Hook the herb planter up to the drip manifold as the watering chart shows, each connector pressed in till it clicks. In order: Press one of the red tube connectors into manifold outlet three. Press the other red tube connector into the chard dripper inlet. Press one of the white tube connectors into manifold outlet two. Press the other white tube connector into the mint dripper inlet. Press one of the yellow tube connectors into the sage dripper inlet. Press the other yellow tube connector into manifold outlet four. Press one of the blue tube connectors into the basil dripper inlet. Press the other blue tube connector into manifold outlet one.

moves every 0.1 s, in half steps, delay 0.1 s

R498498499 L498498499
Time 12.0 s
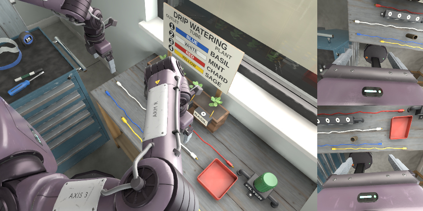C557 R506668333500600500569500428110e493581261 L437663408500600500569500428110e363577410

R498494499 L498494499
R496482498e501484507 L496484498e504486500
R496468498e501468507 L496468498e504468500
R496454498e501458507 L496454498e505458498
R496446498e499456506 L496446498e505458498
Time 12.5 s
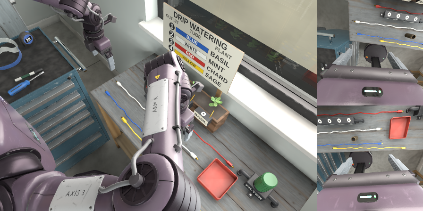C557 R506663333500600500569500428110e493577261 L437658408500600500569500428110e363573410

R498450499e499456506 L498450499e505460498
R498460499e501460507 L498460499e507462499
R498460499e501462507 L497462501e507462499
R498460499e501462507 L497462501e507462499
R498462499e501462507 L498460499e506462501
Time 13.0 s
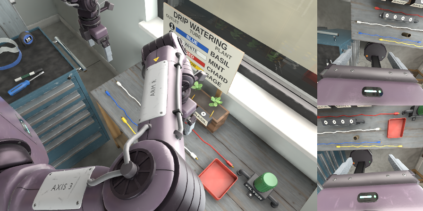C557 R506650333500600500569500428110e492565261 L437646408500600500569500428110e363561409

R496460498e502462508 L496460498e506462501
R496462498e502462508 L496462498e506462501
R496472498e504466509 L496472498e508466502
R496486498
L498498499
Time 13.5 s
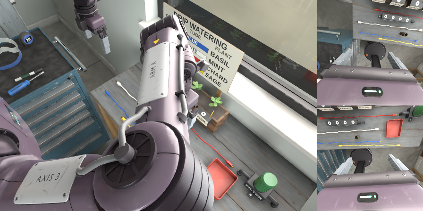C557 R506642333500600500569500428110e493555261 L437637408500600500569500428110e363551410

hold
hold
hold
hold
B505498499
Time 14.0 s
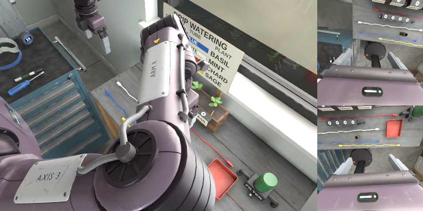C557 R506642333500600500569500428110e493554261 L437637408500600500569500428110e363550410

B514493496
B524488494
B532484492
B537481490
R505502498 B538480490
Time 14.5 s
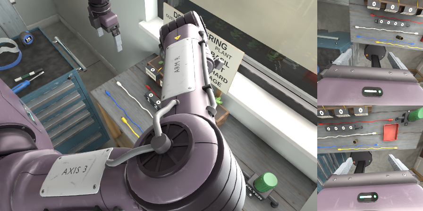C557 R518642335500600500568500426110e502554263 L451637411500600500567500426110e376551413

B535482491
B530485492
B522489494
B512494497
hold
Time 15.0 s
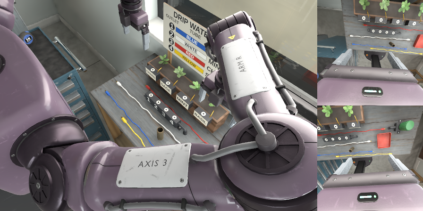C557 R538642335499600500565501424110e520554263 L473637413500600500565500424110e398550419

hold
hold
hold
hold
hold
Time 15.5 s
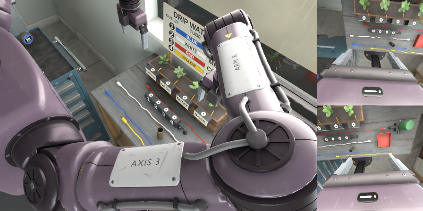C557 R537641335500600500565500424110e521554264 L472637413500600500565500424110e399550419

hold
hold
hold
hold
R499498493503496499460 L497500501498502499460
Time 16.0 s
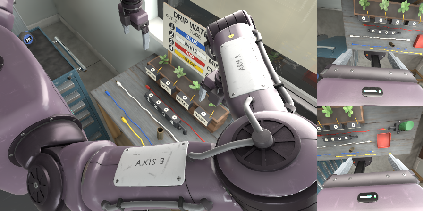C557 R538642335500600500565500424110e521554264 L472637413500600500565500424110e399550419

R503496484505490498460e494494484 L499502502498504499460
R506492472509484495460e487490463 L499504502496506498460
R508490460512478493500e485500442 L497506501495510497460
R507490452513474491500e487518423 L495506502493512497460
R508490451517472488500 L494506504494512495460
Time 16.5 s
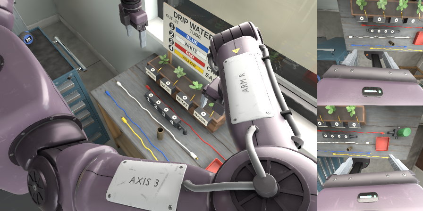C557 R540640328503600508576503435110e519554254 L473638414501600496560496420070e398551420

R506494454518472486460 L496508505494514495469
R503498460516472485460 L497510507492514494500
R503502466514472484460 L496512509492514494500
R499506473514472484460 L496514509492514494500
R498510477515472483460 L496514509492514494500
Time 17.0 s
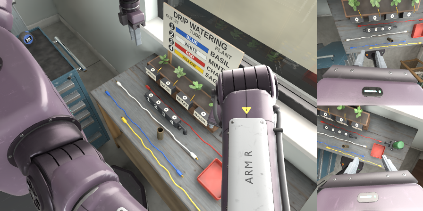C557 R542640317512596526591500458070e514568230 L472641416505599489549488414032e394554422

R496514480516472481462 L494516508492514494500
R494520489516472481500 L493518510493514492500
R496526498516474481500 L495520511491516491500
R497530512516476481500e469584481 L494524513491516491500e492532516
R499536522516476479500 L493528514492514489500
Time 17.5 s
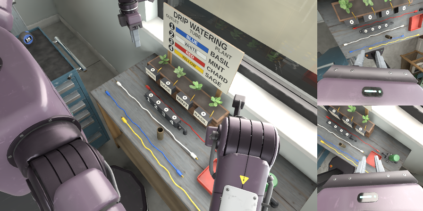C557 R541646315519588545598488482025e506599217 L472646418510597479535477409032e391559425

R500540529516478476500 L492532518492514489500
R500544533515480474500 L492534518492516489500e491534514
R504550535511480472500e470550497 L492540518491516487500e490544517
R506556538507482470500 L491548520492516485500
R511558538502484468500 L491552524492516483500
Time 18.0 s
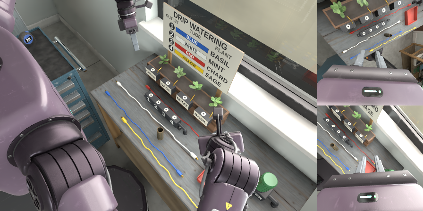C557 R543659323527576559594467499025e496617214 L470657423516594469518467407032e387569429

R513562533496488467500 L491556524493516481500
R519564525491492467500 L489560524495516482500e490550511
R525564518487494467500 L486562525495514482500e489550510
R527564513480496471500 L486564525498512481500e490538507
R529564509475496473500 L489564524500510480500
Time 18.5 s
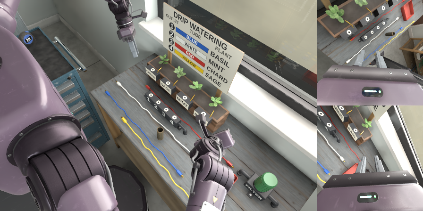C557 R548677331543570557580441512025e496622217 L468673430526588461498460408032e383580432

R530560507472498476500 L488562521500510480500e493544501
R531560505469500481500 L486562520502510481500e490548502
R532556506467502485500 L487558518503508484500e496540500
R532554506466502488500 L488556516503508484500e501532498
R531554505464502492500 L487556514504506482500e499528502
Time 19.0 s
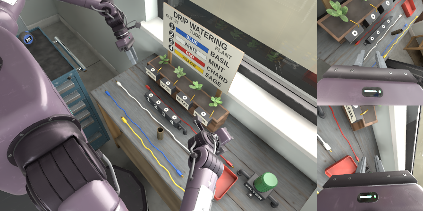C557 R557694334556574536568434531025e499635228 L465691436537583459483463409032e380591433

R530550503465504495500 L490554513506506483500e499530497
R525548503464504496500 L489550510507506486500
R525544503462504500500 L490548507509506486500
R523540502463506503500 L493546506509506486500
R519538502465506504500 L496544503509506486500
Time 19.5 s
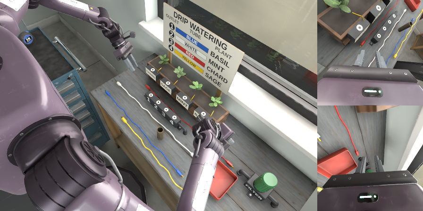C557 R565707335559580507568446550025e503644246 L462706440546580461472472408032e379599433

R515536501466506506500 L500542500509506486500
R512534499465506508500 L501540498509504486500
R508530497465508508500 L504538497509504486500
R504528495466508511500 L508536497511506485500
R499528493467506513500 L511532496511506485500
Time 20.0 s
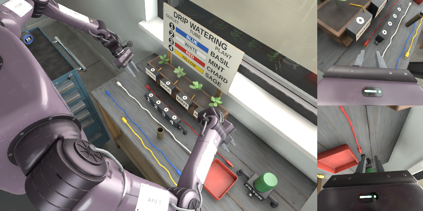C557 R569717336553581476574470560025e506648268 L463717440554576465464483408032e379607431

R491528491469506514500 L513530495511504485500
R487522490472506513500 L515526496513504486500
R486518487477506511500 L513520495512504488500
R488512488482504509500 L510512498509502491500
R489508490488504507500 L508508497505500494500
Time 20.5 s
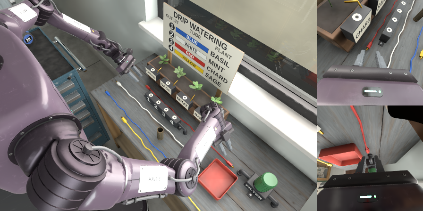C557 R567724334541578452579496561025e505647287 L467725440562573470459498409032e381614429

hold
hold
L499498497
R497500496 L499498497
hold
hold
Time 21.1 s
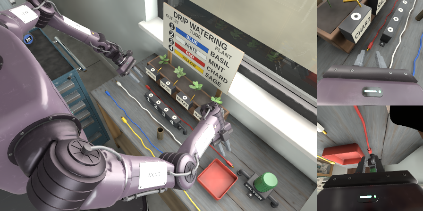C557 R566725333539576448580500560025e504646290 L468726440563572471459500409032e382616429

R498498495 L499496497
L500496496
R498498495 L500496496
hold
hold
hold
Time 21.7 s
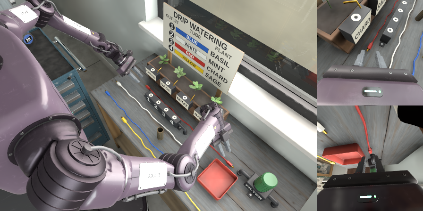C557 R566725333539577449580500560025e504646290 L468726440563572471459500409032e381616429

R507510486500496500500 L512506493
R516524475500494500500 L526514488
R520532472500494500500 L529518485500498500500
R517532477 L526518486
R512530484500496500500 L522518486502498501500
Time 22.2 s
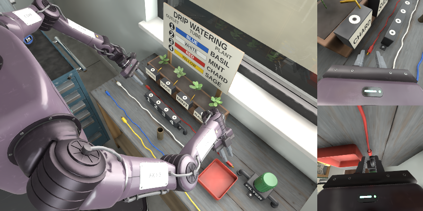C557 R569731328540576450578500563025e505646289 L473729438564572471459499409032e385619428

R508526488 L519520489
R502522490500498500500 L513520491500498500500
R501518494500498500475 L511518492
R499508497 L507518494
L506514496
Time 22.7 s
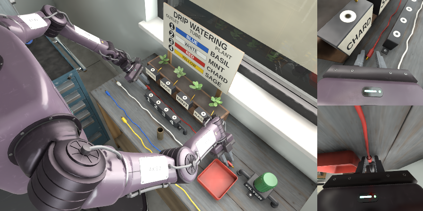C557 R571738326541576450577500564025e505644293 L478735436564572472460500408032e391624425

L504512495
L503508495
hold
L499502497500500500468
hold
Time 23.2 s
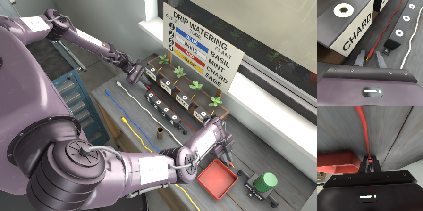C557 R571738326542576450576500564015e505644294 L478737435564572473461500408032e393627423

hold
hold
hold
hold
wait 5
R498496495
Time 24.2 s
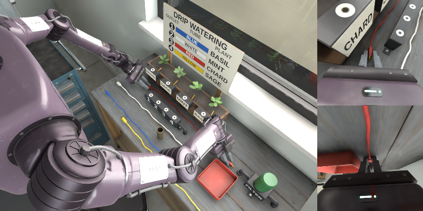C557 R571738326541576450577500564015e505644294 L479737436564572473461500408015e393627423

hold
hold
hold
hold
hold
hold
hold
hold
hold
hold
hold
hold
hold
hold
hold
hold
R499498497
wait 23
R493488501502500501500 L495502496
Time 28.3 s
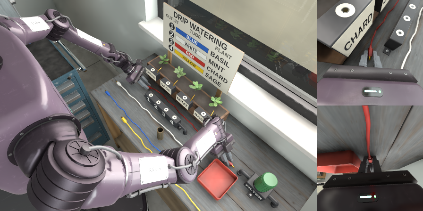C557 R571737326541576450577500564015e505644293 L479737436564572473461500408015e393627423

R488476507505500504500 L489500499500502500500
R480462515506500505500 L479496503502506501500
R470450521510502507500 L467494509501508503500e502488505
R457444531513502510500 L457490515500512500500
R445444536514500513500 L450488521500516500500
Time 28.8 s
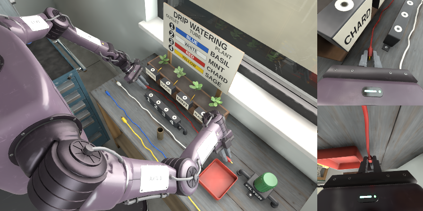C557 R567730330539580455577500564015e505647286 L475737437562572471457500410015e392625424

R436454543516500514500 L443490527500516500500
R435464545517500515500 L441492532500516500500
R438474544518500517500 L441496532500518500500
R443484542517500517500 L445500532500518500500
R452492537513500510500 L451504530500516500500
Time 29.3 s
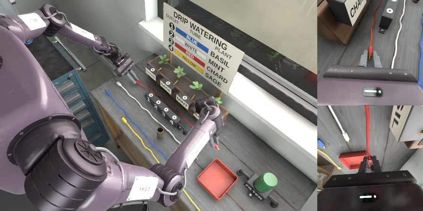C557 R551718341527591468577500564015e494655284 L460735445557572461444500417015e389624425

R462496533506500505500 L459506525500514500500
R475498526 L469504519500512500500
R482500516 L480502510500508500512
R490500507502500501500 L490500502500504500500
R496498500
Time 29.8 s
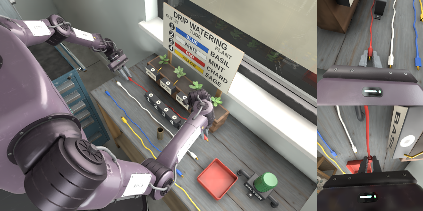C557 R542717350522594473577500564015e489657288 L450737452552572454434500425015e393631421

L498496495
hold
hold
hold
L500488496
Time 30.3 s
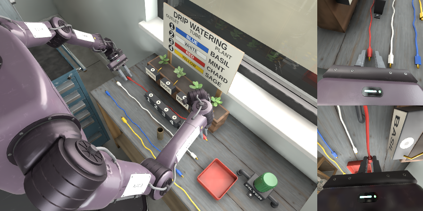C557 R542717350522594474577500564015e489657288 L449737452552572454434500425026e394633420

L500480496
L502470501504498502500
L505466503507494503500
L507468503512490508500
L507476499517490515500
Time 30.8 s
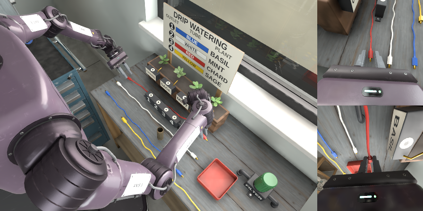C557 R542717350522594474577500564015e489657288 L450732453552574457435501424027e389623426

L505486494522490519500
L500494487525492523500e491456514
L498496486527496523500e494470508
L500494487524500524500e509478504
L503492488523502526500e523484502
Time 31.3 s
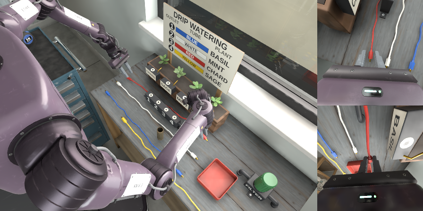C557 R542717350522594474577500564015e489657288 L451729452540589478441506419027e385608431

L505490489522502528500e529490500
L506488492522502528500e536494499
L505488494522504528500e544498496
L505488494520506529500
L503488495520506529500
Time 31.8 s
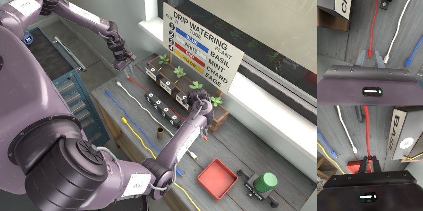C557 R542717350522594474577500564015e489657288 L452727450516599497437508422027e391605431

L502490496520506529500e558514485
L502490496518506528500e555522482
L498490495516506527500e554520479
L498490495514506522500
L496492494509504518500
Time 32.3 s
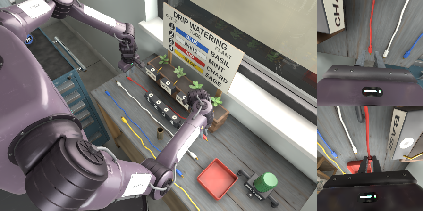C557 R542717350522594474577500564015e489657288 L453724449489599513431503427027e405607428

L497494496507502512500
L499494497506500507500
hold
L496498498
hold
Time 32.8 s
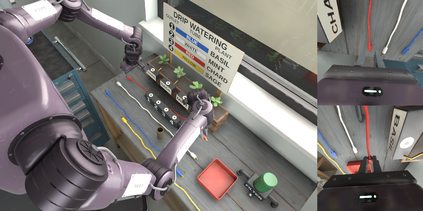C557 R542717350522594474577500564015e489657288 L453723449480596520430500429027e411608425

hold
hold
R498500499 L499500497
R500500500 L497500496
L497500496
hold
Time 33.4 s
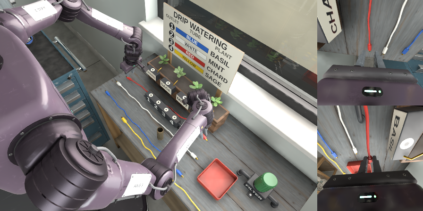C557 R542718350522594474577500564015e489657288 L453724449480596519430500429027e411608426

hold
hold
L494514504
L489530508500496500500
L489536508
L492536507501496498500
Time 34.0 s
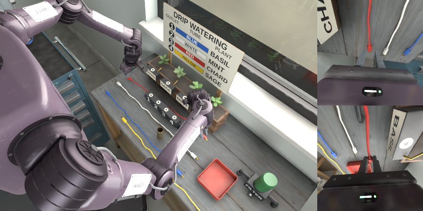C557 R542718350522594474577500564015e489657288 L451727450479596519431500428027e412610425

L493536506501496498500
L495534502
L496526500
L497518501
L498508499
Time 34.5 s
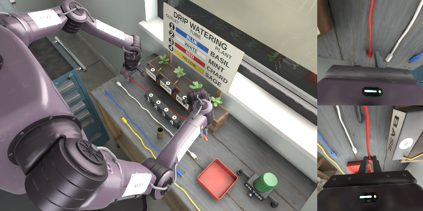C557 R542718350522594474577500564015e489657288 L450737452480596519433500426027e414617421

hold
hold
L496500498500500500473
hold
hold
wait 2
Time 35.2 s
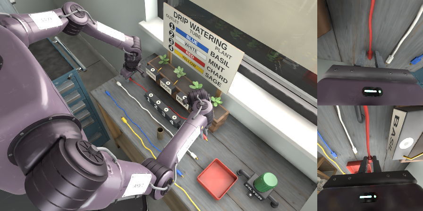C557 R542718350522594474577500564015e489657288 L450738452480596518433500426025e414618420

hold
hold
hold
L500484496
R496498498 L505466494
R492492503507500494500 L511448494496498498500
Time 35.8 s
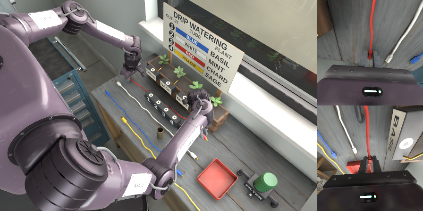C557 R542718350522594474577500564015e489657288 L450736451480596519433500426015e414618421

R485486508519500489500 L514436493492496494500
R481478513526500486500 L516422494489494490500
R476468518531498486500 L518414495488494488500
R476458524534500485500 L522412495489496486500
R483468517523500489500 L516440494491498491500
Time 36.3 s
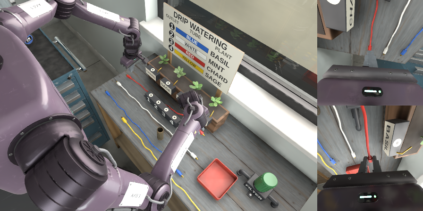C557 R537712354533594494575478562015e486660279 L455717451487599510436500423000e406606428

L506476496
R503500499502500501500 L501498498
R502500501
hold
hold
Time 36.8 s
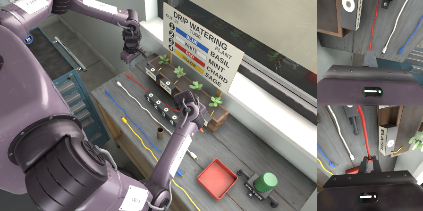C557 R536709356535594501574471560015e486660274 L457712450490599507436499423000e403602429

L496500498502502496526
L498504504505504494500
L495510511510510489500
L493516514513514482500
L491516514517514477500
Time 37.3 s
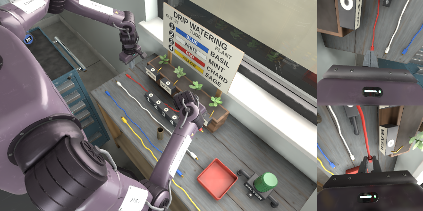C557 R536709356535594501574471560015e486660274 L457713452497599512432507427007e400602430

L490514511523514475500
L490510507525514474500
L490508502526512477500
L490504498529510480500
L491500491533506482500
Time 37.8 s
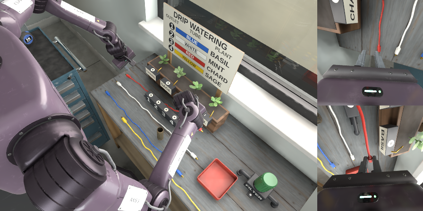C557 R536709356536593501574471560015e486660274 L454717455520592533428537441026e383603432

L490498484534502485500
L488496479536500488500e485522495
L490492475536496493500
L489490471537494497500
L493488468537490502500
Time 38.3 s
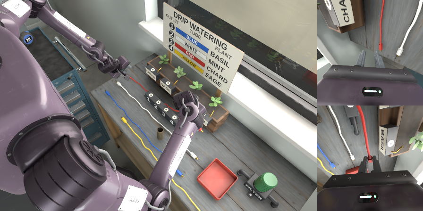C557 R536709356536593501574471560015e486660274 L451716450529574561433561457026e377607431

L496492465533488505500
L505494469529486509500
L512496475523484513500
L512500484511484514500
L514502493501484516500
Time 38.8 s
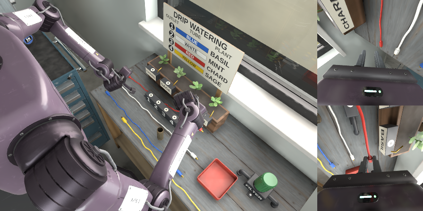C557 R536709356535594501574471560015e486660274 L453715443515558580433565466026e386620427

L514502502495486515500
L515502509491486515500
L517500515484488515500
L514502518482488516500
L512502521478488514500
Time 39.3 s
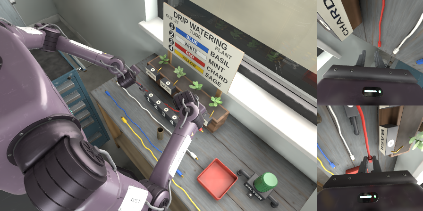C557 R536709356535594501574471560015e486660274 L457716445495566575429550451026e383637418

L507502523474488514500
L500504524471490515500
L497508521469490514500
L492512516468490512500
L487514509466490511500
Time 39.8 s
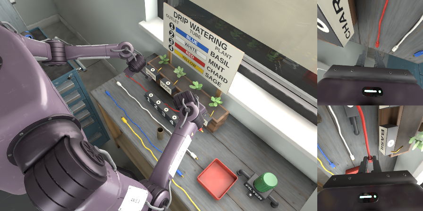C557 R536709356535593501574471560015e486660274 L457719451477581553429524433026e389648407

L483516503470492508500
L483516499475494506500
L486512498480496504500
L489506495486496502500
L493502497
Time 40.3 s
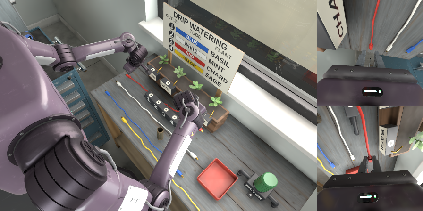C557 R536709356535593501574471560015e486660274 L453724452469590530433502426026e398650403

hold
L499496497500500500500
hold
L499498497
L496500498
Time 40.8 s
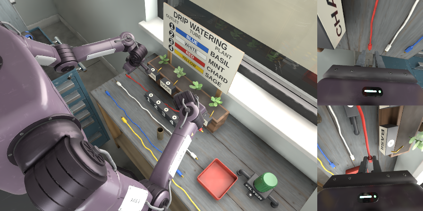C557 R536709356535594501574471560015e486660274 L453724452469591528433500426026e399650402

L490512507
L483528512
L482536514
L485536513502500501500
L488534507
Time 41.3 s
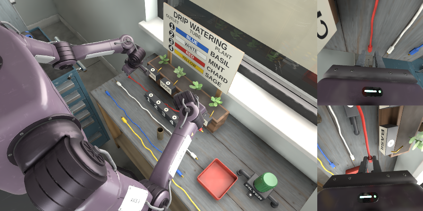C557 R536709356535593501574471560015e486660274 L450731455469591528433500425026e397648405

L489530504500498500500
L495524502
L497518501
L496510498
hold
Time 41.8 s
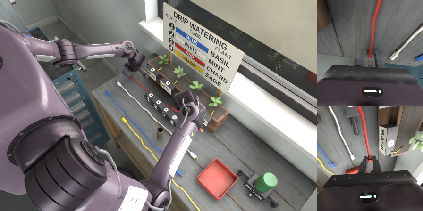C557 R536709356535593501574471560015e486660274 L448738456468590528434500425026e399647406

hold
L497500496500502500474
hold
hold
hold
hold
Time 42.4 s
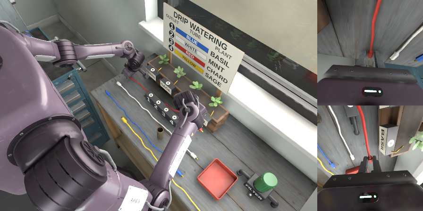C557 R536709356535594501574471560015e486660274 L449738456468590529433500425026e399647406

hold
hold
hold
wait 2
L502484496
R498498499 L505470494
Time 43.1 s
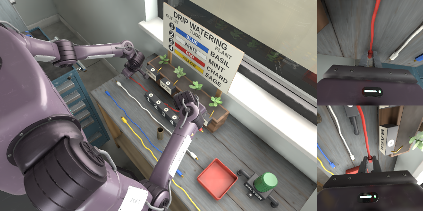C557 R536709356535594501574471560015e486660274 L448738456468590528433500425015e399647406

R498490504506500496500 L503462499509502500500
R495480506511502494500 L499460506519504498500
R491470509515502492500 L500454509526508492500
R490466513519502489500 L505448509531510490500
R488464516522502490500 L512442503531512486500
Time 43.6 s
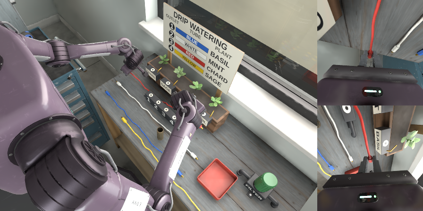C557 R535704359540591509573462557015e487660271 L450727458473586544430514429015e391648407

R488462516521500492500 L521436499529512480500
R483462517522500495500 L525432490524512476500
R479464517524500496500 L527430484519510474500
R478466518525500498500 L529430480516510470500
R475468519524498500500 L531430477511512468500
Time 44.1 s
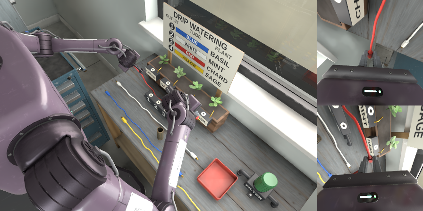C557 R531695364546585527571447546015e491657263 L456709456496576565430544444015e376642413

R475470521525498503500 L530434474505514467500
R472474522524498505500 L530438474498514466500
R471480524525496507500 L531444477494514466500
R471484524524494509500 L530450479491514467500
R471490524524494511500 L530458479488514470500
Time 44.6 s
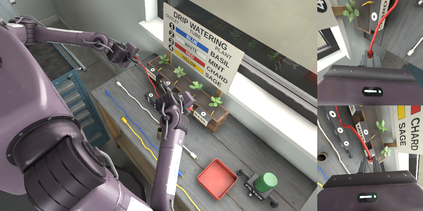C557 R524688370541578547573441535015e492655257 L465692450528572564442565452015e365630419

R470494526523494513500 L532466480482514472500
R469500528519494516500 L533474482480514473500e482480505
R469504528518494517500 L530480483476514476500
R469510528516494518500 L529486485472514480500
R470514526512496521500 L526492486470512484500
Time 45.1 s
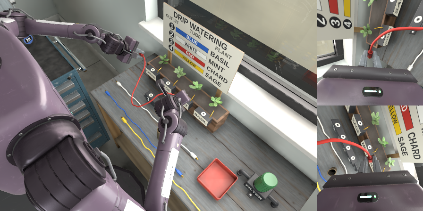C557 R515688378527572563579446528015e487658256 L473685445553572545452569446015e358624421

R473518525511496523500 L524498487467510487500
R476522524510496522500 L522504486465510490500
R477524520505496522500 L521510488465506495500
R480526519502496523500 L519512489464504496500
R483528517500498524500 L516514490465502499500
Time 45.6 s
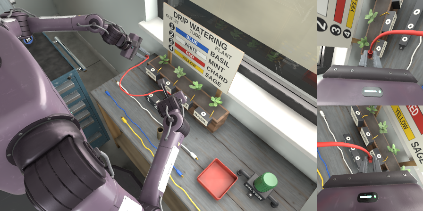C557 R509694386509571570588462527015e482661262 L480686442563576516454553429015e360625421

R484530515498498523500 L513514491463502503500
R486530511495500524500 L511514490463500505500
R487530509493500523500 L511516492464498505500
R487532509493500523500 L512516493466496506500
R488530507491500524500 L513512495467496509500
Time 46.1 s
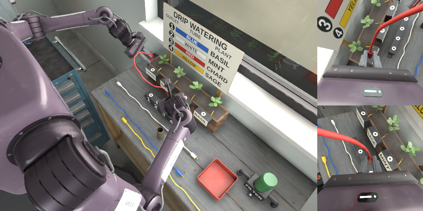C557 R505703390492574567594483529015e481662271 L484691441561578489453525415015e370629422

R489528504490500522500 L512510497470494508500
R491522500491502520500 L512506499474494508500
R492516498493502514500 L509502500480494504500
R494510499495500511500 L507498499488496503500
R497504496 L501498498495498502500
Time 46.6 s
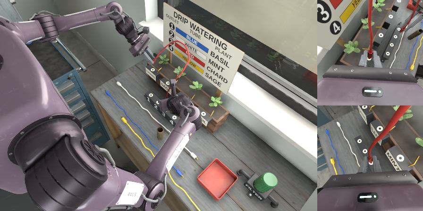C557 R502710392479576561596503529015e482661280 L487694441557577473457500410015e383629423

hold
hold
L500498496500500500500
hold
hold
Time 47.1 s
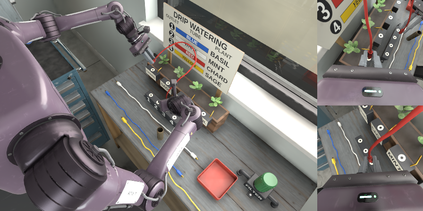C557 R502710391478577560596505529015e483661281 L487694441557577471457498410015e384629423

hold
R501500498 L499498497
hold
hold
hold
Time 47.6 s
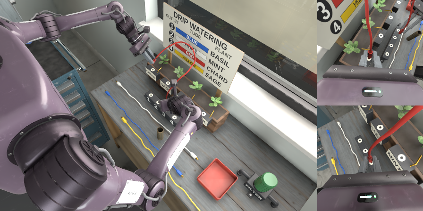C557 R502710392478577560596505529015e483661282 L487694441557577471457498410015e385629423

hold
R500498496
hold
hold
R499502497504500500500 L497502496496500489500
R499508497510502502500 L496506498490500480500
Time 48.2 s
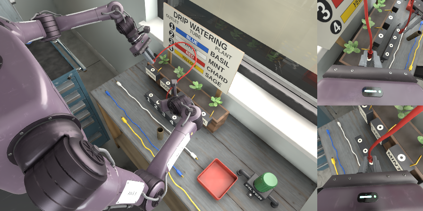C557 R502710391478576561596505529015e483661281 L488694441558576471457498410015e385629423

R500512496512502503500 L496508500488500474500
R500512496512500503500 L496508498489498473500
R500510496512500503500 L496508498489498473500
R500510496513502501500 L496508498488500474500
R500510496511502501500 L496508498488500474500
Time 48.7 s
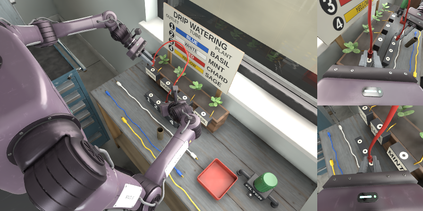C557 R502714391477569569596504528015e481662278 L486696442574556464457498410015e380634420

R500512496510500502500 L496510498488498474500
R499516497508500502500 L497512496492500483500
R499518497 L498518495
R499516497 L500514496500500500500
R499512497 L500512496
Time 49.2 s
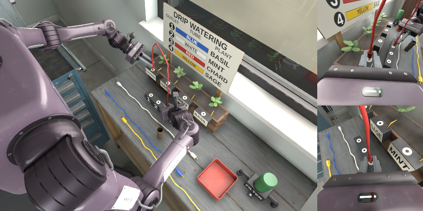C557 R502718391476564573596503528015e479663276 L486701442582542460457498410015e384636418

R499510497 L499510497
R499510497 L499510497
hold
L500504496
R499504497497500501500
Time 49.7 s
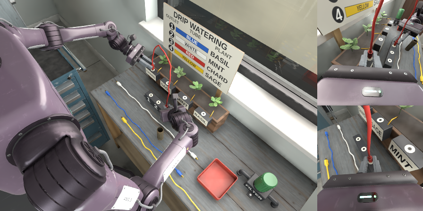C557 R502720391476564573596503528015e479663277 L486703442582542460457498410015e386636418

hold
hold
R499510497 L500510496
R499518497 L499518497
R499522497 L499522497
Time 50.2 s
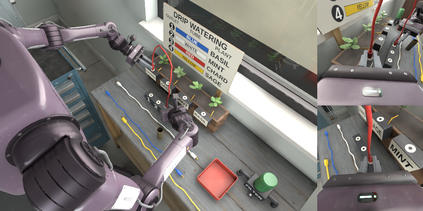C557 R502721391476564573596504528015e479662277 L486704442582542460457498410015e387636418

R499524497 L500524496
R499524497 L500524496
R499516497 L500516496
R499506497 L500506496
R499498497 L500500496
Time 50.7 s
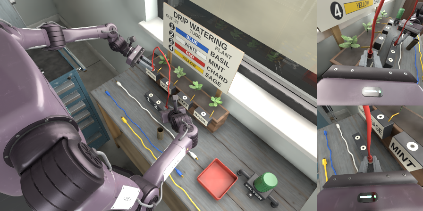C557 R502723391476563574596503528015e480662278 L486705442582541460457499410015e390636418

R500496496 L499498497
hold
hold
hold
hold
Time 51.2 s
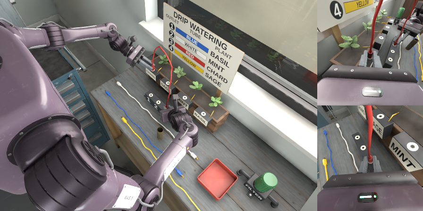C557 R502723391476564573596504528015e479663278 L486705442581542460457498410015e388637418

hold
R500500496 L499500497
R500502496500500500515 L499504497500500500515
hold
R500504496500500500500
hold
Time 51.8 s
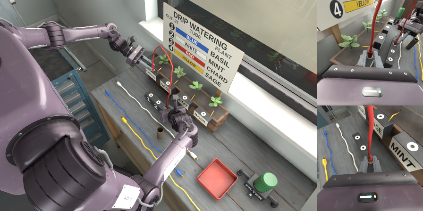C557 R502723391476564573596504528020e479662278 L486706442581542460457498410027e389636418

hold
hold
R498496495500500500497 L495496496502500501497
R501488487 L487490499
R506478478 L477484507
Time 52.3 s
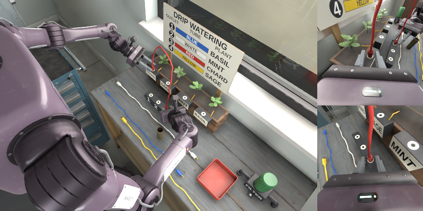C557 R502723390476564573596504528030e479663277 L486706442581543460457498410030e389636418

R511468468 L463476513
R513460458 L452468517
R514454451500498496500 L446464521504500500500
R513452453502496492500 L449466520512502499500
R511462468501494485500 L464472516521506499500
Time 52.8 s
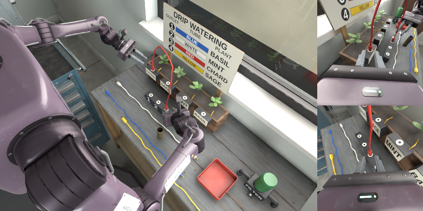C557 R505713381477565573596501529027e480662269 L474699448581544461457501410027e378634419

R508476482499492478500 L479480508530510501500
R510482487501492474500 L487488505535510501500
R509482486501492474500 L489486504535510501500
R507480486498492475500 L487486500536510504500
R505480485498492475500 L486486498536510504500
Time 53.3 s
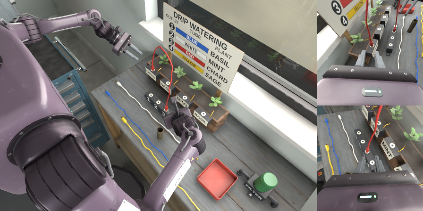C557 R508706376487569571592481535027e480661261 L469694451578555469449526418027e366630420

R506482483498494475500 L486488496536508504500
R506484483496494476500 L489490495536508504500
R508484482496494476500 L489490495535508505500
R508484482496494476500 L489492495534508507500
R508488479493494477500 L488496492536508508500
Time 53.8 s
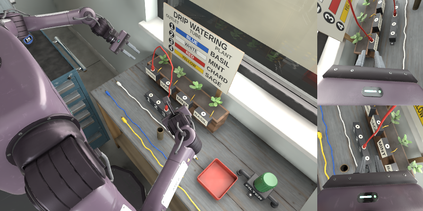C557 R510702372499573568582461542027e481660254 L465692451573567484441548435027e356625420

R508488479493494477500e501496487 L487498490536508508500
R510490478490496478500e501494487 L485500489535506510500
R511492476490496478500e509492486 L484500488535504510500
R510496474488496479500 L484504486534502512500
R511498472486498478500 L483510485533502513500
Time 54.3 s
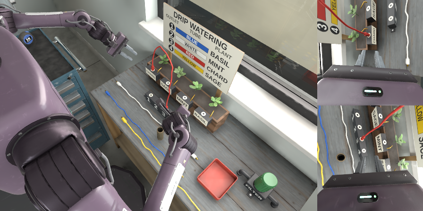C557 R513699366512577562570449550027e482657249 L462692448565575504433561458027e349619419

R514500471483498479500 L483512485535500514500
R514506469481498480500 L479518484534496516500
R517510468480500482500 L476522480532494517500
R517514468477502483500 L475526482528490520500
R518518466475504484500 L475530482525486523500
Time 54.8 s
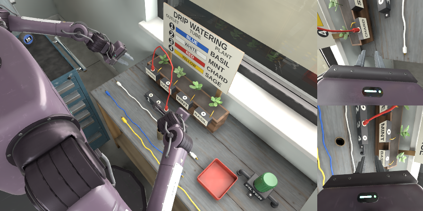C557 R517701359527583548559446560027e486655246 L456697444553580530424560475027e346618418

R520522467474504485500 L475532482524484524500
R520528467471506486500 L475536482521482525500
R519530469470508488500 L476538485519480526500
R518532471470508493500 L477540487516480527500
R516534475469510495500 L479540488514478526500
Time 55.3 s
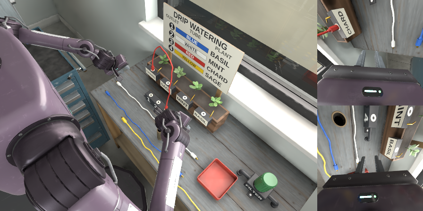C557 R522708350539589523557457570027e490654249 L450707440526581552415545472027e351628415

R514534475469510495500 L483538490511478527500
R513534477469510496500 L485538491509478528500
R512534479468512498500 L486536491506476529500
R509532480470512499500 L486534491504476529500
R507528481469512501500 L485532489500476529500
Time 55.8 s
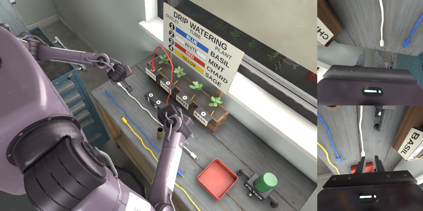C557 R526718345543590492563477574027e490658261 L445718438492579560413525456027e365644408

R502524481468512503500 L485526489496476527500
R499518484472510502500 L486522487493478523500
R498512486477508502500 L488516488493480519500
R497508488484506501500 L492510489496486514500
R498504490488504501500 L493504492496490509500
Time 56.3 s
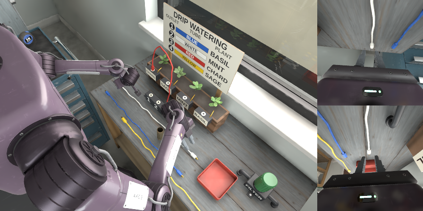C557 R527724341539585465570497572027e488660274 L442725435463577552421503439027e378655397

R498500495
hold
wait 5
L501498498
hold
hold
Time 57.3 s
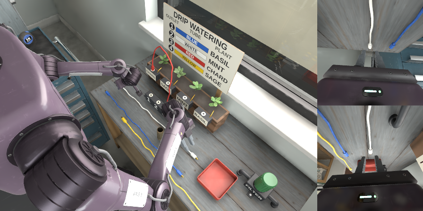C557 R527724340539584462571500571027e487660277 L442725435459577550423500436027e381657395

hold
R509514491500502500500 L488510512
R517528482 L477524525
R520534481500502500500 L477530527501500503500
R516534485 L481530522
R512534488 L484530515
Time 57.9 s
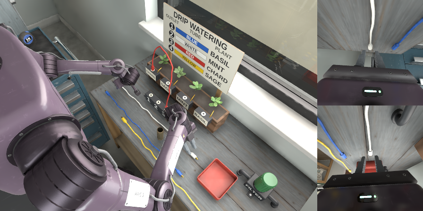C557 R530730337538584461572500570027e489659276 L438730439459576550423500436027e380655397

R507532490 L489526510
R503524493 L491522505
R503518495 L494518504
hold
hold
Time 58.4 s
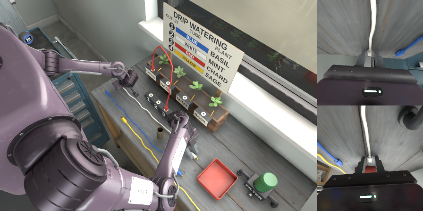C557 R532738335538584461572500570027e492657277 L436737442458576550423500436027e382654400

L499500497
R498500499500502500473 L499500497500498500473
hold
hold
hold
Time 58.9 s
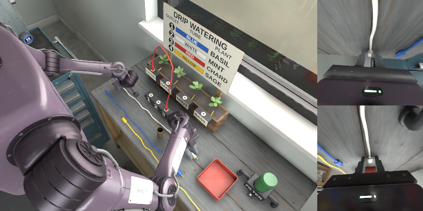C557 R532738335538584460572500569023e492657278 L436737442458576550424500436027e382654400

hold
R501500498
hold
hold
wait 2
R497486501 L501486494
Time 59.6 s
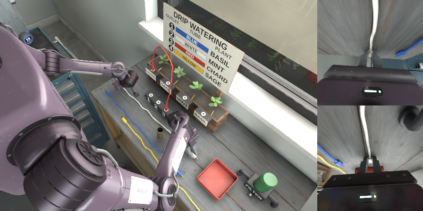C557 R532738335538584460572500569015e492657278 L436737442458576550423500436015e382654400

R495470506501500498500 L504470491501502498500
R499462513509498495500 L511462494504502491500
R506460516517498492500 L518462500506504483500
R512454521525500490500 L524458500509504476500
R512450526530498488500 L529452498512506470500
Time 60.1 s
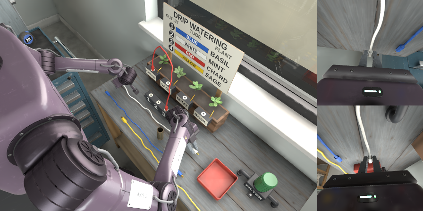C557 R533729339541585468572491569015e492657274 L439729442466578553422509438015e377653400

R509446528533496487500 L529448494511506468500
R504442529535496487500 L527446489507506466500
R497440530536496490500 L527442484507506466500
R493440530536496493500 L527440480508504464500
R490438531536498495500 L529438476504502464500
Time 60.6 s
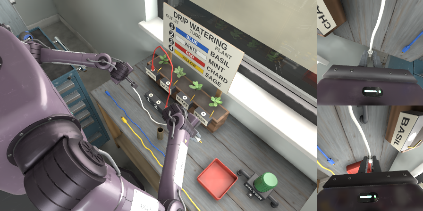C557 R534714347551586498567462564015e497654262 L447715439495579561427539444015e366646406

R487438532535498496500 L528436473502500463500
R487440533536496499500 L527438471499498464500
R485442533537496502500 L529442467496498465500
R484446534536498504500 L532448464495498464500
R485450537533498505500 L530452463492496465500
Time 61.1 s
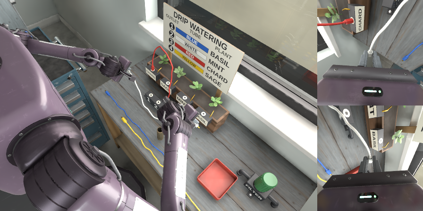C557 R531698356552581527565442548015e500649253 L455698432521576561445561443015e357638411

R487456538532498506500 L532456464489496466500
R486460540532496508500 L533464462487496465500
R488464539530498512500 L535470463485496466500
R488470539529500514500 L537476464481496469500
R489476541528500515500 L536484462480496471500
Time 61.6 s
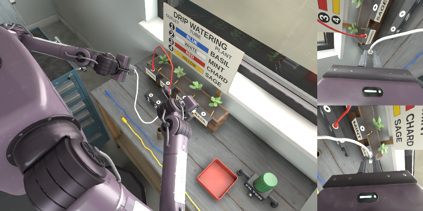C557 R527687368545574551570436531015e499649250 L465688422543573553468567433015e355634413

R492482540525500516500 L535490463479496470500
R494488541522502519500 L536496466478494472500e505514489
R494492541520502523500 L536504466474494475500e509522485
R497498540517504526500 L538510467473492478500
R497504539514506526500 L535518468472490480500
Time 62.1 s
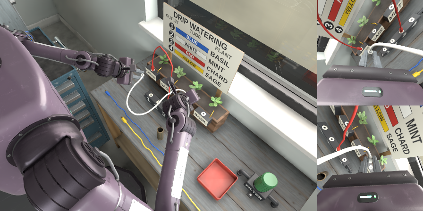C557 R526683379532568566582445517015e495653255 L475687413558570541489556418015e355638410

R500506538510506527500 L534526470471490482500
R501512536507506528500 L532532473469490486500
R500516533503508530500 L531538477469488490500
R501518531501510531500 L530542479468486492500
R500522529499512530500 L528548482468484494500
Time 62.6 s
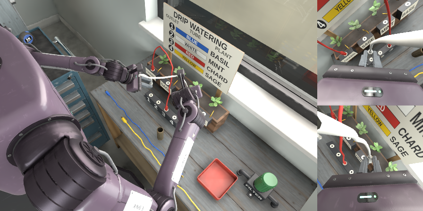C557 R526687390518570569595469507015e491658268 L485696406565571527505531405015e359647402

R499522526497512530500 L528550487469484496500
R496520522496510527500 L526546488471484500500
R493516519493508523500 L520540490477486502500
R495510515494506517500 L512530493484490501500
R495506511497504512500 L507520494488494501500
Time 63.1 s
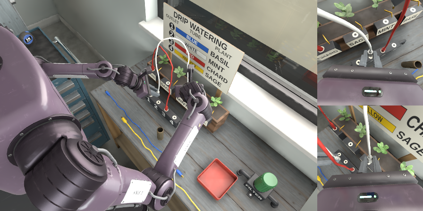C557 R525693397506576565600494498015e489658282 L492709403563576517519505402015e368656393

R496502503499504506500 L502510496493496501500
L501502498498498499500
L499498497
hold
hold
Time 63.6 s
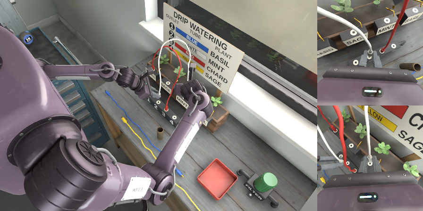C557 R525693398504577564600498496015e489658285 L493711402562577515522501402015e370657391

hold
R498498499
hold
R496498498
hold
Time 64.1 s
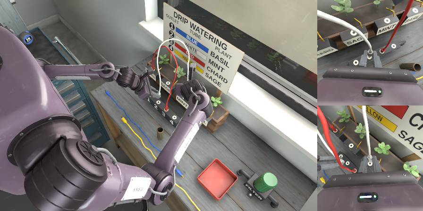C557 R525693398504577564600498497015e489658285 L493711403562577515522501402015e370657391

hold
hold
R499506497511498501500 L498506499501500494500
R497512496522498499500 L498512499504500486500
R497514492527500499500 L496514498505500485500
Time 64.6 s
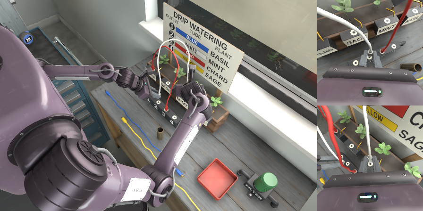C557 R525695398503573568600498497015e488658284 L493712403564575515522501402015e369657391

R497512492527500499500 L495514496505500485500
R496514494527498499500 L496514498503500484500
R498516495525498498500 L498516499502502486500
R500518496516500499500 L498516499502500490500
R499518497 L498518499502500496500
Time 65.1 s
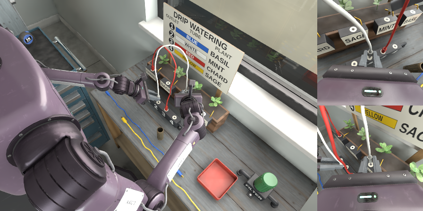C557 R524699397503555583600498498015e483662274 L493717403574565517521501402015e365657390

R498516499 L499516497
R498514499 L498512499
R498512499 L498512499
R499510497 L499510497
R499506497 L498506499
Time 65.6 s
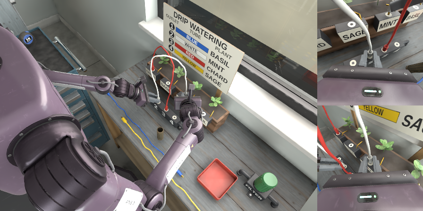C557 R524703397503554584600498498015e482662274 L493721403575564517521501402015e365657389

hold
hold
hold
R499510497 L498512499
R499518497 L498520499
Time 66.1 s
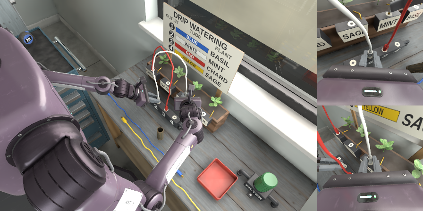C557 R524704397503554584600498498015e482662274 L493721403575564517521501402015e365658389

R499524497 L498522499
R501524498 L498524499
R501524498 L498524499
L500518500
R499506497 L498506499
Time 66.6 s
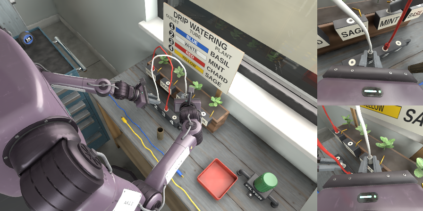C557 R524706397503553585600498498015e482662275 L493723403576563518522501402015e366658388

R499498497 L498498499
hold
R499496497
hold
hold
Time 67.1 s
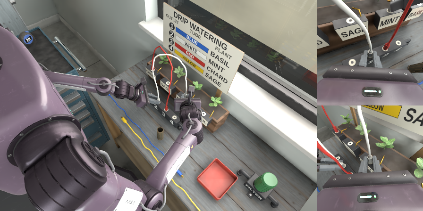C557 R524706397503554584600498498015e482662274 L493723403575564517521501402015e366658388

hold
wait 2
L496496500
hold
hold
R499500497 L496500498
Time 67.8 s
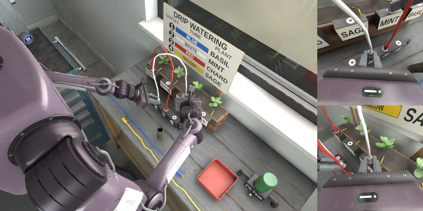C557 R524706397503555584600498498015e482662274 L493723403575564517521501402015e366658388

R499502497500500500515 L496502498502500501515
L496504500
R499504497
hold
R498500499 L501498498
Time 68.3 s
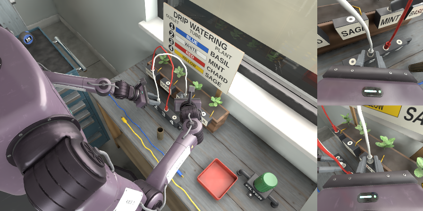C557 R524706397503555584600498498029e482662275 L492724403575564517521502402030e366658388

hold
R497496496500500500497 L497496496500500500495
R497490488 L489490495e494494508
R498482477 L478480494
R497472463e490502473 L467468491
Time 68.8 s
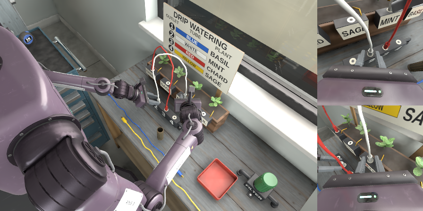C557 R524705395503555584600498498027e482662274 L491723403574564517521502402028e365657389

R496464452501500498500 L458460487
R496458443498500495500 L453452487502500501500
R497458437495500491500 L451450486507502503500
R498464439491500482500 L462456482514506507500
R499474445486498474500 L474466481521510512500
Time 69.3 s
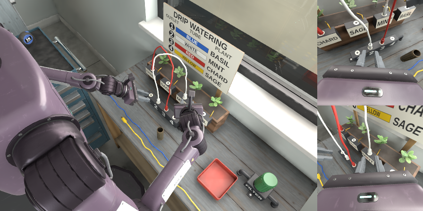C557 R524695381506557582600493497027e479662261 L479711399573565519520506402025e353651392

R499476445483498470500 L478472481525510514500
R499478442481500469500 L477472483522510515500
R496482438480500471500 L475474482521512516500
R495486436480498473500 L475476482521512516500
R499492431477498474500 L474480481518512517500
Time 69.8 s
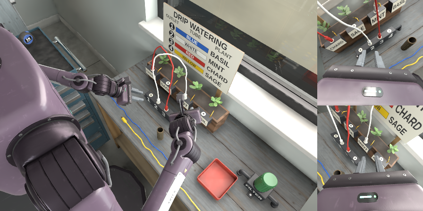C557 R523689365523566572594465502027e478658246 L473703394566570526507528404025e349647395

R503496428475498473500 L474484481516512518500
R503502428473498477500 L475490482515514520500
R501506428473500478500 L477494483514514522500
R503510427470500479500 L477498483511514523500
R504516425469498481500 L477500483510514522500
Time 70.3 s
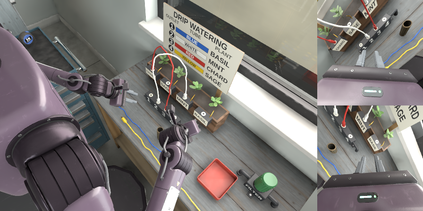C557 R524690345538575554583447515027e479649231 L466700390555578528489541410025e349645398

R504520425467498485500 L477506483510514522500
R506524426467498487500 L478510481510514522500
R508528426466498488500 L480514482510514522500
R508530426466498488500 L481518484508514521500
R508534426465498490500 L481522484507516523500
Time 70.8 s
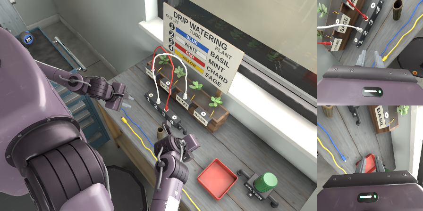C557 R526696325548582531575444534027e484639221 L461703385542586529467544417025e353646399

R508534426466498493500 L481524484505516522500
R508536426465500495500 L482526487505516522500
R509538429462500496500 L484528486505516522500
R509538434464500496500 L487530490502516523500
R508540435466500497500 L488532492501516522500
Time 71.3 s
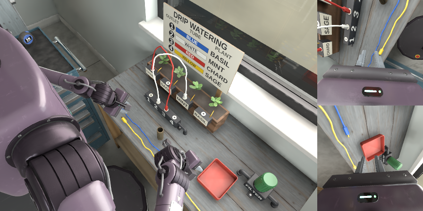C557 R530706305552585503571454553027e489632219 L457710381527592528446539425025e355651394

R508540435465500499500 L486532491500516524500
R508538440464500501500 L488530492502516525500
R506538445463502503500 L487530494500516524500
R504538449463502503500 L488526497499514526500
R503534455463502503500 L486522496498512528500
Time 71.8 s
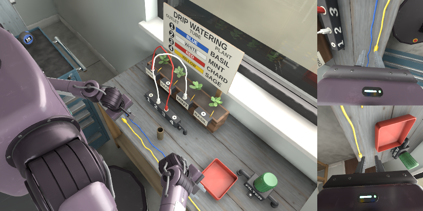C557 R532718288552581474572475565027e490635222 L454719380509596525428523435025e360659382

R502530459465504504500 L488518497498512528500
R498524466470504503500 L488514497499510526500
R498520472472502502500 L488510497499508522500
R498512481479502501500 L490506498497506516500
R497506488487502500500 L494504499497504512500
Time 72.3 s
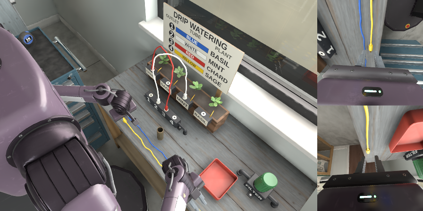C557 R533725279549572450574497568027e490643229 L451723379488596523418504442025e368663373

R496502494493500501500 L496500498499502506500
hold
hold
L497500501
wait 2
L497500501
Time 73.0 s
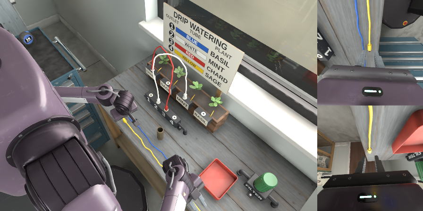C557 R533726278548570447574500567027e490644231 L451724378484596523418500443025e370664371

R497500501 L496500503
hold
hold
hold
R508508488500502500500 L495516506500496500500
R518520475 L490532511500492500500
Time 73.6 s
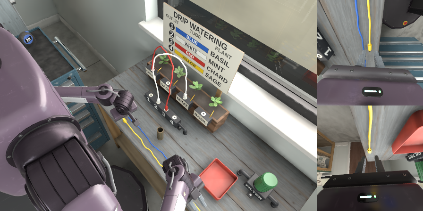C557 R533726278548570447574500567027e490644231 L451724379484596523418500443025e370664371

R522526473500502500500 L490538513500490500500
R517526477 L493538510501492498500
R512526484501502498500 L494538508501494498500
R508526488 L493534506500496500500
R503522493 L494528504
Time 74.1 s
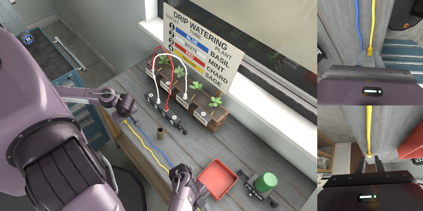C557 R539734271547569446575500566027e493643232 L449735382483596522422500437025e370664373

R501516494 L496520503
R499508497500500500500 L497510501
hold
hold
R497498501500500500473 L496500498500498500475
hold
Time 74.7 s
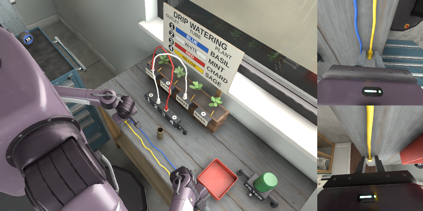C557 R539737270547569446575500566027e494643234 L449738382482596522422500437025e371664374

hold
hold
hold
hold
hold
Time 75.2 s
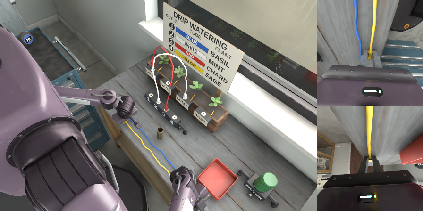C557 R539737271547569446575500566015e494643234 L449738382482596522423500436015e371664374

hold
R494484504 L502486496
R492468507 L503470495499500497500
R495462511506500496500 L505460498502500490500
R498460514514498493500 L504456506504498482500
R501456521521498492500 L505450513506496474500
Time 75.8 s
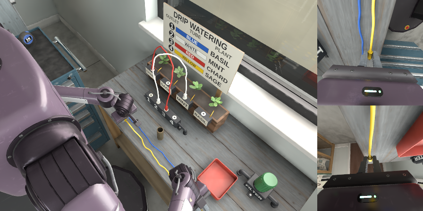C557 R539731272549570448575496566015e493642231 L450732381487597523423505436015e369663374

R506450525525500490500 L505442518506496468500
R504446529527498489500 L506436520507496466500
R503444532527498489500 L505432522505494465500
R501444536527500490500 L507428523504494464500
R501442540529500489500 L508428526504494464500
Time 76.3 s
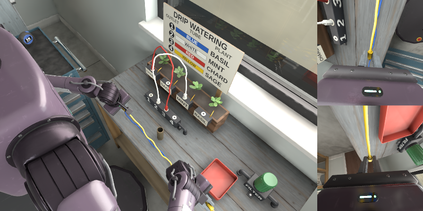C557 R540717280556576467573473563015e494632222 L452715387515595528432531434015e356657383

R498440546529500489500 L512428530504494464500
R496440551529500489500 L515428534504494464500
R495442557530502492500 L521428536502494463500
R493442563532502493500 L526432539501494465500
R487446569535502496500 L530438536498494466500
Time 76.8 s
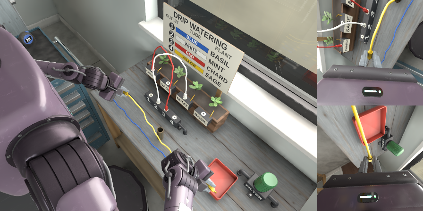C557 R540701294562577489570451551015e495625218 L457695396544584532450553431015e344645394

R486450573536502499500 L533442533497494468500e483492494
R482458576535504501500 L531450528496496471500
R483462578536504504500 L531456523493496472500
R484468581537502506500 L532460522490496475500
R482474582536502508500 L531464519489496477500
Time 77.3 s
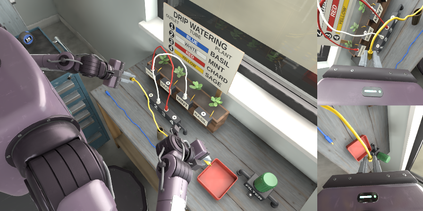C557 R536689315561578513573438530015e492631220 L466681404564570531470561426015e340642393

R481480584535504510500 L530468516487496481500
R481490584533504513500 L529472518485496484500
R480498586533504515500 L530476516484496486500
R479504587532504517500 L531482514483496490500
R474512589528500520500 L533486515481496493500
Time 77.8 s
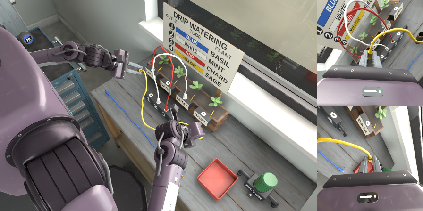C557 R531686339553577535581441507015e486645230 L475674409574563525482554418015e345647391

R465524589527498523500 L537488515478498494500
R459532587525496527500e448554573 L547494518478498494500
R457538583522494528500e450548574 L557504520475498497500
R457544577520496529500e457538573 L565518522472498502500
R464548572516496532500e466528572 L568534521471498506500
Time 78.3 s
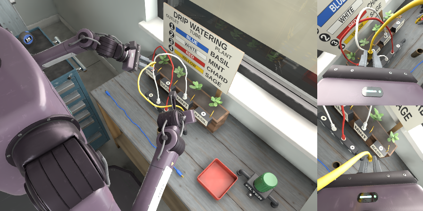C557 R521695363533578554593462498015e474660248 L488673414576564513487535407015e361654393

R469550561513496533500 L565550517468498512500
R473546549512498530500 L559562515469498514500
R476540537510500527500 L549560508473498516500
R481530526507500523500 L534554503478498514500
R486522516503498517500 L522542499483498512500
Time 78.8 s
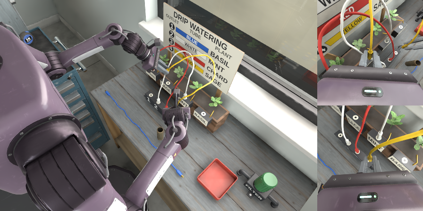C557 R514708378510577563599490496015e467665265 L505688419568574495486506401015e386655397

R491514509501498512500 L513528500489498508500
R496506505 L504512500496498505500
L499504497
hold
hold
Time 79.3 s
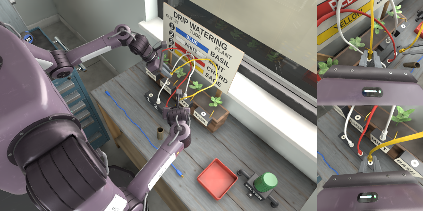C557 R512711380504577564600497497015e467665270 L508694419564577491487499401015e394654398

hold
hold
L501498498
R500500496
hold
R499498497502500501500
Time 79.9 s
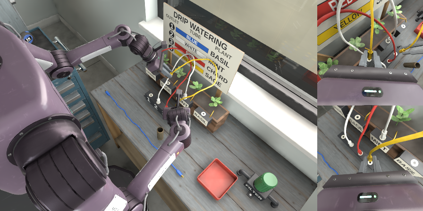C557 R512711380504577564600497497015e467665270 L508694419564577491487499401015e394654398

hold
L499498497
R499500497 L499500497499500493500
R499504497503500499500 L497502496496500480500
R497508496 L495504497496500471500
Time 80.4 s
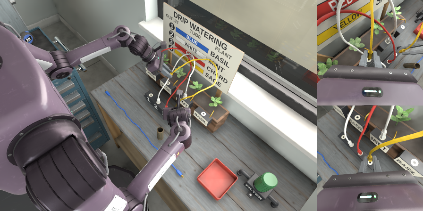C557 R513711380504576564600498497015e467665270 L508694419567574490487498401015e393654398

R495510496504500500500 L494504499497500468500
R497508496 L494504499497500468500
R499510497504500500500 L496506500495500469500
R499508497 L496506498495498469500
R499508497504500500500 L496506498495498469500
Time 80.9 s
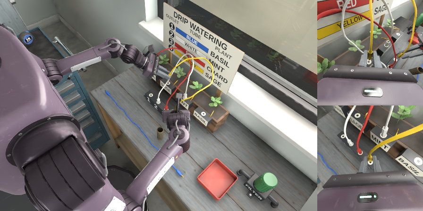C557 R512714380503574567600498497015e467665268 L507696419585551488487498401015e383658391

R497508496 L495506497497500470500
R497510496504500502500 L495508497497500470500
R498512499 L496510498496500476500
R498516499 L496516498499500488500
R499516497501500498500 L498518499
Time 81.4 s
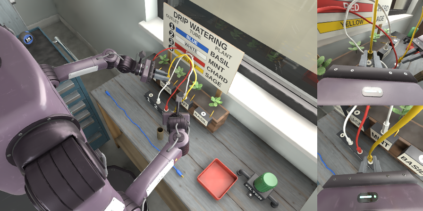C557 R512717379503572569600499497015e466665267 L506699419595528487487498401015e380661386

R499514497 L499516497
R499512497 L499512497
R499510497 L499510497
R498508499 L499508497
hold
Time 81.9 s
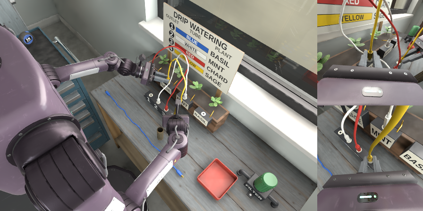C557 R512721379503572569600498497015e466665267 L506703419595527487487499401015e381661386

hold
hold
hold
R500510500 L499510497
R498518499 L499518497
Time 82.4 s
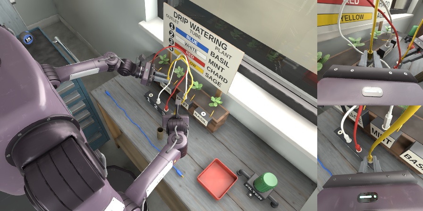C557 R512721379504572569600498497015e466665267 L506703419595527487487499401015e381661386

R498522499 L499524497
R498524499 L500524496
R500524500 L500524496
R500518500
R498506499 L499514497
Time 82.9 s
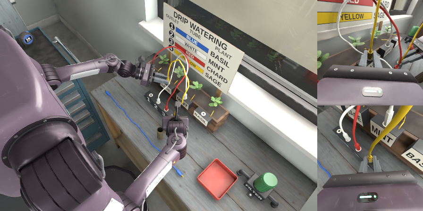C557 R512723379504571570600498497015e467665268 L506704419596525487487499401015e383660387

R499500497 L499508497
R499498497 L499506497
hold
hold
hold
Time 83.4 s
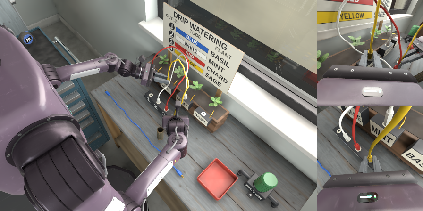C557 R512723379503572569600498497015e466665267 L506704419595527487486498401015e382661387

L499502497
L499498497499500502510
L499498497499500502509
hold
hold
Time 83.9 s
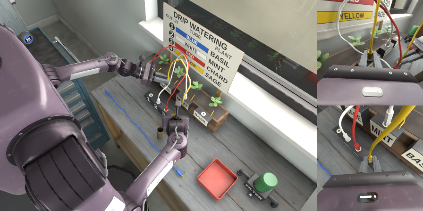C557 R512723379503572569600498497015e466665267 L506704419595527487487498401017e382661386

hold
hold
L499498497500500500476
hold
hold
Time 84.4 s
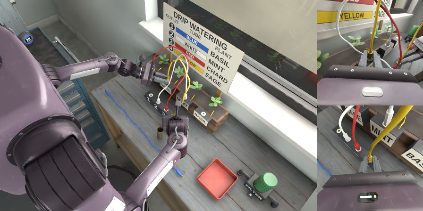C557 R512723379503572569600498497015e466665267 L506704419595528487487498401015e382661386

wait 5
L498498495
hold
hold
L498506495500500500500
L498512495
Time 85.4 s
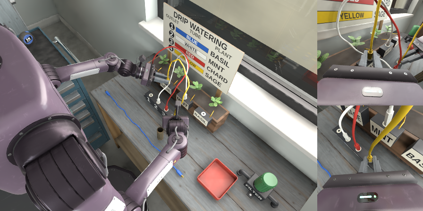C557 R512723379503572569600498497015e466665267 L506704419595528487487498401015e381661386

L498520495
L498526495
L498528495
L498526495
L500516496
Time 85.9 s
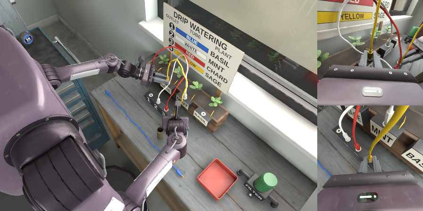C557 R512723379504572570600498497015e466665267 L506704419596524487487499401015e382660386

L500508496
L499506493
hold
hold
hold
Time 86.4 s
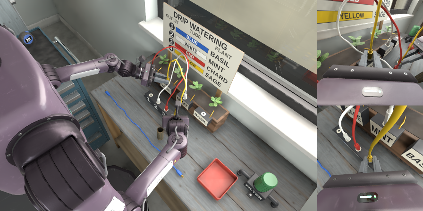C557 R512723379503572569600498497015e466665267 L506704419596527487487498401015e382661386

L499502493
L499498493501500503510
L499498493499502502509
hold
hold
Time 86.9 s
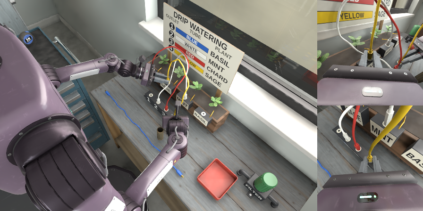C557 R512723379503572569600498497015e466665267 L506704419595527487487499401015e381661386

L499498497
hold
hold
L498498499500500500476
hold
L498498495500500500500
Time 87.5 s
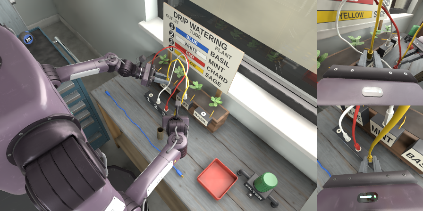C557 R512723379503572569600498497015e466665267 L506704419595528487487498401016e381661386

hold
hold
hold
L498506495
L498512495
L498522495
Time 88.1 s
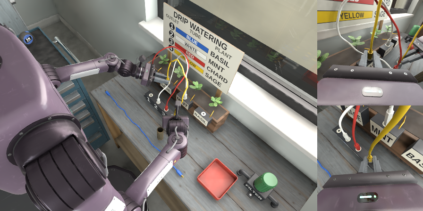C557 R512723379503572569600498497015e466665267 L506704419595527487487498401015e381661386

L500530496
hold
hold
L498518495
L498508495
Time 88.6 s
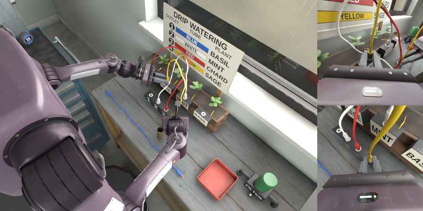C557 R512723379504572569600498497015e466665267 L506704419596524487487499401015e383660387

L499506493
hold
hold
L499502493
L499500493501500503510
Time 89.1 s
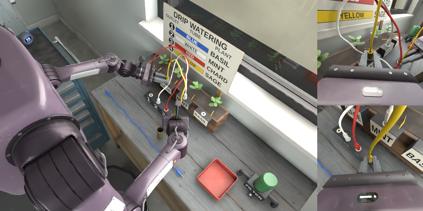C557 R512723379503572569600498497015e466665267 L506704419596527487487498401015e382661386

L499498493499500502509
hold
L499498493500502500500
hold
L498498499
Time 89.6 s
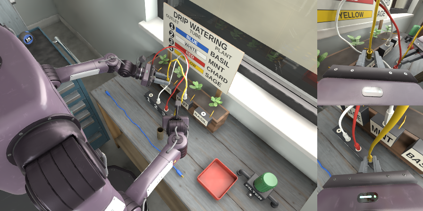C557 R512723379503572569600498497015e466665267 L506704419595528487487498401025e381661386

hold
hold
L501496498500500500476
L499494497
L498496495
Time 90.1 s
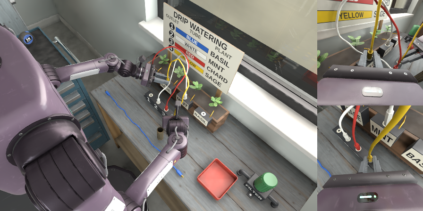C557 R512723379503572569600498497015e466665267 L506704419595528487487498401016e381661386

hold
hold
hold
L498504495
L498514495
L498522495
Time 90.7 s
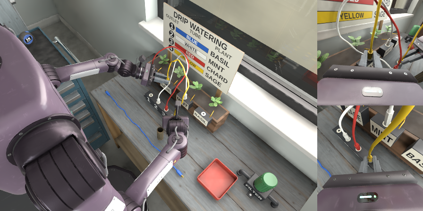C557 R512723379503572569600498497015e466665267 L506704419596527487487499401015e381661386

L498530495
L498530495
L498528495
L498518495
L498508495
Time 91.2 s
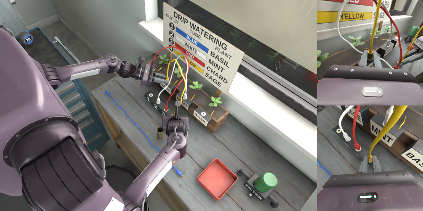C557 R512723379504572569600498497015e467665267 L506704419596524487487499401015e383660387

L498506495
hold
hold
L499502493
L499498493499500502510
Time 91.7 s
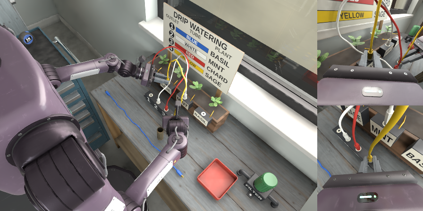C557 R512723379503572569600498497015e466665267 L506704419596527487487499401015e382661386

hold
hold
hold
hold
hold
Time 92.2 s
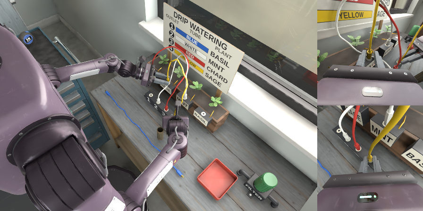C557 R512723379503572569600498497015e466665267 L506704419595527487487498401025e381661386

hold
L500496500
L498494499502500501475
hold
L499498497500500500500
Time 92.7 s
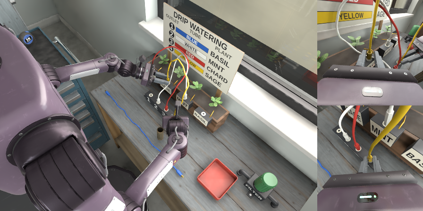C557 R512723379503572569600498497015e466665267 L506704419595528487487499401025e381661386

hold
hold
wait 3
L498506495
L498512495
L498522495
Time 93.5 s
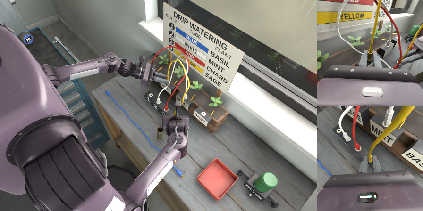C557 R512723379503572569600498497015e466665267 L506704419595527487487499401015e381661386

L500528496
L500530496
L500528496
L498518495
L498506495
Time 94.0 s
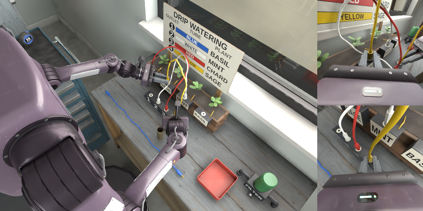C557 R512723379504572569600498497015e467665267 L506704419596524487487499401015e383660387

hold
L499504493
hold
hold
L499502493
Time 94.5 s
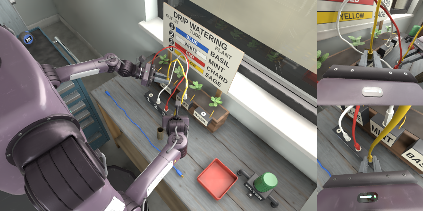C557 R512723379503572569600498497015e466665267 L506704419596527487487499401015e381661386

L498498495499502502510
hold
hold
hold
hold
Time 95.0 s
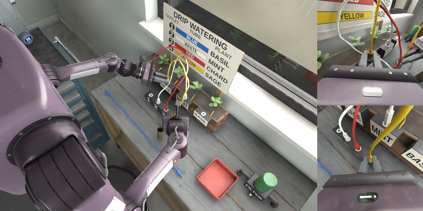C557 R512723379503572569600498497015e466665267 L506704419595527487487499401015e381661386

hold
L501498498500500500475
hold
L499498497
hold
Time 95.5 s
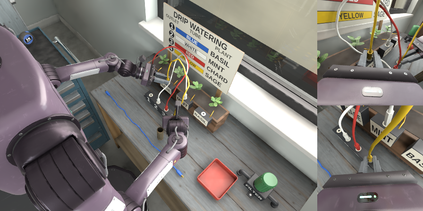C557 R512723379503572569600498497015e466665267 L506704419595527487487498401016e381661386

hold
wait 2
L498494495
L498486495e503504495
L498478495e503502495
L495476496
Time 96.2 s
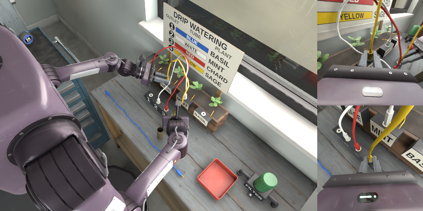C557 R512723379503572569600498497015e466666267 L506703419595528487487498401015e381661386

L492484498
L484488501
L468492503
L455494506
L449498505
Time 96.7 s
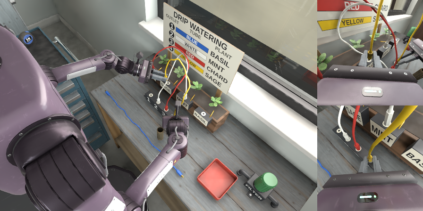C557 R512723379503572569600498497015e466665267 L502699419595528487487498401015e377661385

L451498506
L463498503
L478498501
hold
L498498499
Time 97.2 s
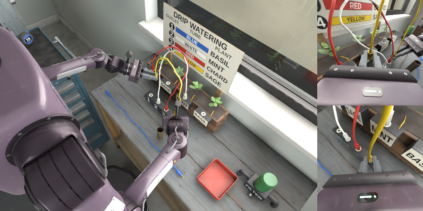C557 R512723379503572569600498497015e466665267 L491699421595528487487498401015e369660384

hold
L499498497
hold
hold
hold
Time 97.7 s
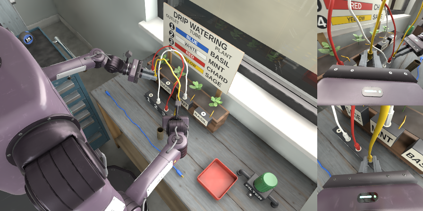C557 R512723379503572569600498497015e466665267 L491699421595527487487498401015e369660384

hold
hold
hold
hold
hold
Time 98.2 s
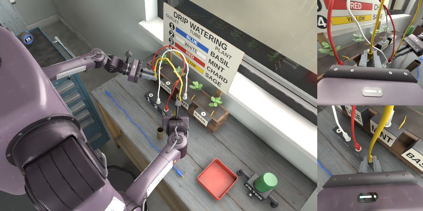C557 R512723379503572569600498497015e466665267 L491699421595527487487498401015e368660384

hold
hold
hold
L502506496
L506512496
L518510495
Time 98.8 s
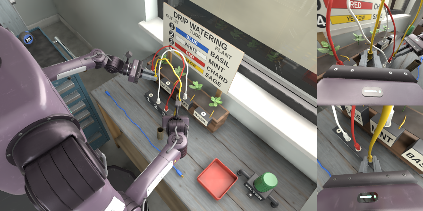C557 R512723379503572569600498497015e466665267 L491700421595527487487498401015e369660384

L529504494
L539500492
L546498491
L544498492
L536498493
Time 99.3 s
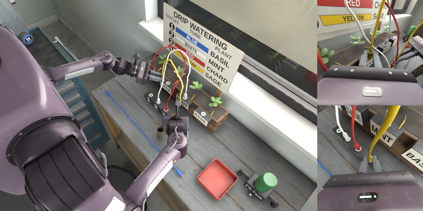C557 R512723379503572569600498497015e466665267 L501701420595527487486498401015e376661385

L522498495
L511500496
L502502496
L499504497
L499508497
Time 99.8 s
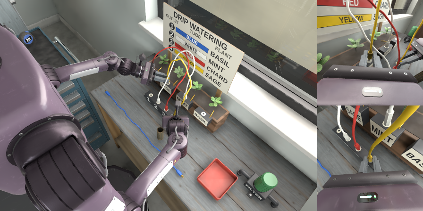C557 R512723379503572569600498497015e466665267 L506702419595527487487498401015e381661386

L499510497
hold
L498504495499500502500
hold
hold
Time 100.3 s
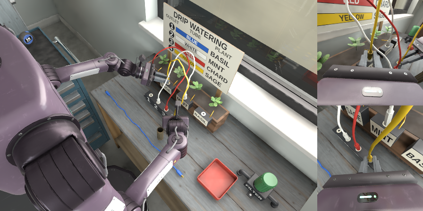C557 R512723379503572569600498497015e466665267 L506703419595527487487499401015e381661386

hold
hold
L498512495
L498520495
L498522495
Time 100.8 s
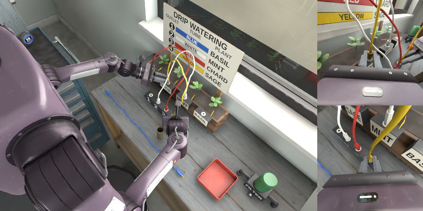C557 R512723379503572569600498497015e466665267 L506704419596526487487499401015e382661386

R500500500 L498526495
hold
hold
L498516495
L498508495
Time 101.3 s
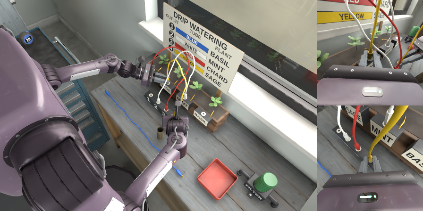C557 R512723379504572569600498497015e467665268 L506704419596525487487499401015e383661386

L498506495
hold
hold
L498502495
L498498495499500502510
hold
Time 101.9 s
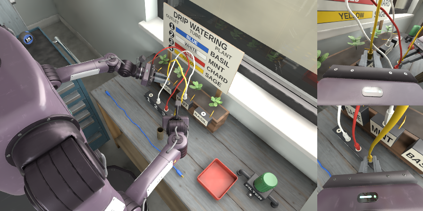C557 R512723379503572569600498497015e466665267 L506704419595527487487499401015e382661386

hold
hold
hold
hold
L498498499500500500475
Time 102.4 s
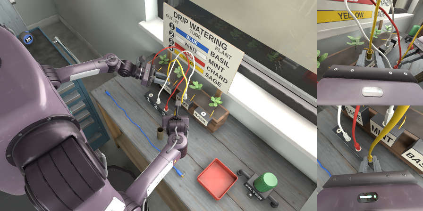C557 R512723379503572569600498497015e466665267 L506704419595527487487498401025e382661386

hold
hold
hold
hold
hold
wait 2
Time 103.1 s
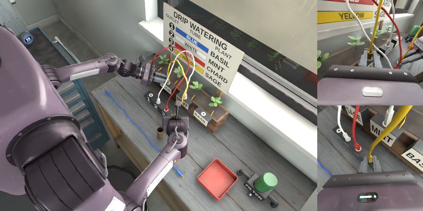C557 R512723379503572569600498497015e466665267 L506704419595527488488498401015e382661386

L498506495
L498512495
L498518495
L500526496
hold
hold
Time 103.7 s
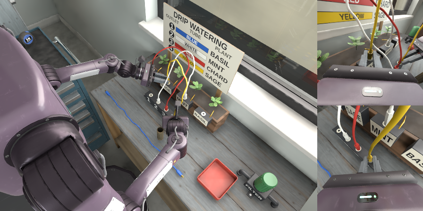C557 R512723379504572569600498497015e467665267 L506704419596525488487499401015e382661386

L498508495
L498500495
L498496495
L496496494499502502500
hold
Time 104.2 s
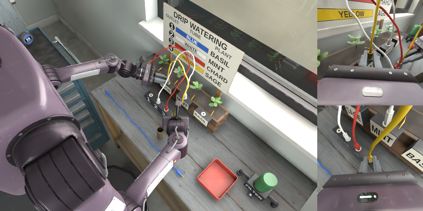C557 R512723379503572569600498497015e466665267 L506705419595528488488498401015e382661386

hold
hold
hold
hold
R501502498 L498500495
R500506500500500500515 L498502495500502500515
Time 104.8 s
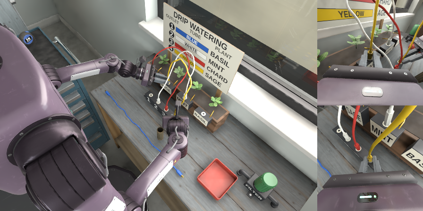C557 R512723379503572569600498497015e466665267 L506705419595528488487498401015e382661386

hold
hold
hold
hold
hold
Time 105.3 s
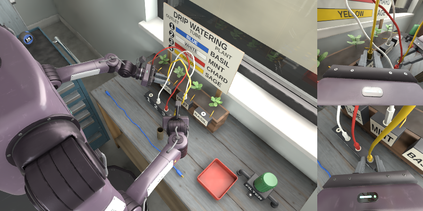C557 R512724380503572569600499497030e467665268 L506706419595528487487498401024e382661386

R498496495500500500497 L496496498
R498488486 L485494499
R499478479 L472488502
R497466470 L458482505
R497456459 L445478505
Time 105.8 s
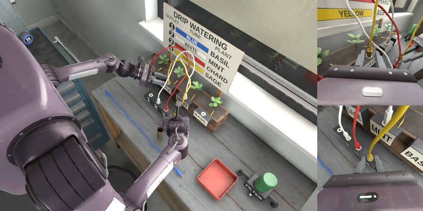C557 R512722378503572569600499497027e466665266 L503705419595528487487498401030e379661386

R497448454501500498500 L434474504504500502500
R496446452502498496500e488496470 L432472504509502504500
R498454457500494496500 L441472499518502508500
R500464467499490493500 L453476496526502515500
R501472470497488492500 L463478494529502518500
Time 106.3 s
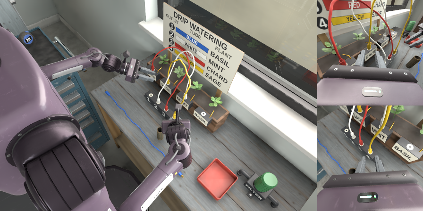C557 R511709366503572569600496499027e463664256 L486698421594533488486505401030e363659384

R501474470497490492500 L465480495531502519500e462488496
R499474469497490492500 L465484495531502519500e463488494
R498476466495490491500 L466486493531500519500e463484498
R500480467495490491500 L465488495531500519500
R500484467494490493500 L465494495528500520500
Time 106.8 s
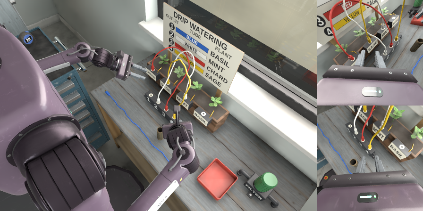C557 R511701358503574567599488509027e465662250 L477693419586551500482530407030e351655383

R501488465493490492500 L465500495527500522500
R501490465492490494500 L464502492527500522500
R499494464492490494500 L461504493527502522500
R501496465490492493500 L461508493527502523500
R501500465487492494500 L460514495526502525500
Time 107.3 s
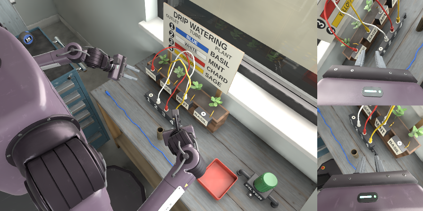C557 R512698348502578562596482519027e469660244 L467693418574566515473549418030e342649383

R501504465487490494500 L459518494525502527500
R501508465487490494500e528484482 L458520496522502528500
R501512465485492495500e541476475 L458522496521502530500
R503514466484492497500e549472476 L458524496519504531500
R504516469484492497500e549472481 L459526498519504531500
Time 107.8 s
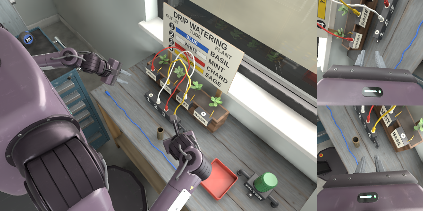C557 R512700339502585552593480530027e476655239 L455698417555578529456557431030e338645385

R503520470482492496500e549472485 L458530500516504532500
R502522472482492496500e548472492 L458532500513504533500
R501524474481492498500e547474498 L458534500513504533500
R499526473481492498500e546478506 L460534501513504533500
R501528474479492497500e543482511 L460534501511502534500
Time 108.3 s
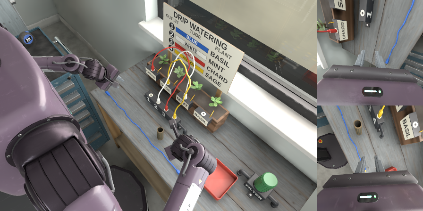C557 R513706331501593537590483540027e489648235 L444707417532586540437550441030e339642391

R500528476479492497500e540484519 L462534502510502536500
R499528478478492499500e537488524 L466534502508502535500
R498528477477492498500e535490530 L468534503508500535500
R498528477478492496500e532492530 L469532501508500535500
R499526479479492497500e529494531 L471528500508502535500
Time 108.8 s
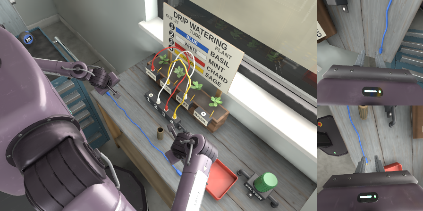C557 R514714325501598518586490550027e499643240 L435717418503588547422532446030e346645396

R497526479479494497500e528496535 L475526497505500536500
R498524477478494496500e525496536 L479524497506500534500
R498522477479494497500e520498533 L481520498507500532500
R498518481484496497500e516498527 L484514497507500528500
R498512486488498497500e515496520 L488508497504500520500
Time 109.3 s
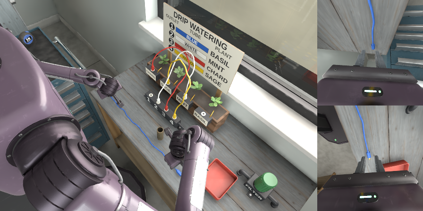C557 R514721319504600498583498556027e506642248 L428724418475581553415508448030e357650396

R498506490492498498500e515492516 L490504498502500514500
hold
R499500497
hold
hold
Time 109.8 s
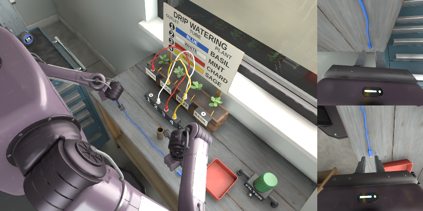C557 R514724317506599491582500557027e509640251 L427725418466577554415500448030e361652396

hold
hold
R496498498 L498500499
R496498500 L497502501
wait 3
R502516496498494499500e507494503 L491510514502496501500
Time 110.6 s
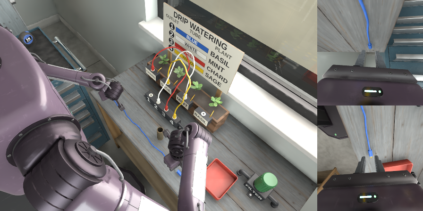C557 R513723317506599491582500557027e509641251 L427726418467577554415500448030e361652396

R503532495499490497500e512490503 L484522525502494501500
R504540495501490498500e504496500 L483530527500494500500
R503542495500492500500e496504500 L485530524501494498500
R500540496500494500500e495506502 L487528518
R499536497501494498500 L491528514500498500500
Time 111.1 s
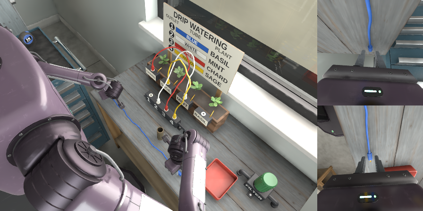C557 R515733316507599491577500564027e509640251 L423732424464576553417500444030e361652397

R499528497 L495524506500498500500
R499520497 L496518503
R499510497 L497510501
hold
R498500499
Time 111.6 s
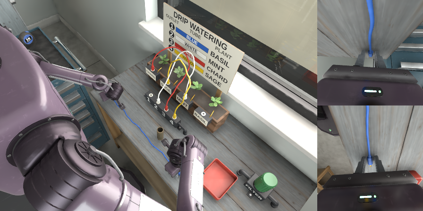C557 R515739316508599491576500565027e508641252 L422737426463576553418500443030e364652397

R498500499500500500473 L498500499500500500471
hold
hold
hold
hold
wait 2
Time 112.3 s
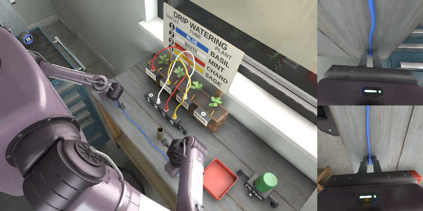C557 R515739316508599492576499565015e508641251 L422737426463576553418500443015e364652397

hold
R496486503 L500486496
R493472506502500501500 L502470492500502500500
R487464505506498501500 L494466489498510499500
R480466500511498501500 L484468488498518499500
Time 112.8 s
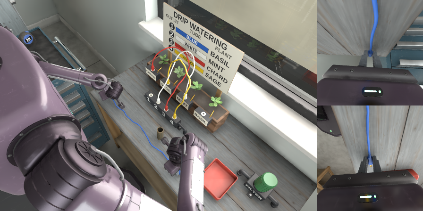C557 R514735317507599493576499565015e509640251 L423733425464576553417500444015e362652397

R482460500519500498500 L475466486497526496500
R489452506527502499500 L475460488496532494500
R497446516531506499500 L479458492495530491500
R506444525533510500500 L488456497496526489500
R515444534535514501500 L497456505497520488500
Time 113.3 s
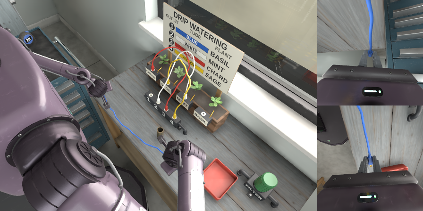C557 R511723319509599514577484561015e509632238 L417723422483580558406504467015e349640404

R522444539534516503500 L505458513496516485500
R524446542532516506500 L516462512495510482500
R526448543532514508500 L528466511497506479500
R526452548532514511500 L540468508495500473500
R527456550532514511500 L553470505492498470500
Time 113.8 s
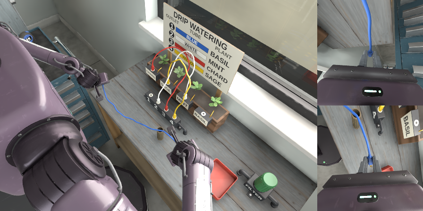C557 R518708331508590543586472543015e509622229 L422713425503583556404519477015e342627410

R525460549529514514500 L559474497490494469500
R522464548526512515500 L562474494489492466500
R521468545525508514500 L562480491487490467500
R520472542522506515500 L560482490486488469500
R518476542521506516500 L557486487485488471500
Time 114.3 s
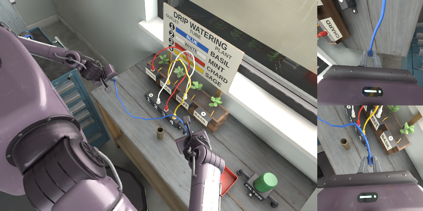C557 R524698344502577563593476526015e509622229 L439706424525584548416543467015e342627409

R517480539519506516500 L555486486483486470500
R518482537516506514500 L552488487482484472500
R516482536514504513500 L550490488481484474500
R513486535512502512500 L548494487481482474500e512536475
R513490533510502511500 L544496487481482475500
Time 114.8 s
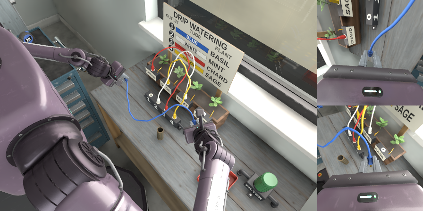C557 R530694355495566575597486519015e509627234 L454703421540582540436556448015e344635405

R514490531507500512500 L541496488480482477500
R513492528506500511500 L538498489479480479500
R513494528505500509500 L536500490478480481500
R511496527503498508500 L536500490478480481500
R510498525498498508500 L533502491478478481500
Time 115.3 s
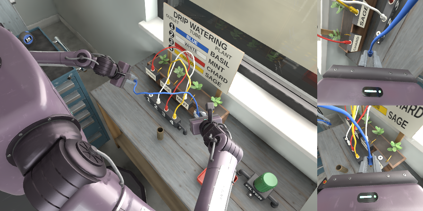C557 R534692364488561579598495518015e511632242 L465703418550580532459554427015e348644398

R510498525497498507500 L528504491477478483500
R510500525496498505500 L527506490475478484500
R511502523495496502500 L526508492474478485500
R510502520493496501500 L525508494475478486500
R509502518491496500500 L523508493477478487500
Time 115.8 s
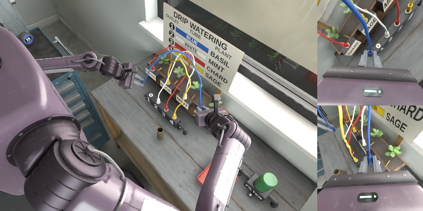C557 R537692371483563576598501521015e514634252 L474705416557579524485539409015e354652391

R510504516489496499500 L522508495475478488500
R510504516489496499500 L520510494475478488500
R508504515487494499500 L520510494475478488500
R509504513486494496500 L519512493476478491500
R508502511487496494500 L516510494477480492500
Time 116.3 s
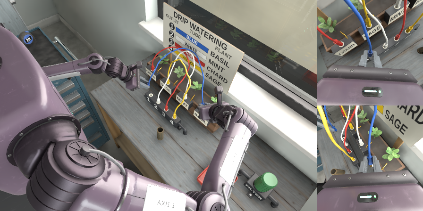C557 R541694376480571568597503526015e518633263 L480708415561577518508517402015e360658383

R507502508489496495500 L513508495479482492500
R505502504491496496500 L509506495485486495500
R501500503493496497500 L504504495490492498500
L501500498495496497500
hold
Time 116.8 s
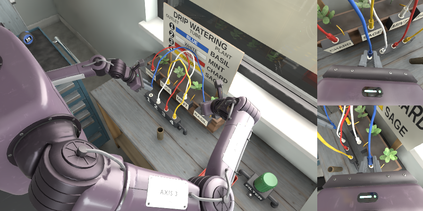C557 R543695378481577561596501529015e520630271 L483711414562577515521501402015e365661378

hold
hold
R498498499
R498500499507500503500 L498500499501500498500
R498500499521502508500 L497504501502500496500
R499502497531502510500 L496506500503500493500
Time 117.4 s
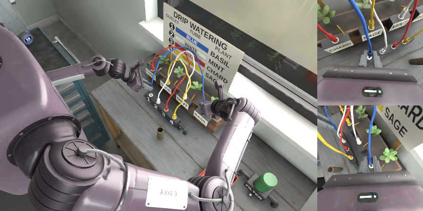C557 R543695378479574564596502529015e520631270 L484711414563576515522501402015e365661378

R498502495533500509500 L496506498503500493500
R498502495533500509500 L496506498502500492500
R500502496533502509500 L497508501502500492500
R500504496533502509500 L496508500502500492500
R497504496532502511500 L496508498502500492500
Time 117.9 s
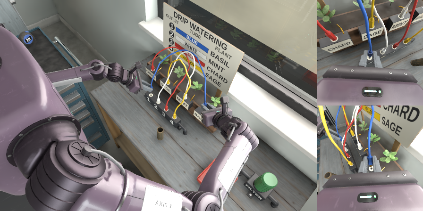C557 R543696377474549583596502528015e515637264 L483713414568571516522501402015e362661377

R497504496532502511500 L496506498503500493500
R500502496533500509500 L498506499503500493500
R498504495533500509500 L498506499502500492500
R500504496532502511500 L496508498502500492500
R497508496525502507500 L496510500
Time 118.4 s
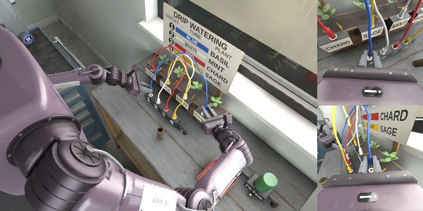C557 R543698376472519594596503528015e511642267 L483715414573566517522502402015e360660375

R496514498 L498516499
R496516498 L498518499
R498512499 L498514499
R499512497 L498510499
R496512498 L498510499
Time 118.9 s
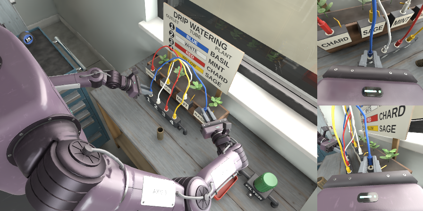C557 R544702375472510595596503528015e511643273 L483719414574565518522502402015e360661374

R496506500 L497510501
R497504501
hold
hold
R497510501 L498512499
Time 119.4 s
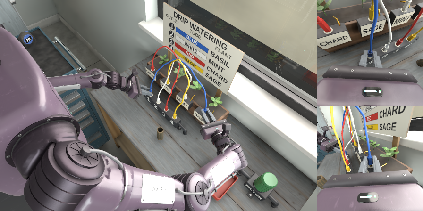C557 R543703375472510595596503528015e511642276 L483721414574564518522502402015e361661374

R496518500 L498520499500500500500
R497522501 L498524499
R497524501 L497524501
L497524501
hold
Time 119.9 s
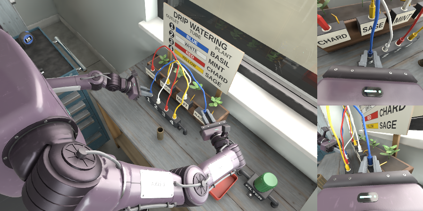C557 R543705375472509596596502528015e511642280 L483723414576563518522502402015e361661374

R497506501 L497506501
R497498501 L497500501
R497496501 L498498499
hold
R498496499500500500500
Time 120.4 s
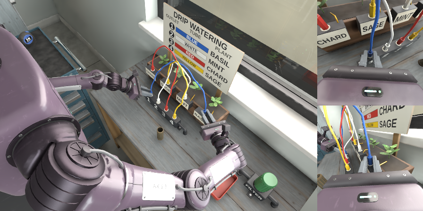C557 R543705375472511595596503528015e511642278 L483723414574564518522502402015e361661374

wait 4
L497496501
hold
hold
R497500501 L497500501
R497502501500500500515 L497502501500500500515
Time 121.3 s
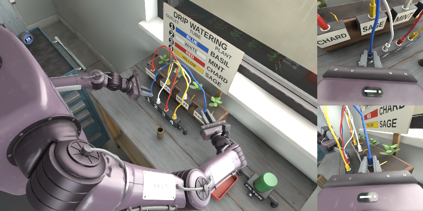C557 R543705375471510595596503528015e511642278 L483723414574564517522501402015e361661374

hold
hold
hold
hold
R498500499
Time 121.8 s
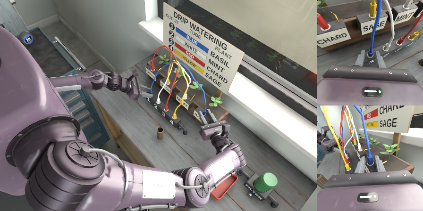C557 R543706375471510595596503528029e511642279 L483723414574565517522501402030e361661374

R499500497 L496498498
R501498487 L490492498
R505494476 L480484495
R511490459 L471470491
R515486445 L461460488
R519484432 L451452486
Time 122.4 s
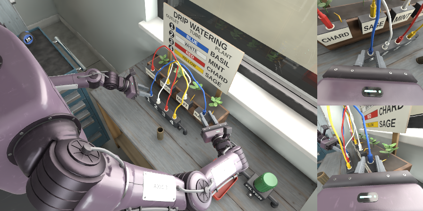C557 R544705371471510595596503529029e511642275 L479720414574565517522501402030e356660373

R519476427 L447442486
R512454446502500501500 L453430487498500499500
R506430468 L462420491
R501416483502498501500 L474418494498502499500
R499408493502496501500 L484420497
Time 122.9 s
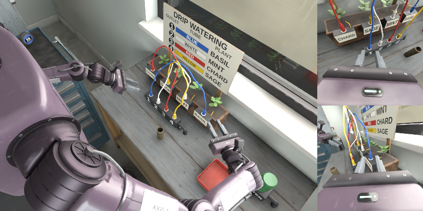C557 R549695356472510595596503528030e512639258 L467702410574565517522501402030e342652373

R500404500502496501500 L495428502
R501404503 L505434503
R499406502502498501500 L512438503503500499500
R496408503 L512442503
R495414502501500498500 L510448502
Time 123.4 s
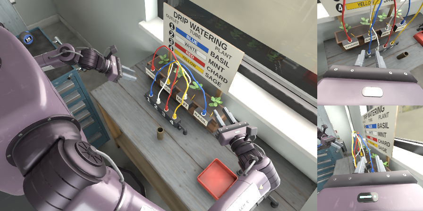C557 R550670356470509595595504530030e511635247 L466683410575564517521501402030e340650378

R493426501499502497500 L505454503
R493444501498504499500 L502464501500498500500
R493462501 L496474500
R494480499500502500500 L496486500
hold
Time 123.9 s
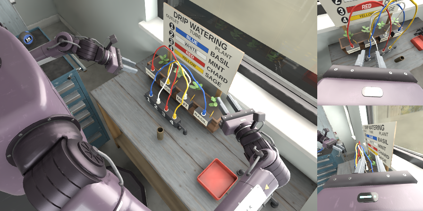C557 R549652356471510595596503528030e509634241 L468672411574564518522502403030e343650383

hold
hold
hold
hold
hold
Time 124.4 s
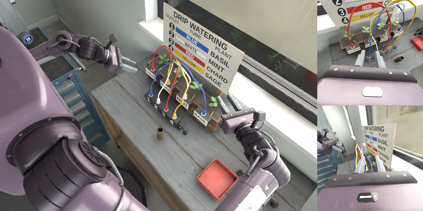C557 R549652356472510595596503528030e509634240 L468672411575564518522501402030e344650383

hold
hold
hold
hold
hold
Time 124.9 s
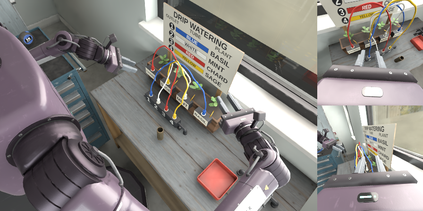C557 R549652356472510595596503528030e509634240 L468672411575564518522501402030e344650383

done
